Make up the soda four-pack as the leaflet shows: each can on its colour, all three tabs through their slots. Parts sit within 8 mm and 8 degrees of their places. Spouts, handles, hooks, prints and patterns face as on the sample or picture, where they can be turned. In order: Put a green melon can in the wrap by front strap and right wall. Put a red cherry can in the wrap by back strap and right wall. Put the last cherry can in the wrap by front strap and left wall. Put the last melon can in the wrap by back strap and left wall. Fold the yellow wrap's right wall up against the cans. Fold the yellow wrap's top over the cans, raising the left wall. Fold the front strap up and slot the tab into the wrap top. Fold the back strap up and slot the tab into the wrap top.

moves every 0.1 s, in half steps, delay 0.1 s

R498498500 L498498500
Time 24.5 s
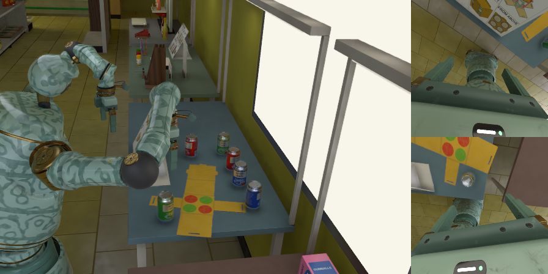C527 R476666525500600499550499414110e467633457 L412673600500600500550500413110e369617658

R498494500 L498494500
R496482499e492480498 L496482497e487472491
R496466497500500498500e487462495 L496468497500500498500e481450484
R494450497e483446495 L496452497e477438481
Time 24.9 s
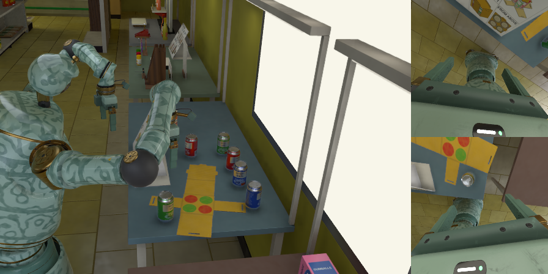C527 R475662525500600499550499414110e466629457 L412670600500600500550500413110e366612656

R494444497e480436498 L496444499e477436481
R500444500e478432498 L498444500e479438482
R500448500e478434498 L500448500e483444482
R498458500e482444499 L498458500e486452487
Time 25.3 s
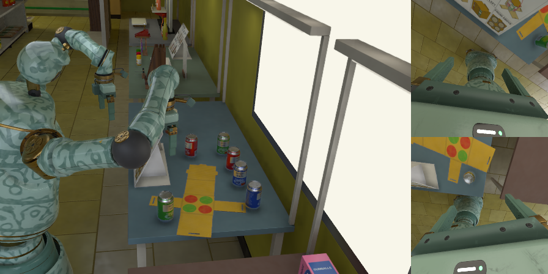C527 R475651525501600499550499414110e461615457 L411658600500600500550500413110e362599652

R500458500e482444499 L500458500e488454488
R500458500e482442499 L500458500e488454488
R500458500e482442499 L500460500e490456488
R500462500e482442499 L500462502e490456488
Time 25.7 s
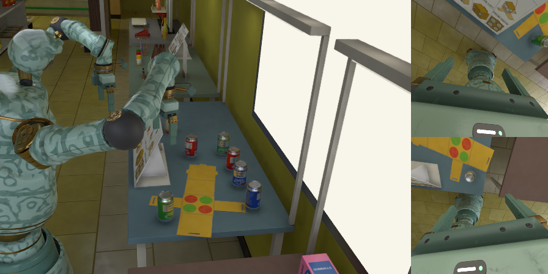C527 R475641525501600499550499414110e458603457 L411648600500600500550499413110e359589649

R500460502e482438501 L500460502e490454488
R500460502e481436502 L500460500e492454488
R500466502e482440501 L500466500e496458489
R502482500e487458502 L500482500e497472493
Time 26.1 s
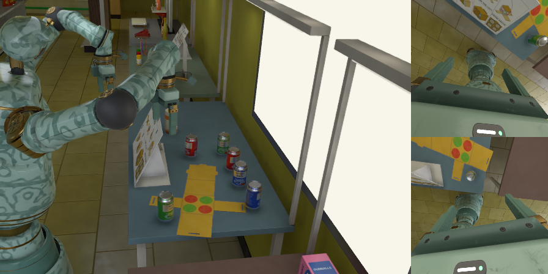C527 R475634525500600499550499414110e454590457 L412642600500600500550499413110e358580647

L502496502500500500500
R502502500500500502500
L500498500
R498496500
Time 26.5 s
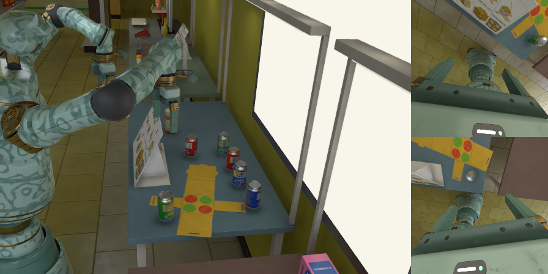C527 R476634525499600499550499414110e453588458 L412642600500600499550500413110e358579647

hold
R488514510500500498485
R466554530500504498500 L500498500
R451588541500506500500
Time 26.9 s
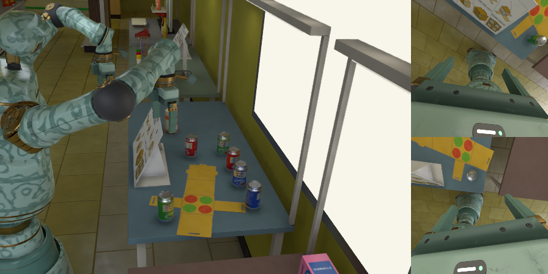C527 R471641529500600499549499413095e455590459 L412641600500600500550500413110e357579647

R457606543502506500500
R475614536502506500500
R495618527502506500500
R512620521502506500500
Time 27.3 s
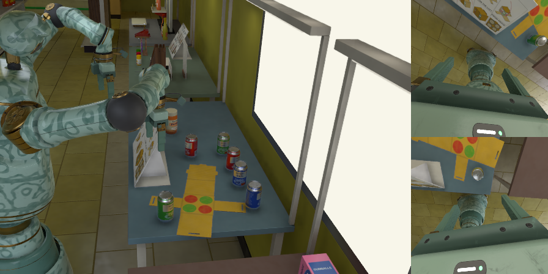C527 R467662535500600499546499411095e461600464 L412641600500600500550500413110e357579647

R524622515502508500500
R529622510502508500500
R531622510502506498500
R529612510502506498500
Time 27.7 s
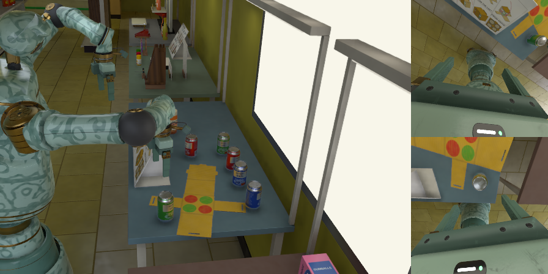C527 R472688538500600500541500409095e465613469 L412641600500600500550500413110e357579647

R523592507500506498500
R518562503500506498500
R510530502
R504510501
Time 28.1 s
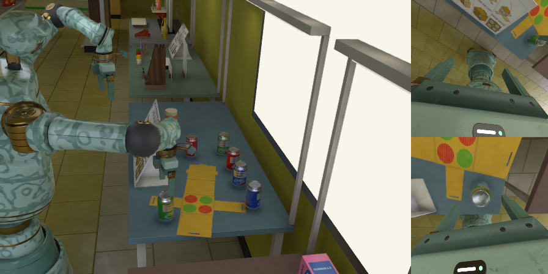C527 R476702539500600500538500408095e466620473 L412641600500600500550500413110e357579647

hold
hold
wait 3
R498496500
hold
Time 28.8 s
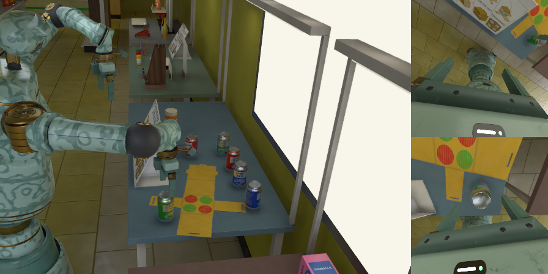C527 R476702539500600500538500408095e466620473 L412641600500600500550499413110e357579647

hold
hold
R499522496500500500494
R497544495
R497556495
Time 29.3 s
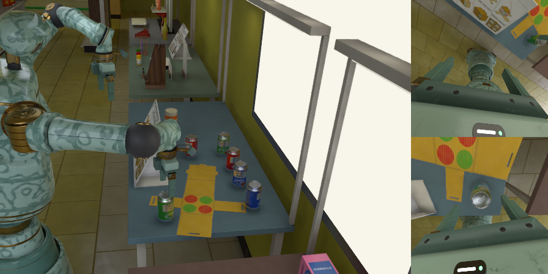C527 R476705539500600500538500408089e466623473 L412641600500600500550499413110e357579647

R498556498
R500556498
R500552500
R498534500
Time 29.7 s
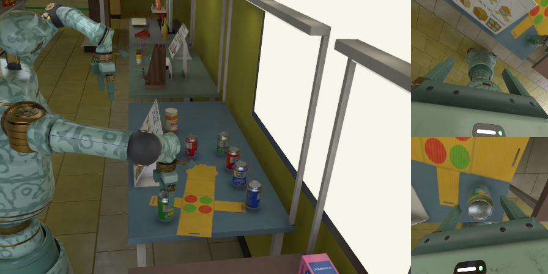C527 R476717538500600500538500408089e467629475 L412641600500600500550499413110e357579647

R498514500
hold
R500498500
hold
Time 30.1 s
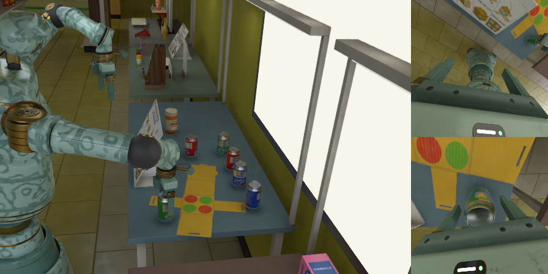C527 R475721539500600500538500408089e467630476 L412641600500600500550499413110e357579647

hold
R500498500500500500461
hold
hold
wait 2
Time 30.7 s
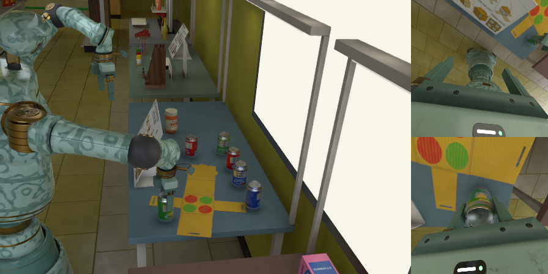C527 R476721539500600500538500408057e467630476 L412641600500600500550499413110e357579647

hold
R502486502500504500490
R507464507502512500500
R518454514502534500500
R525468519500566500500
R530486524500588500500
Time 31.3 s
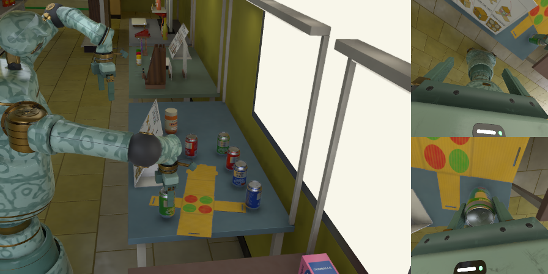C527 R478715540500600500521500402057e467628477 L412641600500600500550500413110e357578647

R532496526500596500500
R532498526502596500500e501512527
R532498526502596500500e501512529
R532498525502596500500e500514531
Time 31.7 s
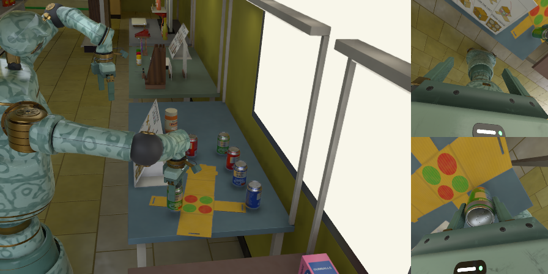C527 R485714546501600500454500411057e467631482 L412641600500600500550500413110e357578647

R532498526502596502500
R532498525502596500500
R528500522500596500500
R525498519500596500500
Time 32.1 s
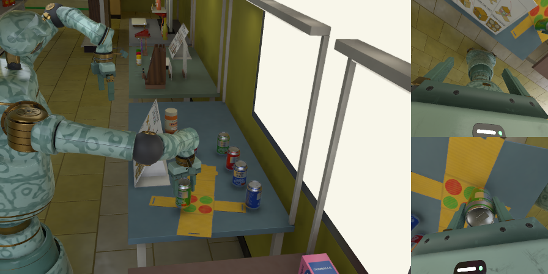C527 R492715551500600500407501463057e466635489 L412641600500600500550500413110e357578647

R519496516500596502500
R516496513500594500500
R514496511502594500500
R509498508502574500500
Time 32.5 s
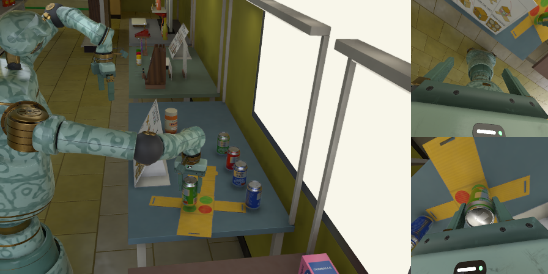C527 R496715555500600500405500531057e466637493 L412641600500600500550500413110e357578647

R506498503500538500500
R502496502
hold
hold
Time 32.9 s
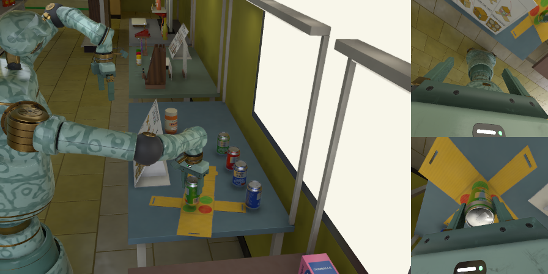C527 R498715556500600500416500554057e465638494 L412641600500600500550500413110e357578647

hold
R491510492
R484522487500496500500
R488524489
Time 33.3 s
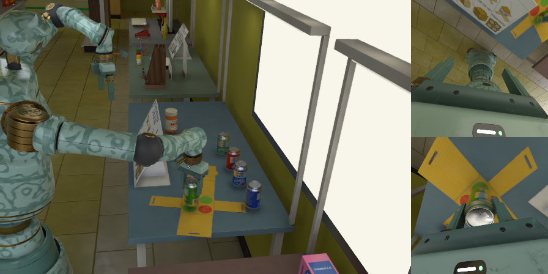C527 R496718555500600500415500553057e465639493 L412641600500600500550499413110e357578647

R494516497
R498508500
hold
hold
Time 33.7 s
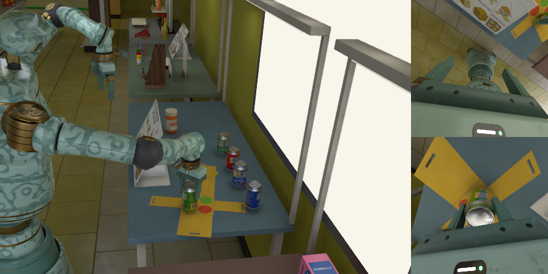C527 R496720554501600500415500553057e465641493 L412641600500600500550499413110e357578647

hold
R498502500500500500514
hold
hold
hold
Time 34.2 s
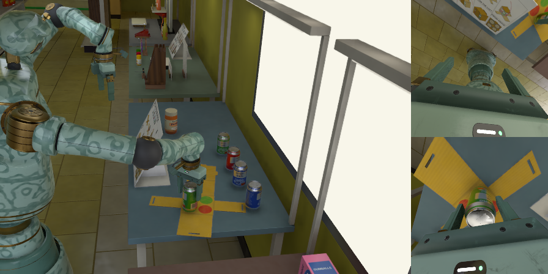C527 R495720554500600500415501553071e465641493 L412641600500600500550499413110e357578647

R500476500
R500436500
R497414504500492500522
R494420509500476500500
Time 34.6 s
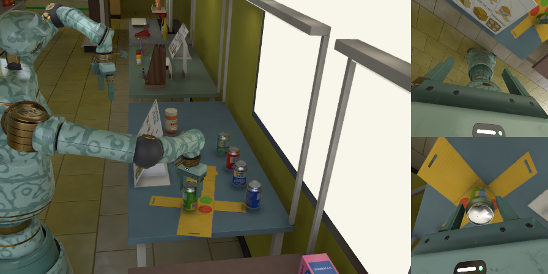C527 R496712554501600500415501552071e466635491 L412641600500600500550499413110e357578647

R495444517500452500500
R496468522500428500500
R495486526500414500500
R493492525500410498500
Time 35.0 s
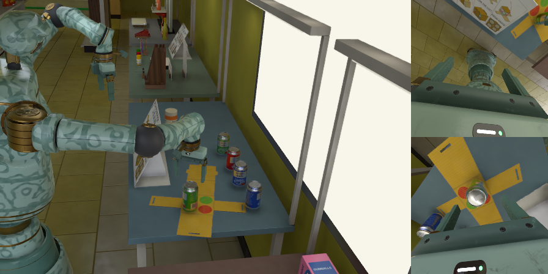C527 R495702558500600500401500515093e467629494 L412641600500600500550500413110e357578647

R493492525500410498500
R493492525500410498500
R495494526500410498500
R495492526500410498500
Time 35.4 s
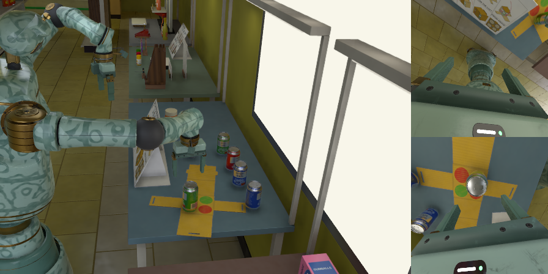C527 R493701563501600500413501451093e466627499 L412641600500600500550500413110e357578647

R494494519500428500500
R498496510500464500500
hold
hold
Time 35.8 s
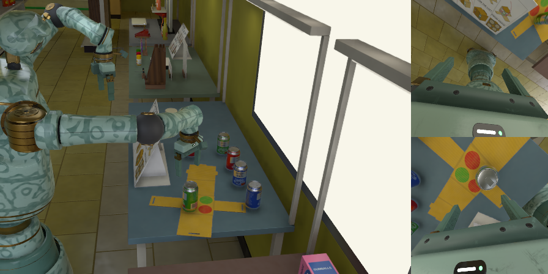C527 R493700567500600501440501420093e466626502 L412641600500600500550500413110e357578647

R498500500
hold
hold
R498500500
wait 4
B502501500
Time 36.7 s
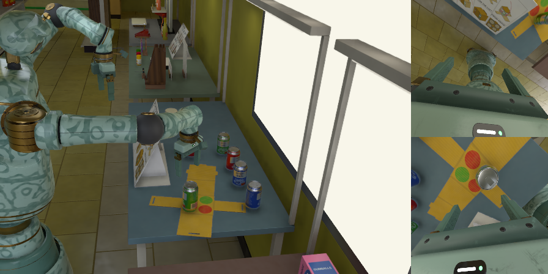C527 R493700567500600501439501421093e466626502 L412641600500600500550499413110e357578647

B503502499
B505504498
B507505498
B509506498
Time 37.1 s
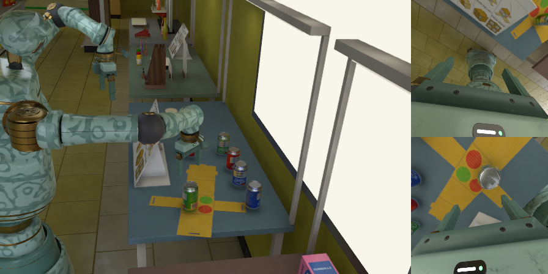C527 R494700569500600501439501421093e466626504 L413641603500600500550499413110e359578649

B510507497
B512508497
B513509497
B515510496
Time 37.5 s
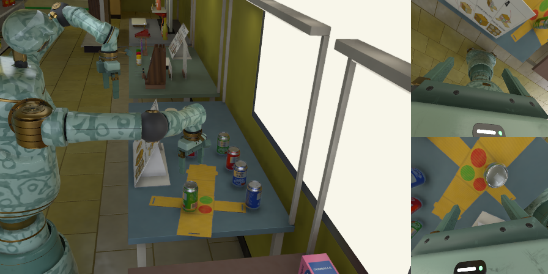C527 R497700573500600501438501421093e469626508 L416641607500600500549500413110e362578654

B516511495
B518511495
B519512495
B520513495
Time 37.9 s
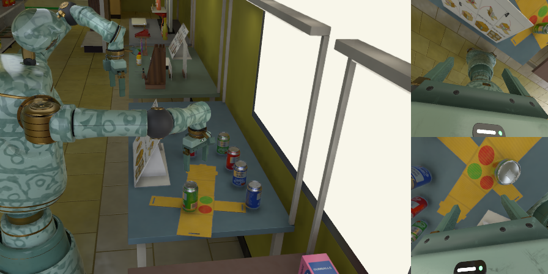C527 R501700578500600501437501422093e472626514 L421641613500600500548500412110e368578662

B521515494
B522515494
B523515494
B524516494
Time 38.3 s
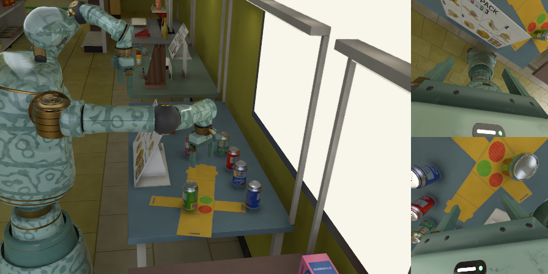C527 R507700585500600501436501423093e477626522 L428641622500600500546499411110e375578671

B524516493
B525517493
B525517493
B526517493
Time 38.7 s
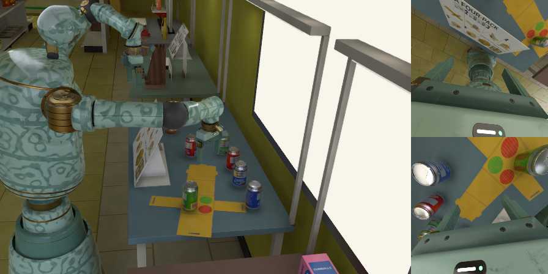C527 R514700593500600501434501425093e482626530 L435641632500600500544500410110e384578682

B526517494
B526517494
B525517493
B525517493
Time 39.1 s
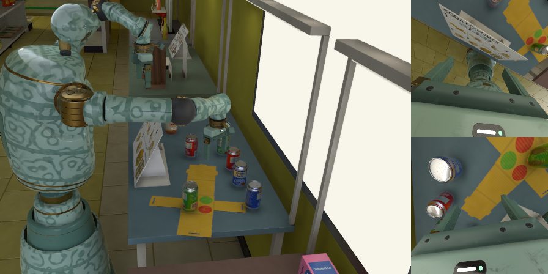C527 R522700603500600501433501426093e488626539 L444641643500600500542499409110e393578693

B525517493
B524516493
B524516494
B523515494
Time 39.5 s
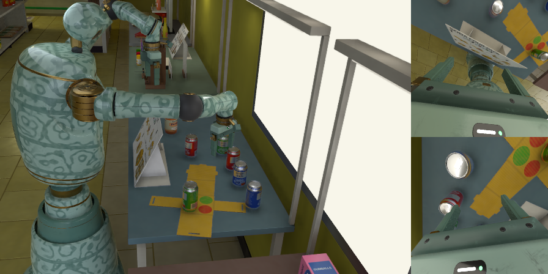C527 R528700609500600501431501427093e494626548 L451641651500600500541500409110e401578703

B522515494
B521514494
B520513495
B519513495
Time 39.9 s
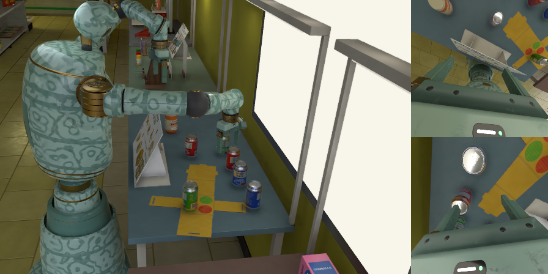C527 R534700616500600501430501428093e499626555 L458641659500600499539499408110e409578711

B518512495
B517511495
B515510496
B513509497
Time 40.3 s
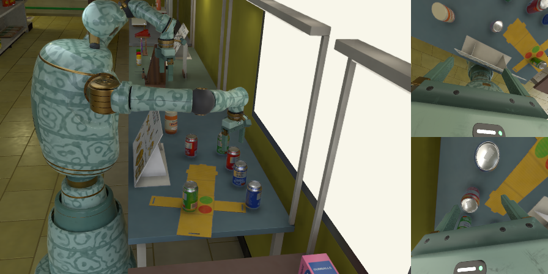C527 R539700621500600501429501429093e503626560 L463641665500600500538499408110e415578718

B512508497
B510507497
B509506497
B507505498
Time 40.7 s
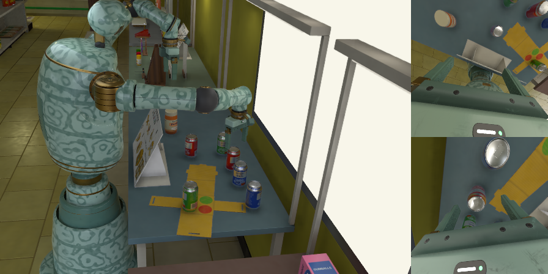C527 R542700624500600501428501430093e506626564 L467641669500600500537499407110e419578722

B505504499
B503502499
hold
hold
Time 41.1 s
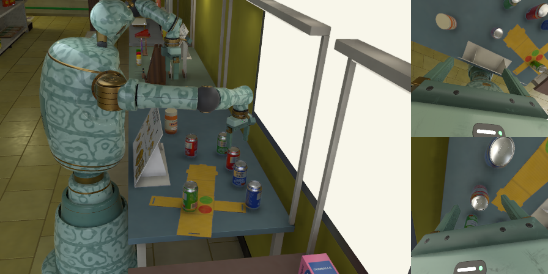C527 R543700625500600501428501430093e507626565 L468641670500600499537499407110e421578724

hold
hold
hold
hold
R491518516500504500494
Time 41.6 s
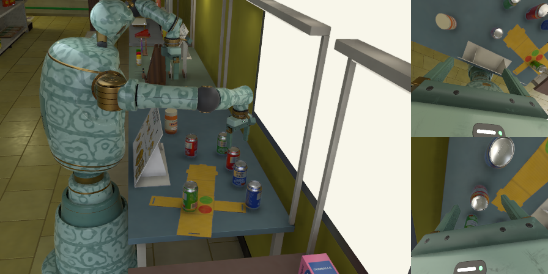C527 R543700625500600501428501430093e507626565 L468641670500600500537499407110e421578724

R485540529498508500500
R487556525
R493560512500502500500
R498562502
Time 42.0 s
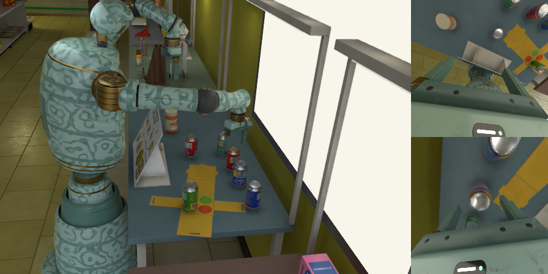C527 R541711630500600500426500433087e505633571 L468641670500600500537499407110e421578724

R500560498
R500540500
R498516500
hold
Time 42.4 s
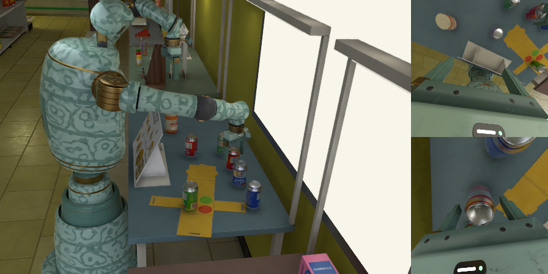C527 R541720630500600500426500433087e504638573 L468641670500600500537499407110e421578724

R500500498500502500500
hold
hold
R498498500
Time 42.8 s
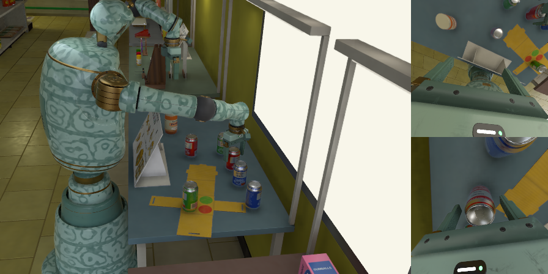C527 R541720630500600500425500433087e504638573 L468641670500600500537499407110e421578724

hold
R500498500500500500464
hold
hold
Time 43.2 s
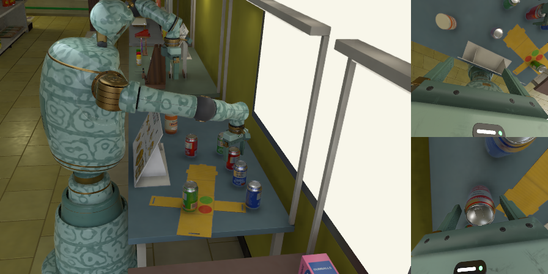C527 R541720630500600500425500433069e504638573 L468641670500600500537499407110e421578724

hold
hold
R498498500500500500492
R494484496500502500500
R489460487500506500500
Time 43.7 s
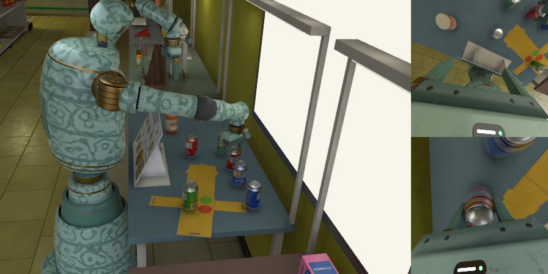C527 R540719629500600500425500434058e504638572 L468641670500600499537499407110e421578724

R469452469500528500500
R443466443500560500500
R425484423500582502500
R426494411500588502500
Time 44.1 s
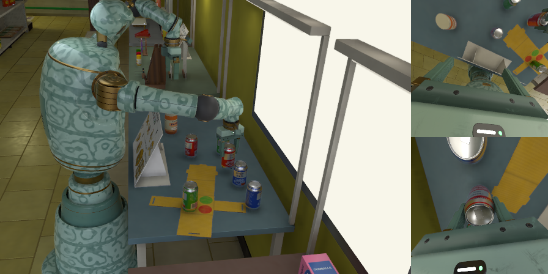C527 R530712619501600500406501466058e506632555 L468641670500600499537499407110e421578724

R436496403500590502500
R451498396500590502500
R465498388500590502500
R477500383500590502500
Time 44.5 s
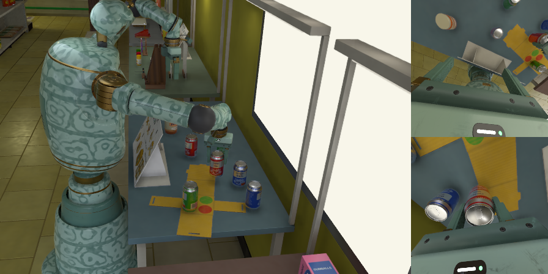C527 R520712598501600500404501529058e501633531 L468641670500600499537499407110e421579724

R483500383500592502500
R485500383500590502500
R487498383500590502500
R487498383498590502500
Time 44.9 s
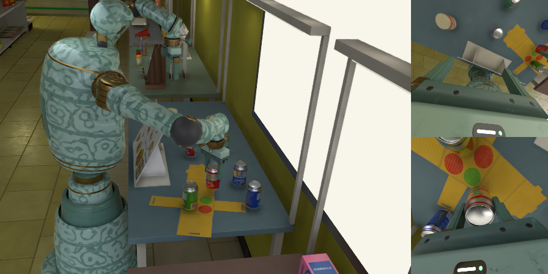C527 R517712573500600501443499582058e489633510 L468641670500600499537499407110e421579724

R487504389498590500500
R487514399500588500500
R489514423500568500500
R494508460500534500500
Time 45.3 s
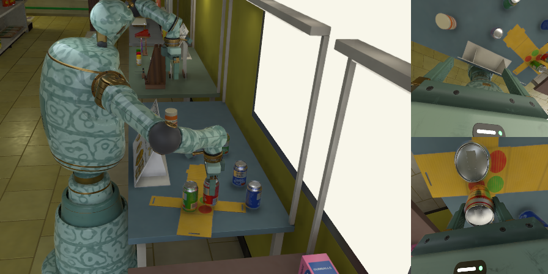C527 R514714551500600500502500600058e476631497 L468641670500600500537499407110e421578724

R498500490498510500500
R500498500
hold
hold
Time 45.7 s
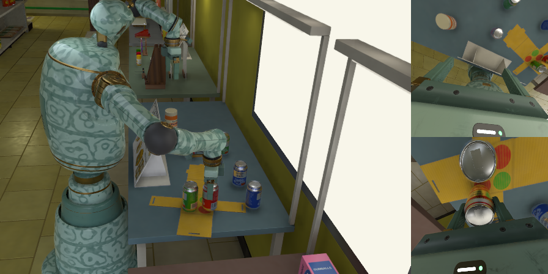C527 R514714551500600500504500600058e475631497 L468641670500600500537500407110e421578724

hold
R490506510
R479512517
R477516519
R481514515
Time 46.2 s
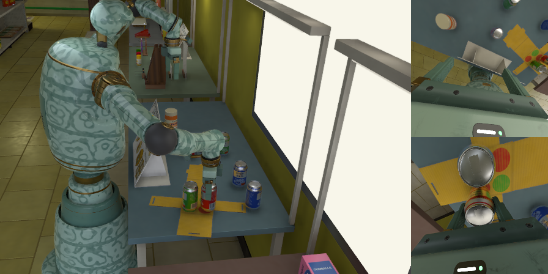C527 R511716553500600500504500600058e476632498 L468641670500600500537500407110e421578724

R490514508
R496512502
R498508500
hold
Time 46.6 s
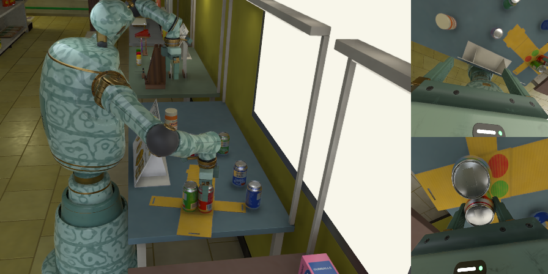C527 R510719555501600499504500600058e477633498 L468641670500600500537500407110e421578724

hold
R500498500
hold
hold
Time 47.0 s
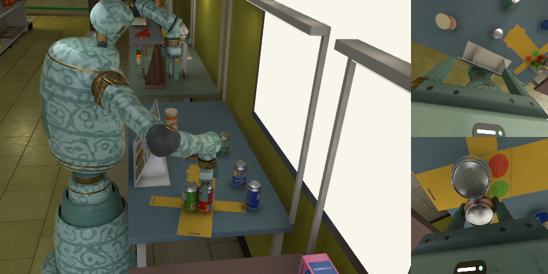C527 R510719555500600500504500600058e477633498 L468641670500600500537500407110e421578724

hold
R498500500500500500514
hold
hold
hold
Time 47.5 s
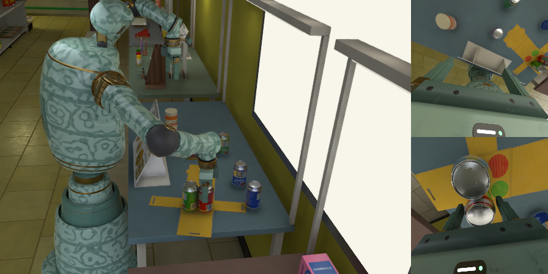C527 R510719555500600500504500600072e477633498 L468641670500600500537499407110e421578724

R500496500 L498500502500500500484
R498462500 L485520527500502500500
R496422502500498500522 L469544563500506500500
R493414532500484500500 L458560584500510500500
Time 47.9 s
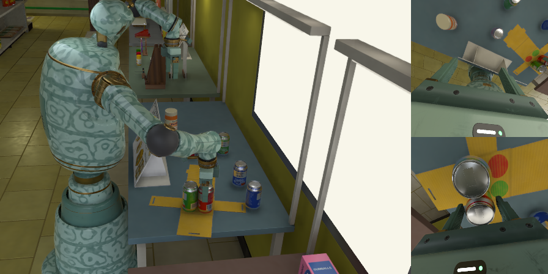C527 R510714554500600500504500600072e475631497 L466644673500600500536500407094e417582729

R487432571500464500500 L456562588500510500500
R483462605500444500500 L458562588502508500500
R482484625500432500500 L458562586502508500500
R478494633500428502500e586512600 L458562586502510502500
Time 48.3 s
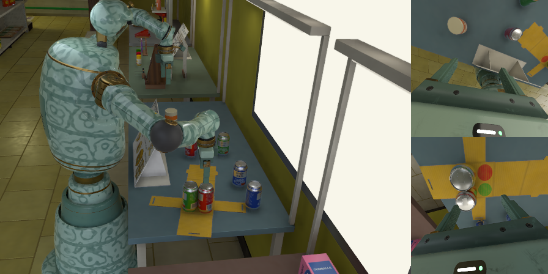C527 R507702571501600500474500597094e486632507 L457657691501600499530499404094e403596742

R478494635500426500500e581506612 L456562586502510502500
R478496635500426500500e571506617 L456562586502508500500
R478498635500428500500e560504627 L456562586502508500500
R478498635502428500500 L456560586500510502500
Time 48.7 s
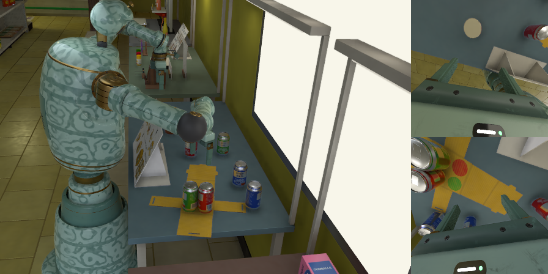C527 R503702599500600499428500569094e501633532 L448670709500600500523500403094e386610749

R478500633502426500500 L456560586500510502500
R478502633502426500500 L456562584502508500500
R478502635502426500500 L456562584502508500500
R478506635502426500500 L456560584502508500500
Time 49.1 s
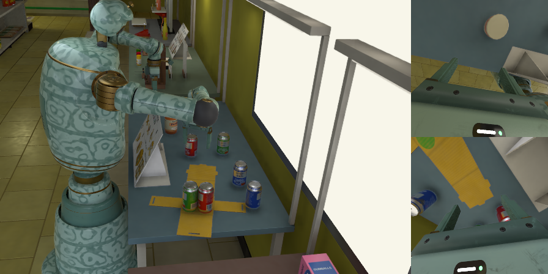C527 R498702627500600499402500522094e506632561 L439684727500600499516499401094e370620749

R478508631502428500500 L456558582502508500500
R483508615502428500500 L471540557502506500500
R486506591502428498500 L489516524
R491504556504450498500 L500500502
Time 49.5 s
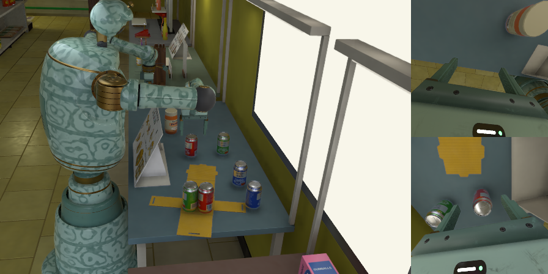C527 R494704655500600499407500463094e502631586 L432694741500600500511500401094e362624747

R497500524502480500500
hold
R502500500
hold
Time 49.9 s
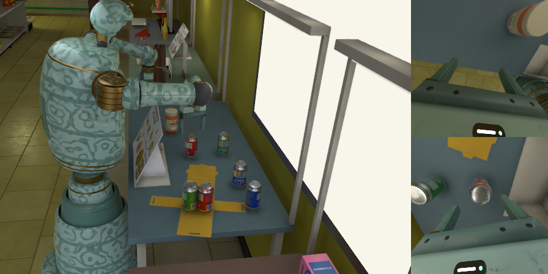C527 R493704659500600499411500454094e501631589 L433694741500600500511500401094e362624747

hold
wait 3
R500498498 L500498498
hold
hold
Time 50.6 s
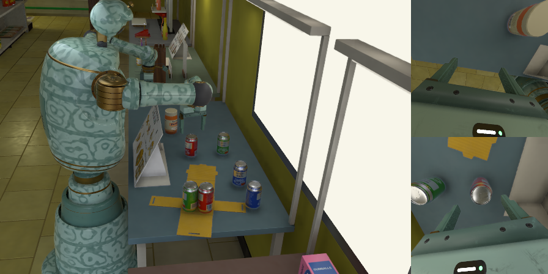C527 R494704658500600500411500455094e501631589 L433694741500600500511500401094e363624747

hold
R501526488500502500494
R501554480500504500500
R499570484
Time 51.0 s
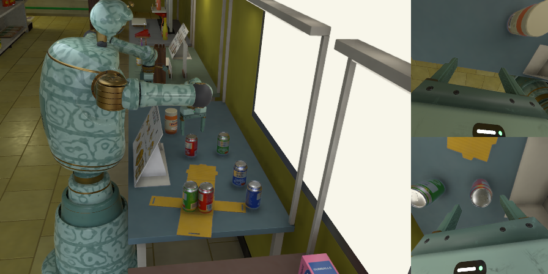C527 R494711656500600499410500456088e501634587 L433694741500600500511500401094e363624747

R500566494
R498544498
R498518500
R500502500
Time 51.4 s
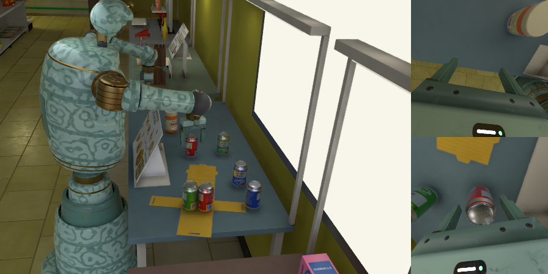C527 R494719656500600500410500456088e500640588 L433694741500600500511500401094e363624747

hold
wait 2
R500498500502500500464
hold
R498500500500500500500
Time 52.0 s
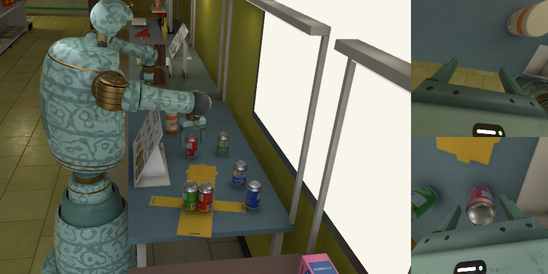C527 R494719656500600500410500456088e500640587 L433694741500600500511500401094e363624747

hold
hold
hold
hold
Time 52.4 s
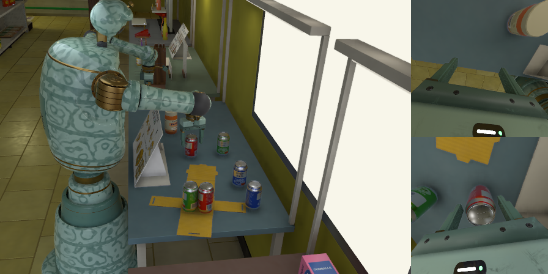C527 R494719656500600500410500456057e500640588 L433694741500600500511500401094e363624747

hold
R498482500
R496454500500498500492
R486426507500490500500
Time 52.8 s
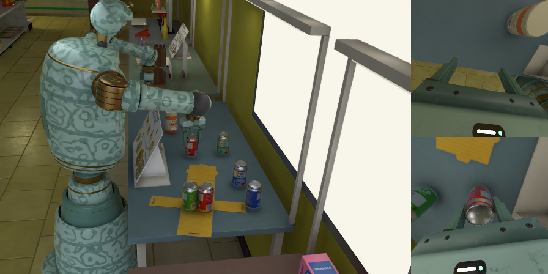C527 R494717656500600500410500456058e500638587 L433694741500600500511500401094e363624747

R469406515500478500500
R457398520500468500500
R451396524500466500500
R449398524500464500500
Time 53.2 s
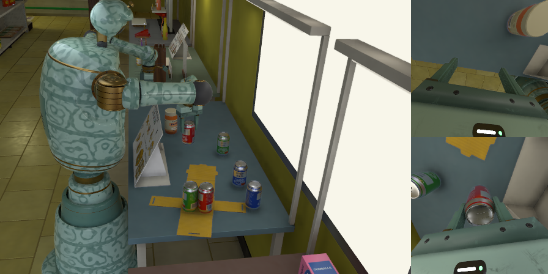C527 R486695660500600500421500439058e500624590 L433694741500600500511500401094e363624747

R451398524500464500500e487442525
R461420518500472500500
R480460509
hold
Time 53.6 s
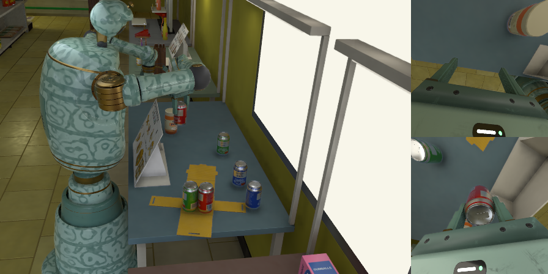C527 R478680664500600500434500425058e498615594 L433694741500600500511500401094e363624747

hold
hold
hold
L498498500
hold
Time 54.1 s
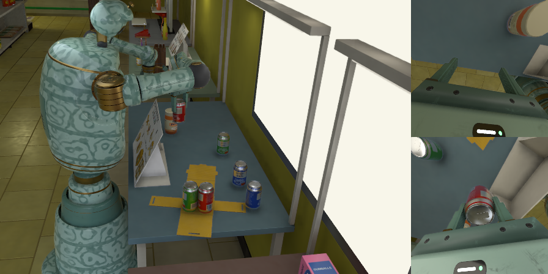C527 R478680664500600500434500425058e498615594 L433694741500600500511500401094e362624747

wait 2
B500500498
B500500491
B501500480
B502500468
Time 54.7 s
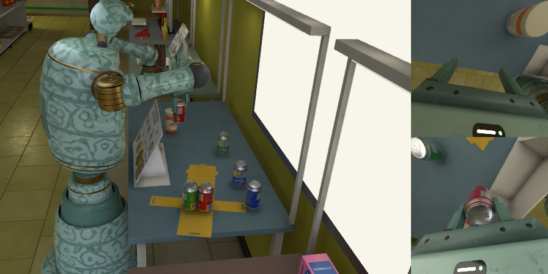C527 R479680662500600500432500426058e498615592 L435694740500600500509500400094e366624748

B502500458
B502500450
B503500442
B504500434
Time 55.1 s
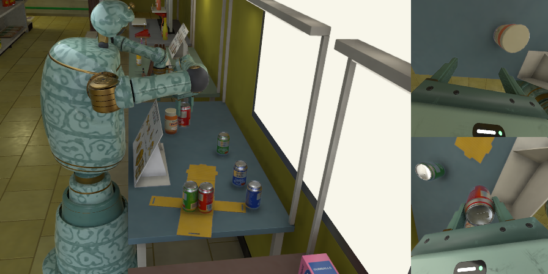C527 R486680650500600500423500436058e495615576 L452694733500600500496500400094e387624749

B504500427
B504500423
L498498499 B504500420
B504499418
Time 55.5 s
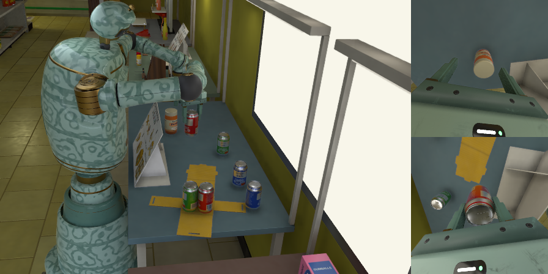C527 R495680628500600500411500454058e487615553 L480694717500600500475500403094e420624746

B504499418
R499498498 B504500419
B503500422
B503500426
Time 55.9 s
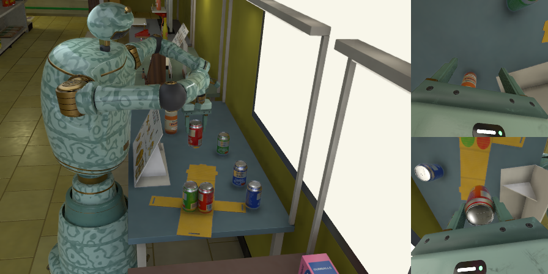C527 R498680602500600500403500476058e473615531 L504694692500600500453500412094e454624735

B503500431
B503500438
B503500446
B503500455
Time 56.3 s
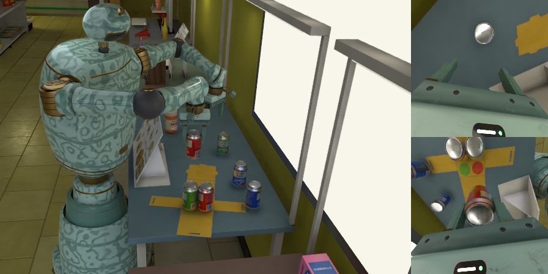C527 R496680581500600500400500496058e459615517 L520694668500600500436500423094e477624721

B502500465
B501500475
B501500486
hold
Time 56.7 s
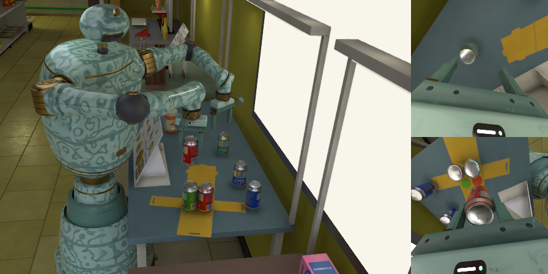C527 R494680571500600500400500505058e452615512 L526694655500600500429500429094e487624713

hold
hold
hold
hold
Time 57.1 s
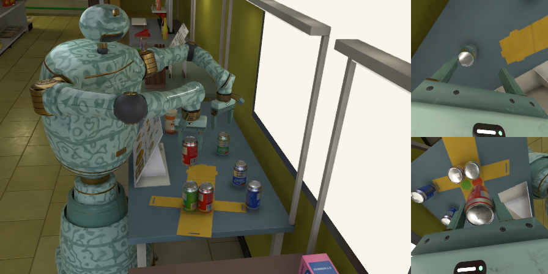C527 R494680570500600500400500505058e452615512 L526694655500600500429500429094e487624713

R485516532 L508526539
R474540560500498500500 L519550575500498500500
R483570546 L518552580500496500500
R502592510 L512536559
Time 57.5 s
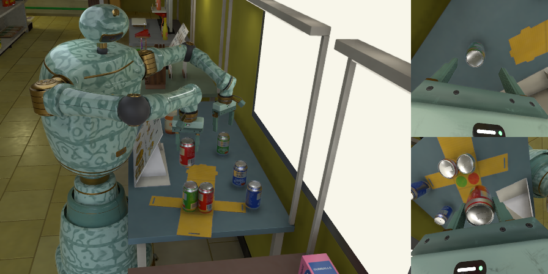C527 R491688579500600499400500504058e455620517 L529701666500600500430500428094e482626716

R512606486 L508518531500498500500
R512604484500498500500 L504506511
R509584489
R507560492500498500500 L499500502
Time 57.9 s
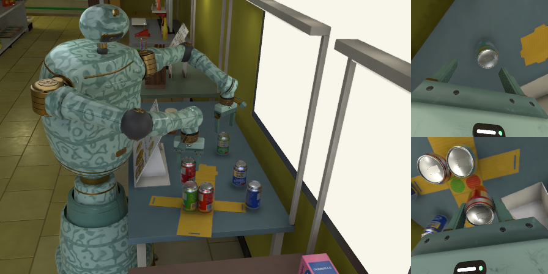C527 R493711576500600500400500503058e455633519 L530704670500600500431500428094e480627717

R502532494
R500514497
hold
hold
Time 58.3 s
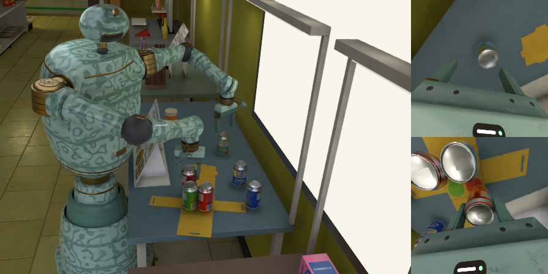C527 R494714575500600500400500503058e454636519 L530704670500600500431500428094e480627717

hold
L499496480500504500500
L499494462500508500500
L501494466
L500496484
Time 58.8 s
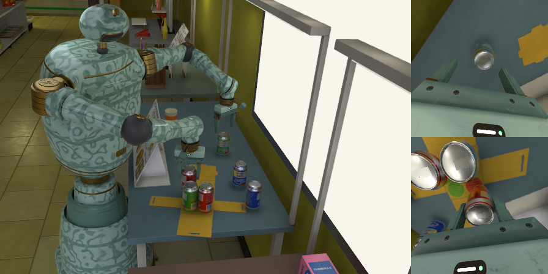C527 R494714575500600500400500503058e454636519 L530703665500600500428500430094e484626715

hold
hold
R505504486500502500500 L500526494500500500494
R511512472500504500500 L501554490
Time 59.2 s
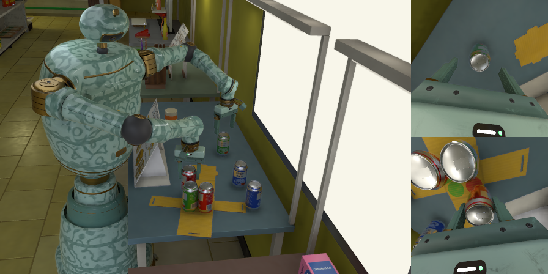C527 R494714575500600500400500503058e454636519 L530704664500600500428500430094e485626714

R514516469501504498500 L499568492
R511514475501504498500 L498564496
R506514487 L497542500
R501512496 L499516502
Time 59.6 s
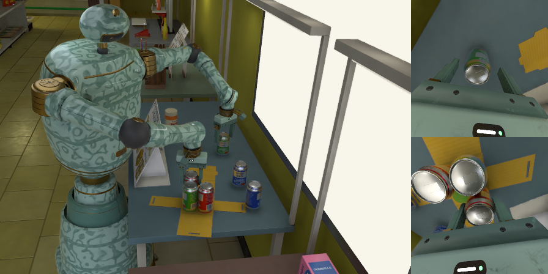C527 R496718570500600501400500506058e453638517 L530717663499600500428500430088e490627710

R500506500 L500502500
R498502499
hold
R498500499
R500498500
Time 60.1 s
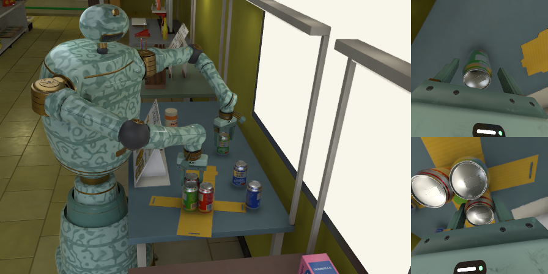C527 R496719570500600501400500506058e453639517 L530718663500600500428500430088e490627710

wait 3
R500500500500500500514 L498500499500500500464
hold
L499498502
R497498500 L499498502
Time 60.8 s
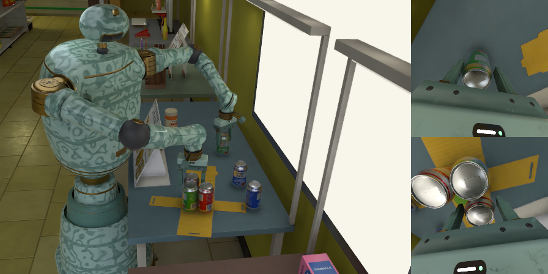C527 R497719569500600501400500506072e453639517 L530718663500600500428500430057e490627710

R497496500 L500496500
R498464499 L498476487501504498493
R498426499498502499482 L495454472500510500500
R499416486498518499500 L489456437500528500500
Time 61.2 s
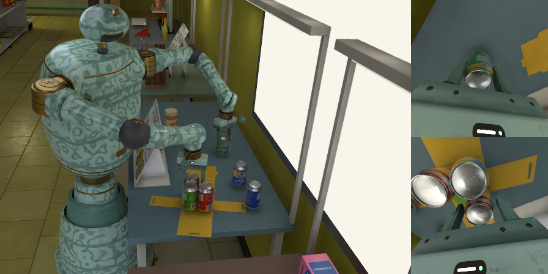C527 R496712569500600500400500506070e453634515 L530714660500600500426500433057e490626710

R501430472500538500500 L482480399500546500500
R503458457502562501500 L479498375500558500500
R504478447500582503500 L479502370500562500500e572494417
R501490445500590503500 L477500371499562502500e570494405
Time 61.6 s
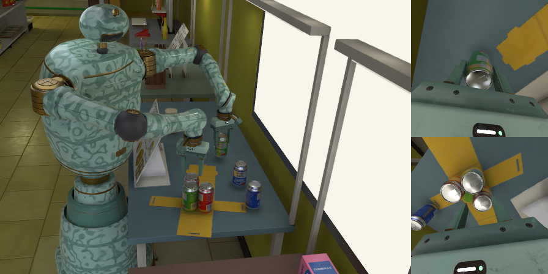C527 R497702563500600500408500539054e451629508 L526712640500600501408500460057e503625697

R501492445500592500500 L477500374499560502500e563498398
R502494446500592500500 L478502374500560500500e555502391
R504496447500592500500 L476500373498560499500e545506388
R502498449500594500500 L476500373497560500500e535510387
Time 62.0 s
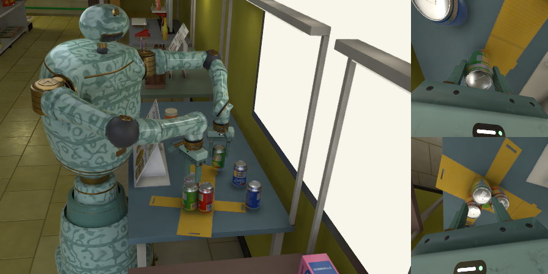C527 R497700551500600500452500588054e446631501 L522713614500600501400500504057e515626674

R501498450499594502500 L476500375499560502500e526508382
R501498450500592503500 L478500374500560500500e516512381
R502500449500592500500 L478500374498560499500e506516383
R501498450500592500500 L479500391497560500500
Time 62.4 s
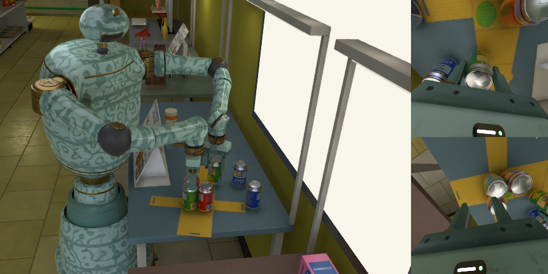C527 R498700541500600500518500598054e441635495 L517714588500600501411499546057e519628649

R501498453500592500500 L485498417500560500500
R502498452500592500500 L493498451500540500500
R502498452500592500500 L497498479498516499500
R502498452499592502500
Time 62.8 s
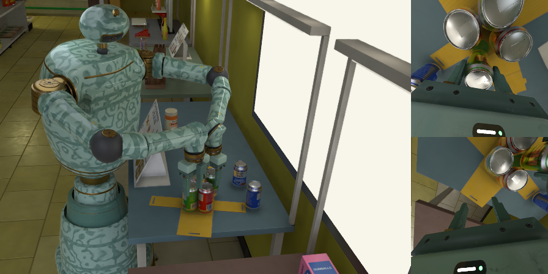C527 R499700529500600500581499559054e437638491 L514714572500600500433500574057e518631638

R501498450500592503500e481522489
R501500450502592501500
R501500450500590500500
R501500469500562500500
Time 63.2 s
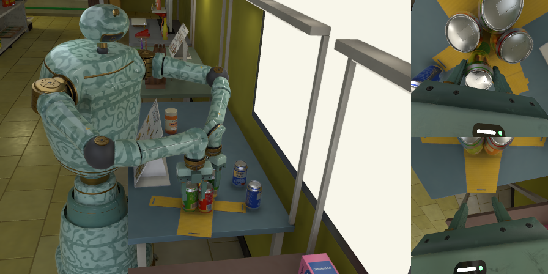C527 R499700519500600501600500496054e433642489 L514714572500600500433500574057e518631638

R501498487500526500500
hold
R499498502
hold
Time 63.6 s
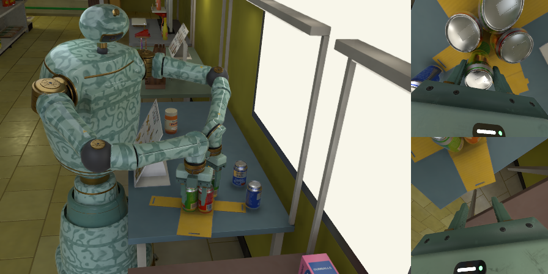C527 R500700517500600501599500484054e433642488 L514714572500600500432500574057e518631638

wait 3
R499498502
hold
hold
L487502491500502500500
L475506483
R499500502 L472508483500502500500
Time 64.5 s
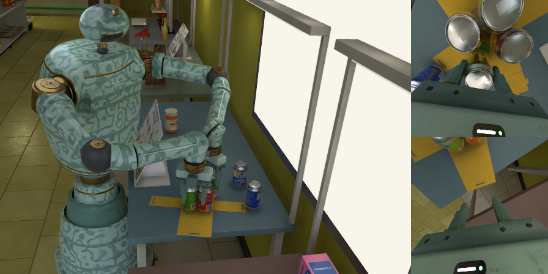C527 R500700517500600500599500484054e433642489 L513715571500600500433500574057e517632636

L478510489500502500500
L487512494
L494512498
hold
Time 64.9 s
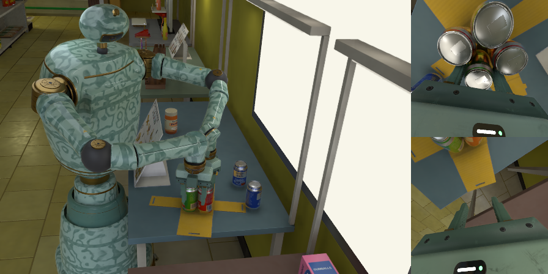C527 R500700517500600500599500484054e433642489 L509717569500600500434500575057e517633634

L499502502
hold
hold
L497500500500500500514
hold
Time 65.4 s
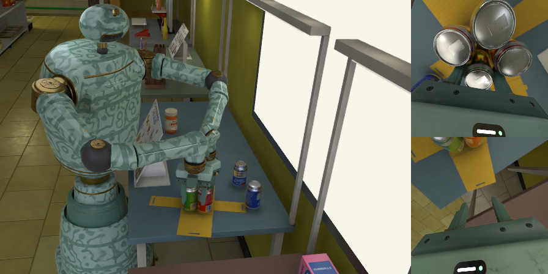C527 R499700517500600501599500484054e433642489 L509718569500600500434500575057e517634634

hold
hold
R498506499 L500492500
R499546492 L500454500
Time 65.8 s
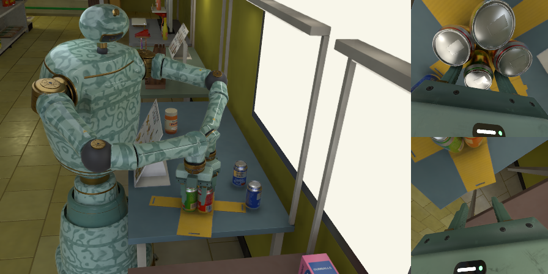C527 R499701517500600501599500484054e433643489 L509718569500600500434500575071e517633634

R500588482 L500416506500500500483
R501612477 L500412537500492500500
R501610477 L498430575500480500500
R500592484498498499500 L497456609500472500500
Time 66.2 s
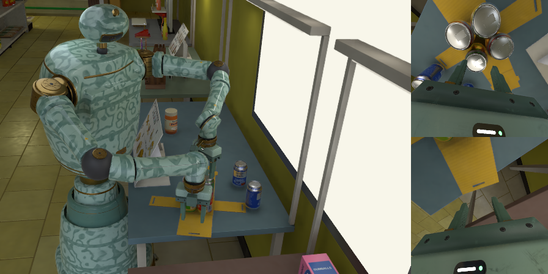C527 R500721513499600501599501484054e432653492 L509702576500600500429500570054e519623644

R499568489 L497476628500466500500
R500538494 L496490635502464501500
R500514497 L495498636503462500500
R500502497 L495514636503462500500
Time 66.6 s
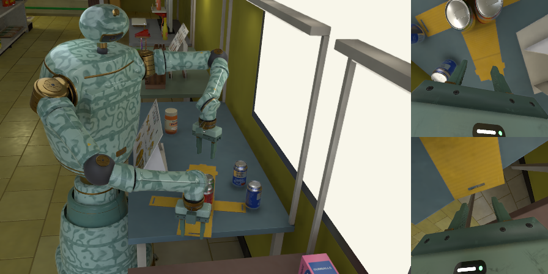C527 R500731511500600500599500485054e432658495 L508699603500600499414501550054e516619671

L496532632502464501500
L495560618502464501500e451528601
L495584602503462500500e458532572
L494600588503464500500
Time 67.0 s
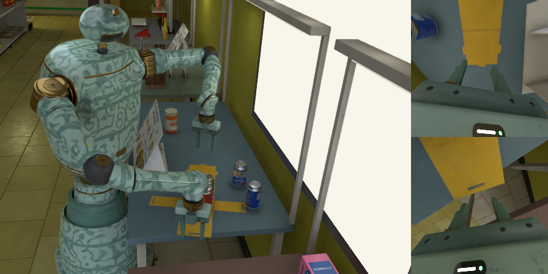C527 R500731511500600500599500485054e431658495 L507710627500600500403500525054e506625692

L497604580501464498500e465546546
L496590565501464498500
L496568550500466500500
L499538528500478500500
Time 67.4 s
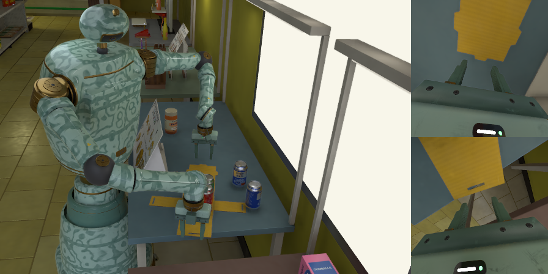C527 R500731511500600500599500485054e431658495 L507729641500600500400500499054e501632699

L498514511
L500502503
hold
hold
hold
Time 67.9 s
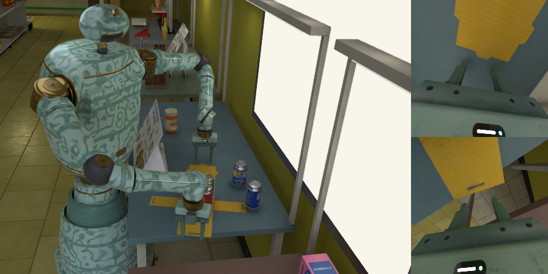C527 R500731511500600500599500485054e431658495 L507731643500600500400500496054e500633699

R502514507 L498508490500502500500
R504526511500498500500 L496516483
R502526510 L498516487
R502514504 L500510494
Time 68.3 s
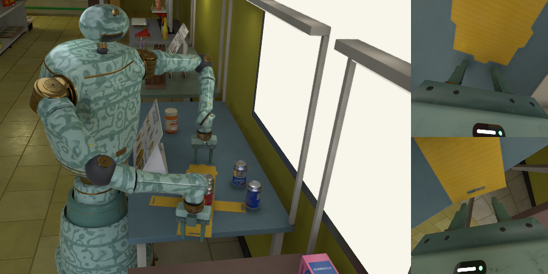C527 R500735513500600500599500486054e432660498 L507734640499600500400499497054e502635697

hold
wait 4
R498498499
hold
hold
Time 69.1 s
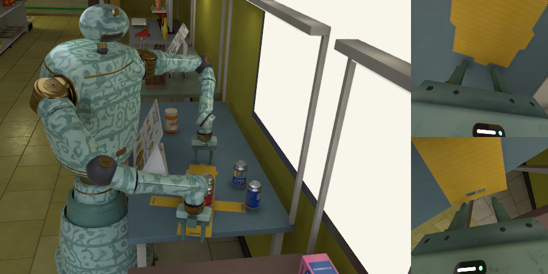C527 R500736513500600500599500486054e432660498 L507734640499600500400499497054e503635696

R500500500 L497502500498500499500
hold
L498502499
R502498507496500499500 L498502493503500497500
R501498514494498498500 L498500485505500494500
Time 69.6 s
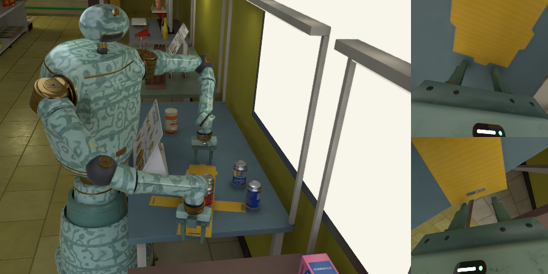C527 R501736513500600499599500486054e433660498 L507734640500600501400500497054e503635696

R502498513495498496500 L498500485504500495500
R499498510500500500500 L499500489501500498500
R499496510502500507500 L499498489498498509500
R499494510504500517500 L499496489497498516500
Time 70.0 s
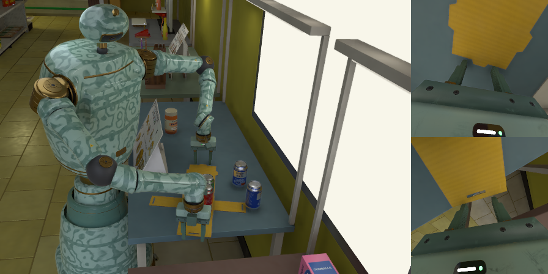C527 R501736514501600497599499487053e434660499 L506734639501600504400501498054e504635694

R501494511506502521500 L499492489496496520500
R499494513506500521500 L499492489496498520500
R502494515508492512500 L501494487494506513500
R503496518510486504500 L500496484489514504500
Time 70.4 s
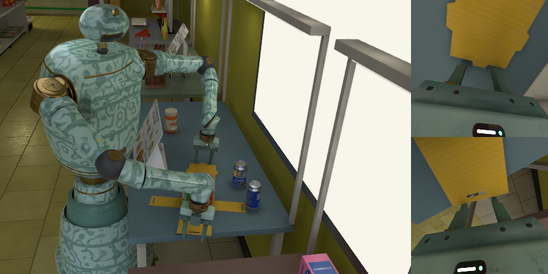C527 R501735514487599497599512489054e440657505 L506733639487599504401487499054e505634692

R502498515517488493500 L502496486481512494500
R502496513525492487500 L501496490474508490500
R501490514530496481500 L501490487468504485500
R501484517534498479500 L498484485464502484500
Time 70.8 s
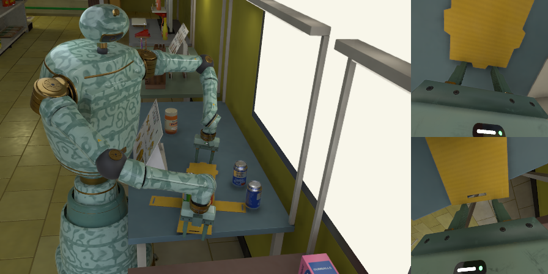C527 R501734514492599508600508498053e435658500 L507733638491599493401492508054e500634699

R501478520537500485500 L496478480461502490500
R499474523538500493500 L497472479462502498500
R499470526525502498500 L498468475473498500500
R499468528511504499500 L498466472487494499500
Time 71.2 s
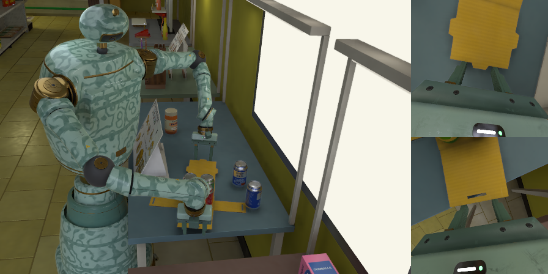C527 R501728517501595533600500496054e430660495 L507727636498595468400500507054e492632708

R501470530 L497468470
R499476526 L497474473
R500484516502500501500 L499484483500500500500
R499494507
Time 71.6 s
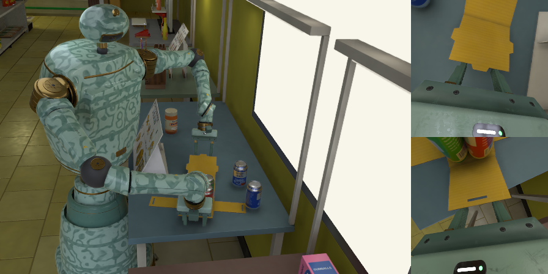C527 R501723522502594534600500495054e430659494 L506722631498594466400500505054e493631708

hold
hold
hold
R499492507 L497452470
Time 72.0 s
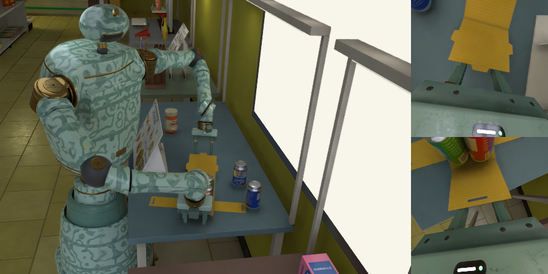C527 R501723522501594534600500495054e430659494 L506722631498594466400500505054e493631708

R499484513 L497408439
R500480516 L496392417
R501482517 L494402407e553478445
R503482518 L494416394e567472426
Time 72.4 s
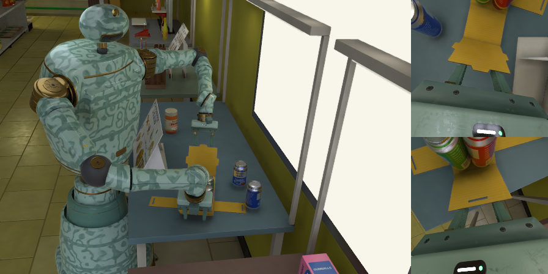C527 R501720525501594534600500495054e430658494 L505703616498594466400500506054e499628702

R501482520 L495430384e573474402
R498484520 L492454376497500500500e569482385
R500486521 L490474372e561486373
R500486521 L490494375
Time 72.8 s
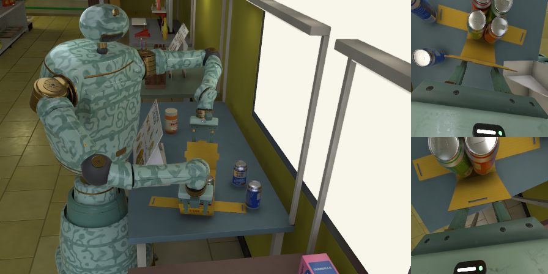C527 R502717529502594534600500495054e431657494 L504693591498594466400500506054e514623678

R501486523 L492512384
R501488523 L494534404
R500488524 L494550425
R500488524 L497556452
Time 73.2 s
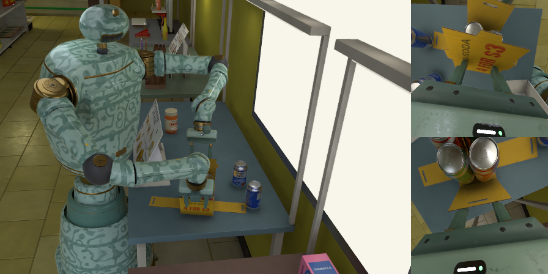C527 R502714534502594534600500495053e432656494 L503698570498594466400500506054e519627656

R500490521 L498552475
R501494514 L499534492
R499496507 L500516497
R499498502 L500504500
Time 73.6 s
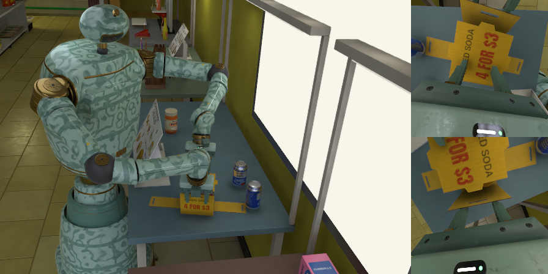C527 R502713537502594534600500495054e433656495 L503706566498594466400500506054e519631651

hold
hold
hold
R501498508 L500502506
R501496517 L501502508
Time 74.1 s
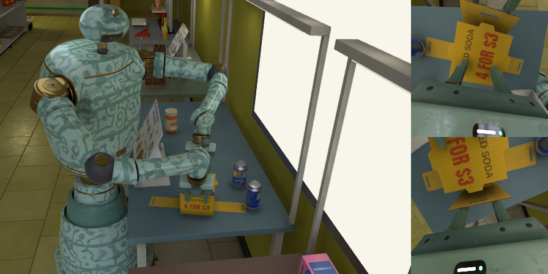C527 R502713537502594534600500495054e433656495 L503706566498594466400500506054e519632652

R500494521 L502506507
R501494520 L500508503
R501496517 L500510503
R501498517
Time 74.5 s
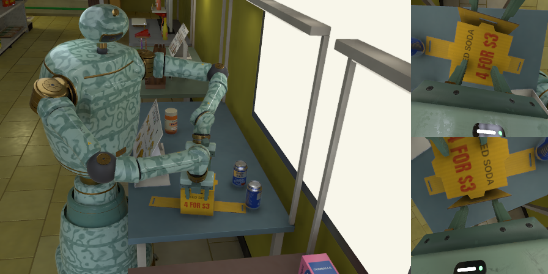C527 R502712541502594534600500495054e434656497 L503706567498594465400500506054e518632652

R500500518
R500500518
R501500511
hold
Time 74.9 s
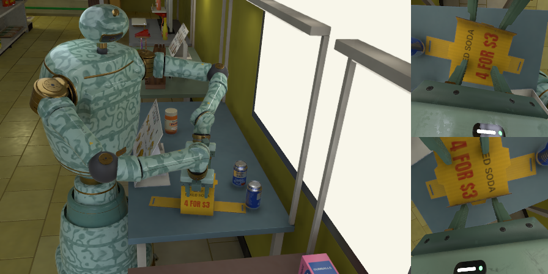C527 R502712544502594534600500495054e435657498 L503706567498594466400500506054e519632653

R502498504
hold
R498498499500500500532 L500504503
R492494472500494497500 L502478510
R482492442500484494500 L507444514501502498531
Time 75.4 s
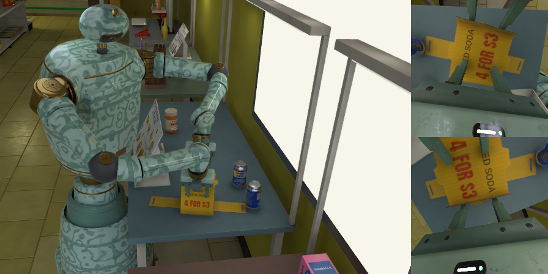C527 R502712544501594534600500496083e434656496 L503705567498594466400500506054e519631653

R462500434498456485500 L520410507505516488500
R444512443493426475500 L533392499507530480500
R436520449491410471500 L543384493511540475500
R436522452491406471500 L552386490512544474500
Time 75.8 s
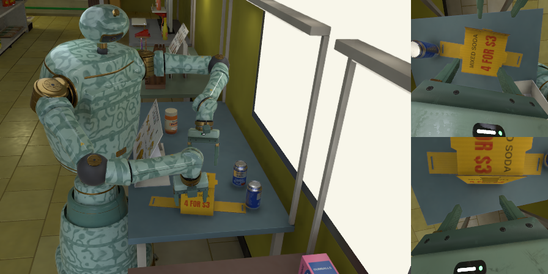C527 R494713531501595531593488534086e424654486 L508687568502595469402509520085e519617654

R436522452491406474500 L565400483514546475500
R436522452493406475500 L582424479515544476500
R436522452493406475500 L596472475515544476500
R433522455493406478500 L599522475517544478500e501520453
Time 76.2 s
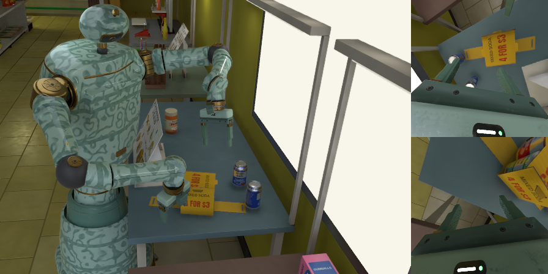C527 R480718521500596526547477585086e413650478 L523668564511597476417522552085e518610648

R431522461492404479500 L578572481517544478500
R427520471492404479500 L552604490517544478500
R424514489493404481500 L532622496518544479500
R424508511495404482500 L528626498520544477500
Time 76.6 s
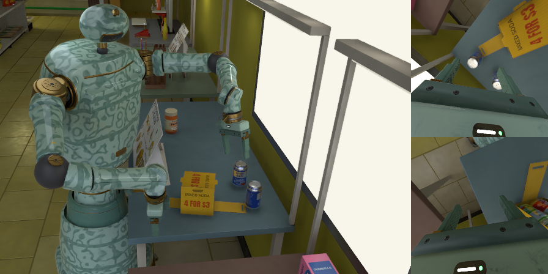C527 R465722513499598521477480595086e402646472 L538684561519597484442524578085e518622639

R428506533495404485500 L527626497521544479500
R438504549495404485500 L527626497521544482500e486568458
R457506564495404488500 L524626497523544483500e480568453
R476508572496404489500 L524622497523544483500e474568451
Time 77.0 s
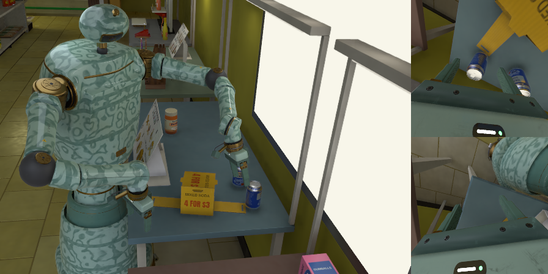C527 R451723521498599516419489557086e400644471 L544710560528596491473516595085e515636630

R497510580496404489500 L520602499524544484500
R510512580496404489500 L516576500524540484500
R515512580497404492500 L508544499515526489500
R516512578498402493500 L503520500
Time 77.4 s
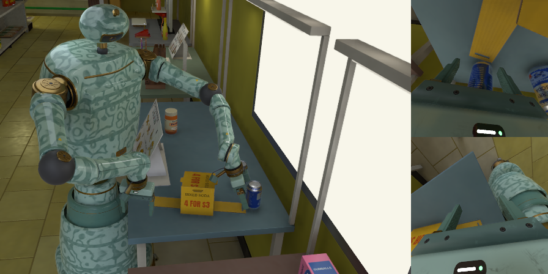C527 R451726537496599511401497490086e416644478 L548729559536593499503500600085e510646622

R519512578498402493500 L499506502
R516512578497404495500
R516510575498404496500
R515510571500404497500
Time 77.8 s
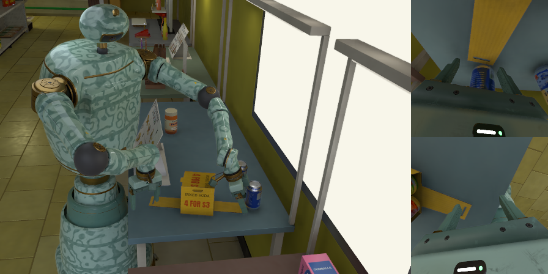C527 R455729553494600505431500427086e436643491 L549730559537593498505500600085e510647622

R512508556500402497500
R508506539498408499500
R506502521500442500500
R502500510
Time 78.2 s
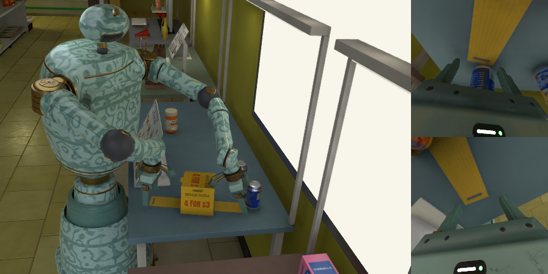C527 R457730563493600500491500400086e446638503 L549730559537593498505500600085e510647622

hold
hold
hold
R500514503500498500492 L496508502500500500492
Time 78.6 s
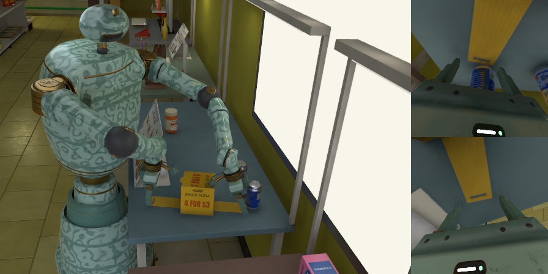C527 R457730564493600501495500400086e446638503 L548730559537593498505500600085e510647622

R500528503500496500500e499524507 L492518503
R500528503e498526506 L492520503
R500518500 L497514503
hold
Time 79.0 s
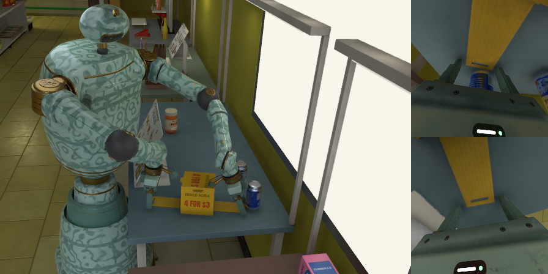C527 R458735564493600500496500400078e446642505 L547734560537593498505500600077e509649621

hold
hold
R499504502502500501482 L500504500500502500483
hold
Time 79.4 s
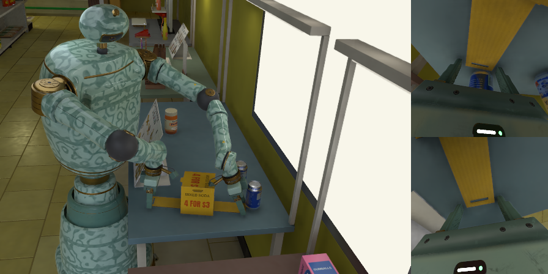C527 R458735564493600500496499400063e446642505 L547734559537593497506501600072e509649622

R499504502
hold
R499504502501500498496
L500502503503500500496
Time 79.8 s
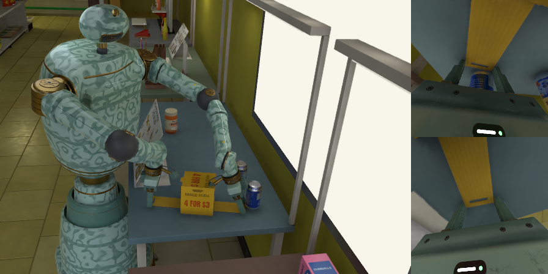C527 R458735564493600500496499400063e446642505 L547734559537593497506501600063e509649622

R499504502502500501500
hold
hold
R497492500501500498500 L497492503502500504500
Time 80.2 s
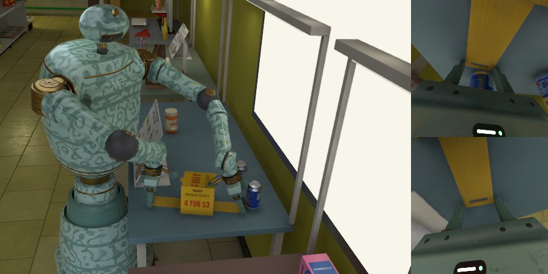C527 R458735564493600500496499400063e446642505 L547734559537593497506501600063e509649622

R497478500501502498500 L495478503502500507500
R502454501501502496500 L490456502502500513500
R510438501501502493500 L484440500501500517500
R521430500499502492500 L473434500501500523500
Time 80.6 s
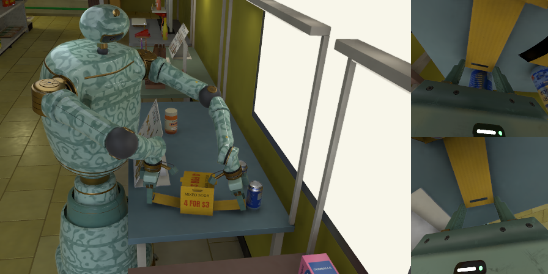C527 R459725564497600501495501400063e446637502 L545724560528596498506500600059e512644624

R533432499498500490500 L466434502502500525500
R533448499 L466450502501500520500
R518474500500498494500 L480476501
hold
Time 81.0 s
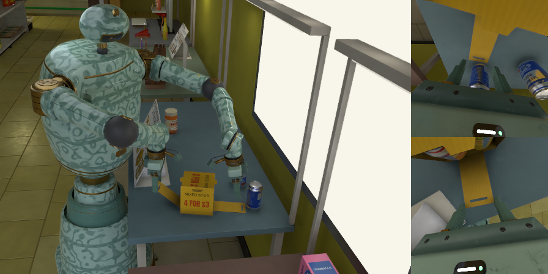C527 R464717564500600500495500400063e447629502 L540716560517599499506500600059e514639627

hold
R500500500500500500500 L513522501500500494525
L526544501499500492500
L530556499499500489500
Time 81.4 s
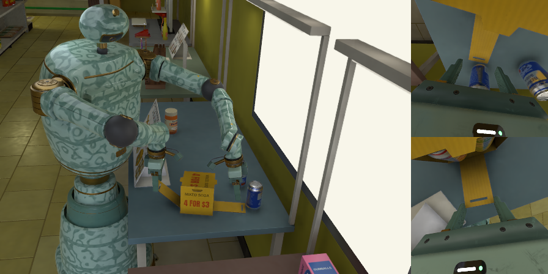C527 R464717564501600500495500400062e447629502 L543722560521598499506500600084e513642625

L530554499499500489494
L520552499499500492500
L510546501
L503534500
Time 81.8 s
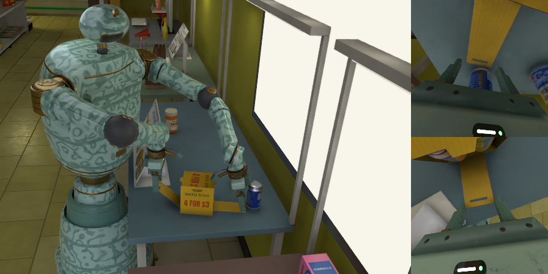C527 R464717564501600500495500400062e447629502 L547732560525597499506500600078e509649621

L502520501
L500508500
hold
hold
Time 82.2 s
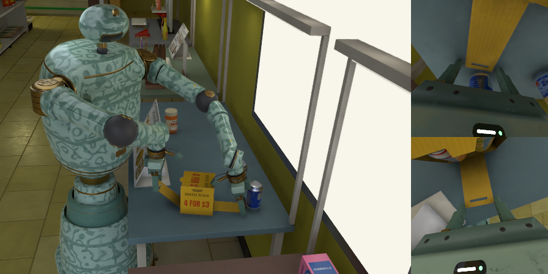C527 R464717564501600500495500400062e447629502 L547734560526597498506500600078e508650621

L500504500500500500482
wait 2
L499504502
hold
L499504502501500498496
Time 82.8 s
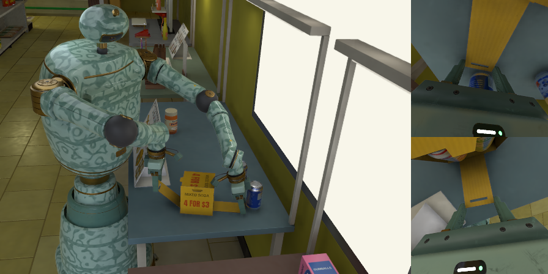C527 R464717564501600500495500400062e447629502 L547734560526597498506501600063e508650621

hold
hold
L499500502502500501500
L499492502
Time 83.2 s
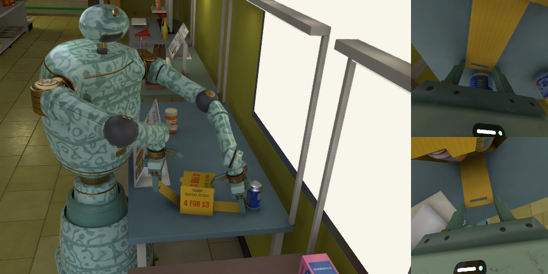C527 R464717564501600500495500400062e447629502 L547734560526596498506501600063e509650621

L496476502502500507500
L493458502502500510500
L483440501502500515500
R503496500 L473428500500500518500e521456516
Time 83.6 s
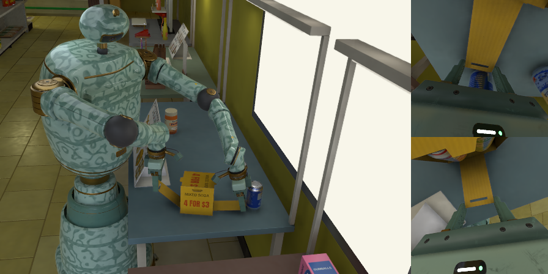C527 R464717564501600500495500400062e447629502 L546728560521598499506500600059e511646623

R518480500500500497500 L465430501501500520500
R521480500500500494500 L473458503
hold
hold
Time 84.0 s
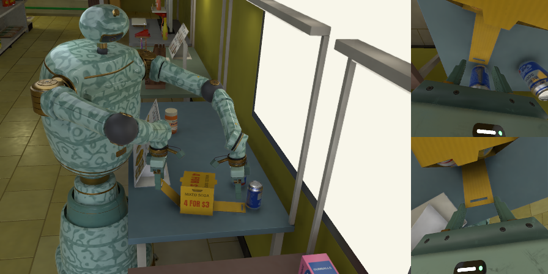C527 R467714564502600500495500400062e447627502 L541717560511599499506500600059e513640626

hold
R500500500500500500500
hold
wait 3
L504534501499500504521
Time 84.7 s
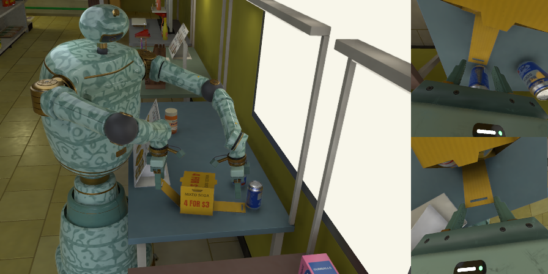C527 R467714564502600500495500400062e447627502 L541717560511599499506500600059e513640626

L510568501499500510517
L510580501499500510500
L506568500
L502548501
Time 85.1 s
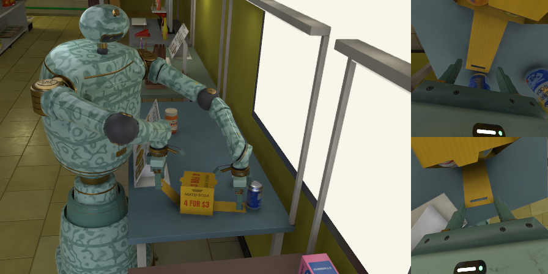C527 R467714564502600500495500400062e447627502 L543732560505600499506501600076e508650620

L500526500
L500510500
L500504500500500500500
hold
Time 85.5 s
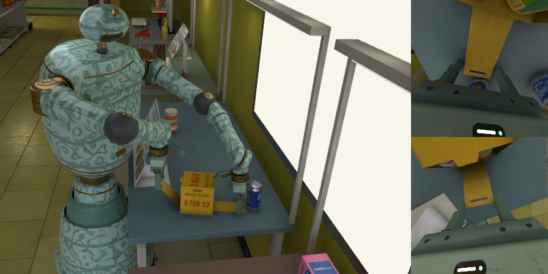C527 R467714564502600500495500400062e447627502 L543734560506600499506501600076e506652618

hold
L500504500500500500484
hold
hold
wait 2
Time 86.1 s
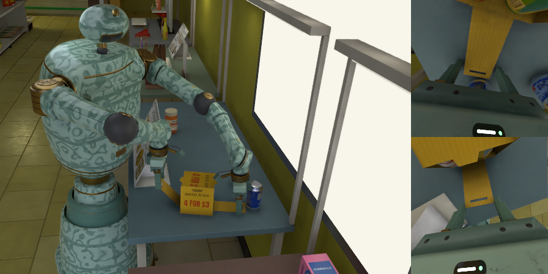C527 R467714564502600500495500400062e447627502 L543734560505600499506501600062e506652618

hold
hold
L500504500500500500496
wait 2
L500500500
L500492500
L497476500
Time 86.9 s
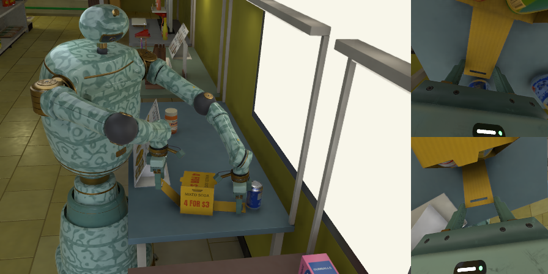C527 R467714564502600500495500400062e447627502 L543734560505600499506501600062e507652618

L494458500
L489448501
L486448501499500502510e521464524
L489464501500500500508
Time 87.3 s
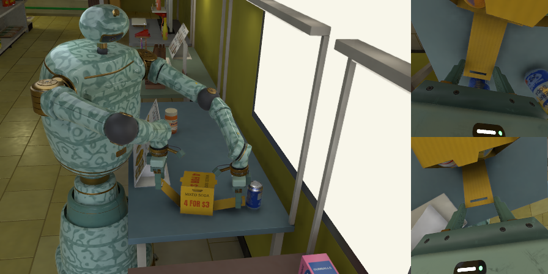C527 R467714564502600500495500400062e447627502 L541725560506600499506501600072e511646623

hold
hold
L502498501
L517494499500500494500
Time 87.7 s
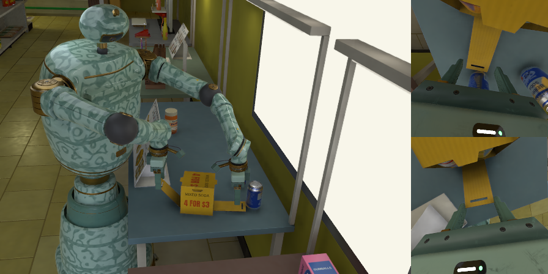C527 R467714564502600500495500400062e447627502 L541723560506600499506501600071e511645624

L531490498499500489500
L524494497498500490500
hold
hold
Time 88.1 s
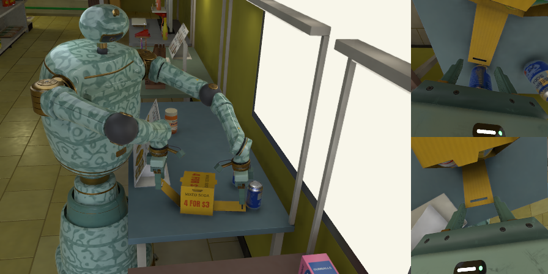C527 R467714564502600500495500400062e447627502 L545722560512599498506501600071e511644623

L499498502501500498488
hold
hold
hold
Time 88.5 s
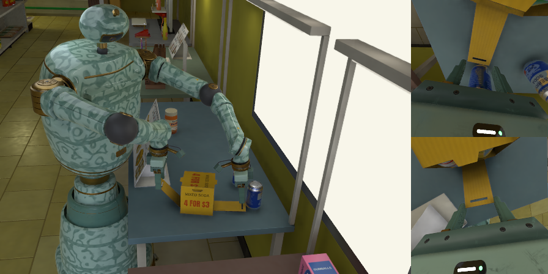C527 R467714564502600500495500400062e447627502 L545722560512599498506501600059e511644623

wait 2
L511528499498500485515
L521554500498500472500
L516556500499500477500
L508538499
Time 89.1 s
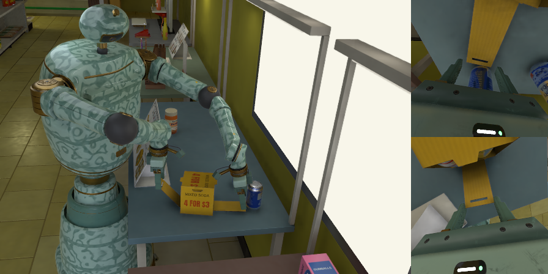C527 R467714564502600500495500400062e447627502 L548730560525597498506501600074e510648623

L502522501500500497500
hold
hold
L500498500500500500485
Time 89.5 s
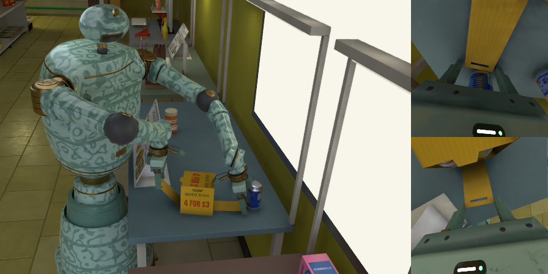C527 R467714564502600500495500400062e447627502 L548733560526597497506501600074e509650622

hold
hold
hold
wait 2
L493470502501500508500
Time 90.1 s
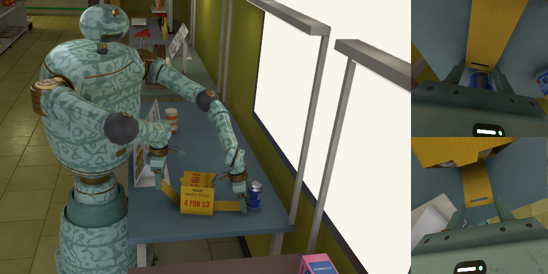C527 R467714564502600500495500400062e447627502 L549733560526597498506501600063e509650622

L486440501501500517500
L473426500500500521505
L463430500501500520500e518458516
L453436502501498520500e517458517
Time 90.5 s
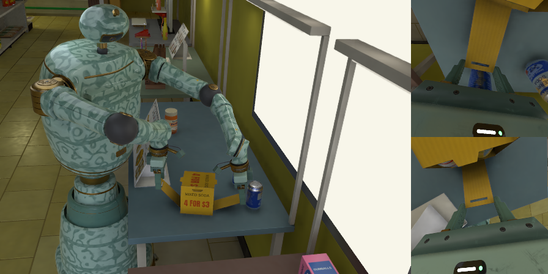C527 R467714564502600500495500400062e447627502 L544720560514599498506501600063e513643625

R504496501 L445440502501498520500
R530478499500500494500 L436448503500500521500
R557462499499500489500 L429456502500498521500
R574462498499500486500 L429466502500498521500
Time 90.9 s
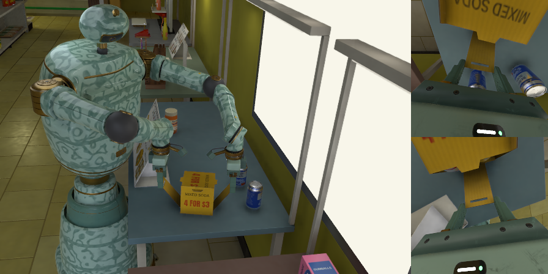C527 R472710564505600500495500400063e447624502 L531709561501600499506501600063e515636629

R576470498499500489500 L435474501501498520500
R562482499499498492500 L446482501500498516500
R545490500501498493500 L460488500501500511500
R531496501501500493500 L470492501501500508500
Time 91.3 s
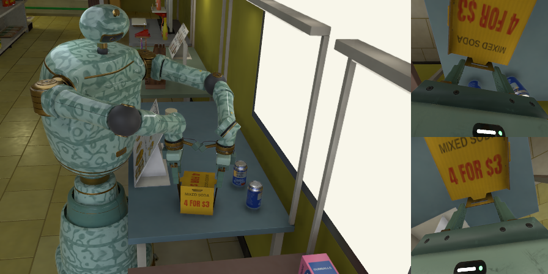C527 R486706563511599499495500400063e449622505 L520706562490600500506501600063e516635631

R523496501 L476494500
R513498501 L484496500
L487496499499500504500
hold
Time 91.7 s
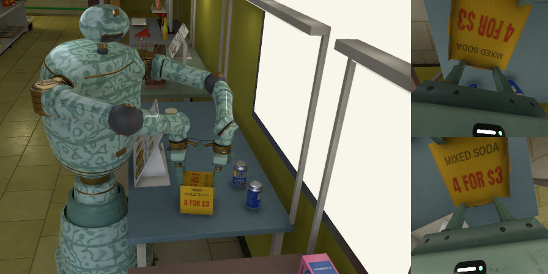C527 R487706563510599499495500400062e449622506 L519706562490599500506501600063e516635631

hold
R508498499500500494521 L489500498499500504521
hold
R507498501500500497500
hold
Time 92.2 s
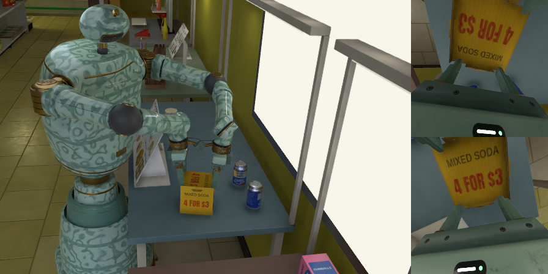C527 R489706563512599499495500400083e450622506 L517706562489599500506501600084e516635631

R497494500 L502496501
R489472498 L509472505
R480450490 L518448510
R467442465 L531442535e512460535
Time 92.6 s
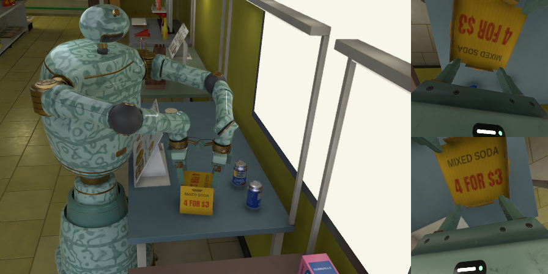C527 R487702563512599499495500400083e448618504 L519702562488599500506501600084e517632633

R456448438 L542448561
R449458418 L551456582
R446464410 L551462590
R446468407 L550466594
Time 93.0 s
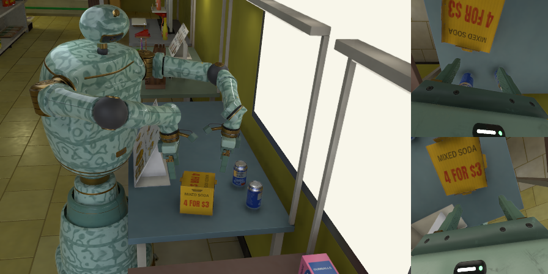C527 R477691547513599500495500400083e435610489 L529691578488599499506501600084e519626648

R450470411 L548470588
R468480443 L531482556
hold
R497500497 L500498503
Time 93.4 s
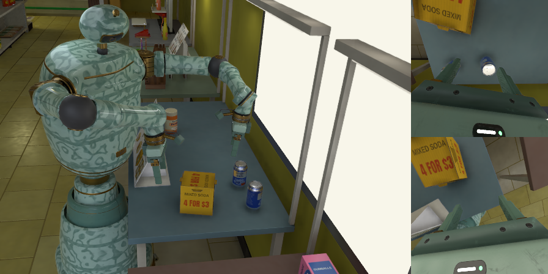C527 R470687535513599500495501400083e423606480 L535687590488599499506501600084e519625658

hold
hold
hold
hold
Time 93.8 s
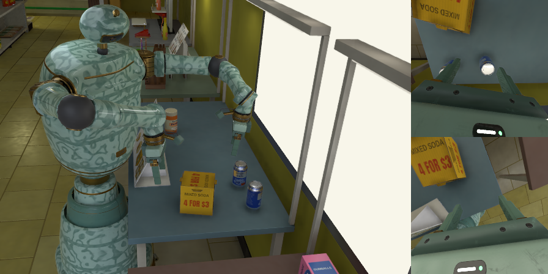C527 R470687535512599500495500400083e424606481 L535687590488599500506501600084e519624658

hold
hold
hold
hold
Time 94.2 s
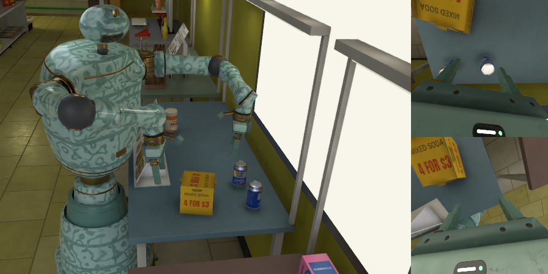C527 R470687535512599500495500400083e424606481 L535687590488599500506501600084e519624658

hold
hold
hold
hold
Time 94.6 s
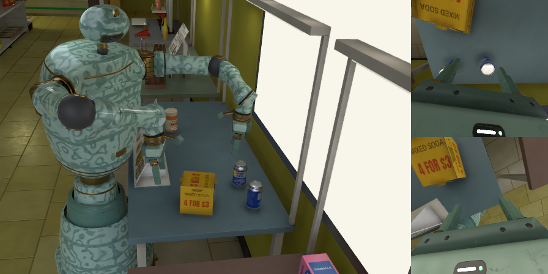C527 R470687535512599500495500400083e424606481 L535687590488599500506501600084e519624658

done
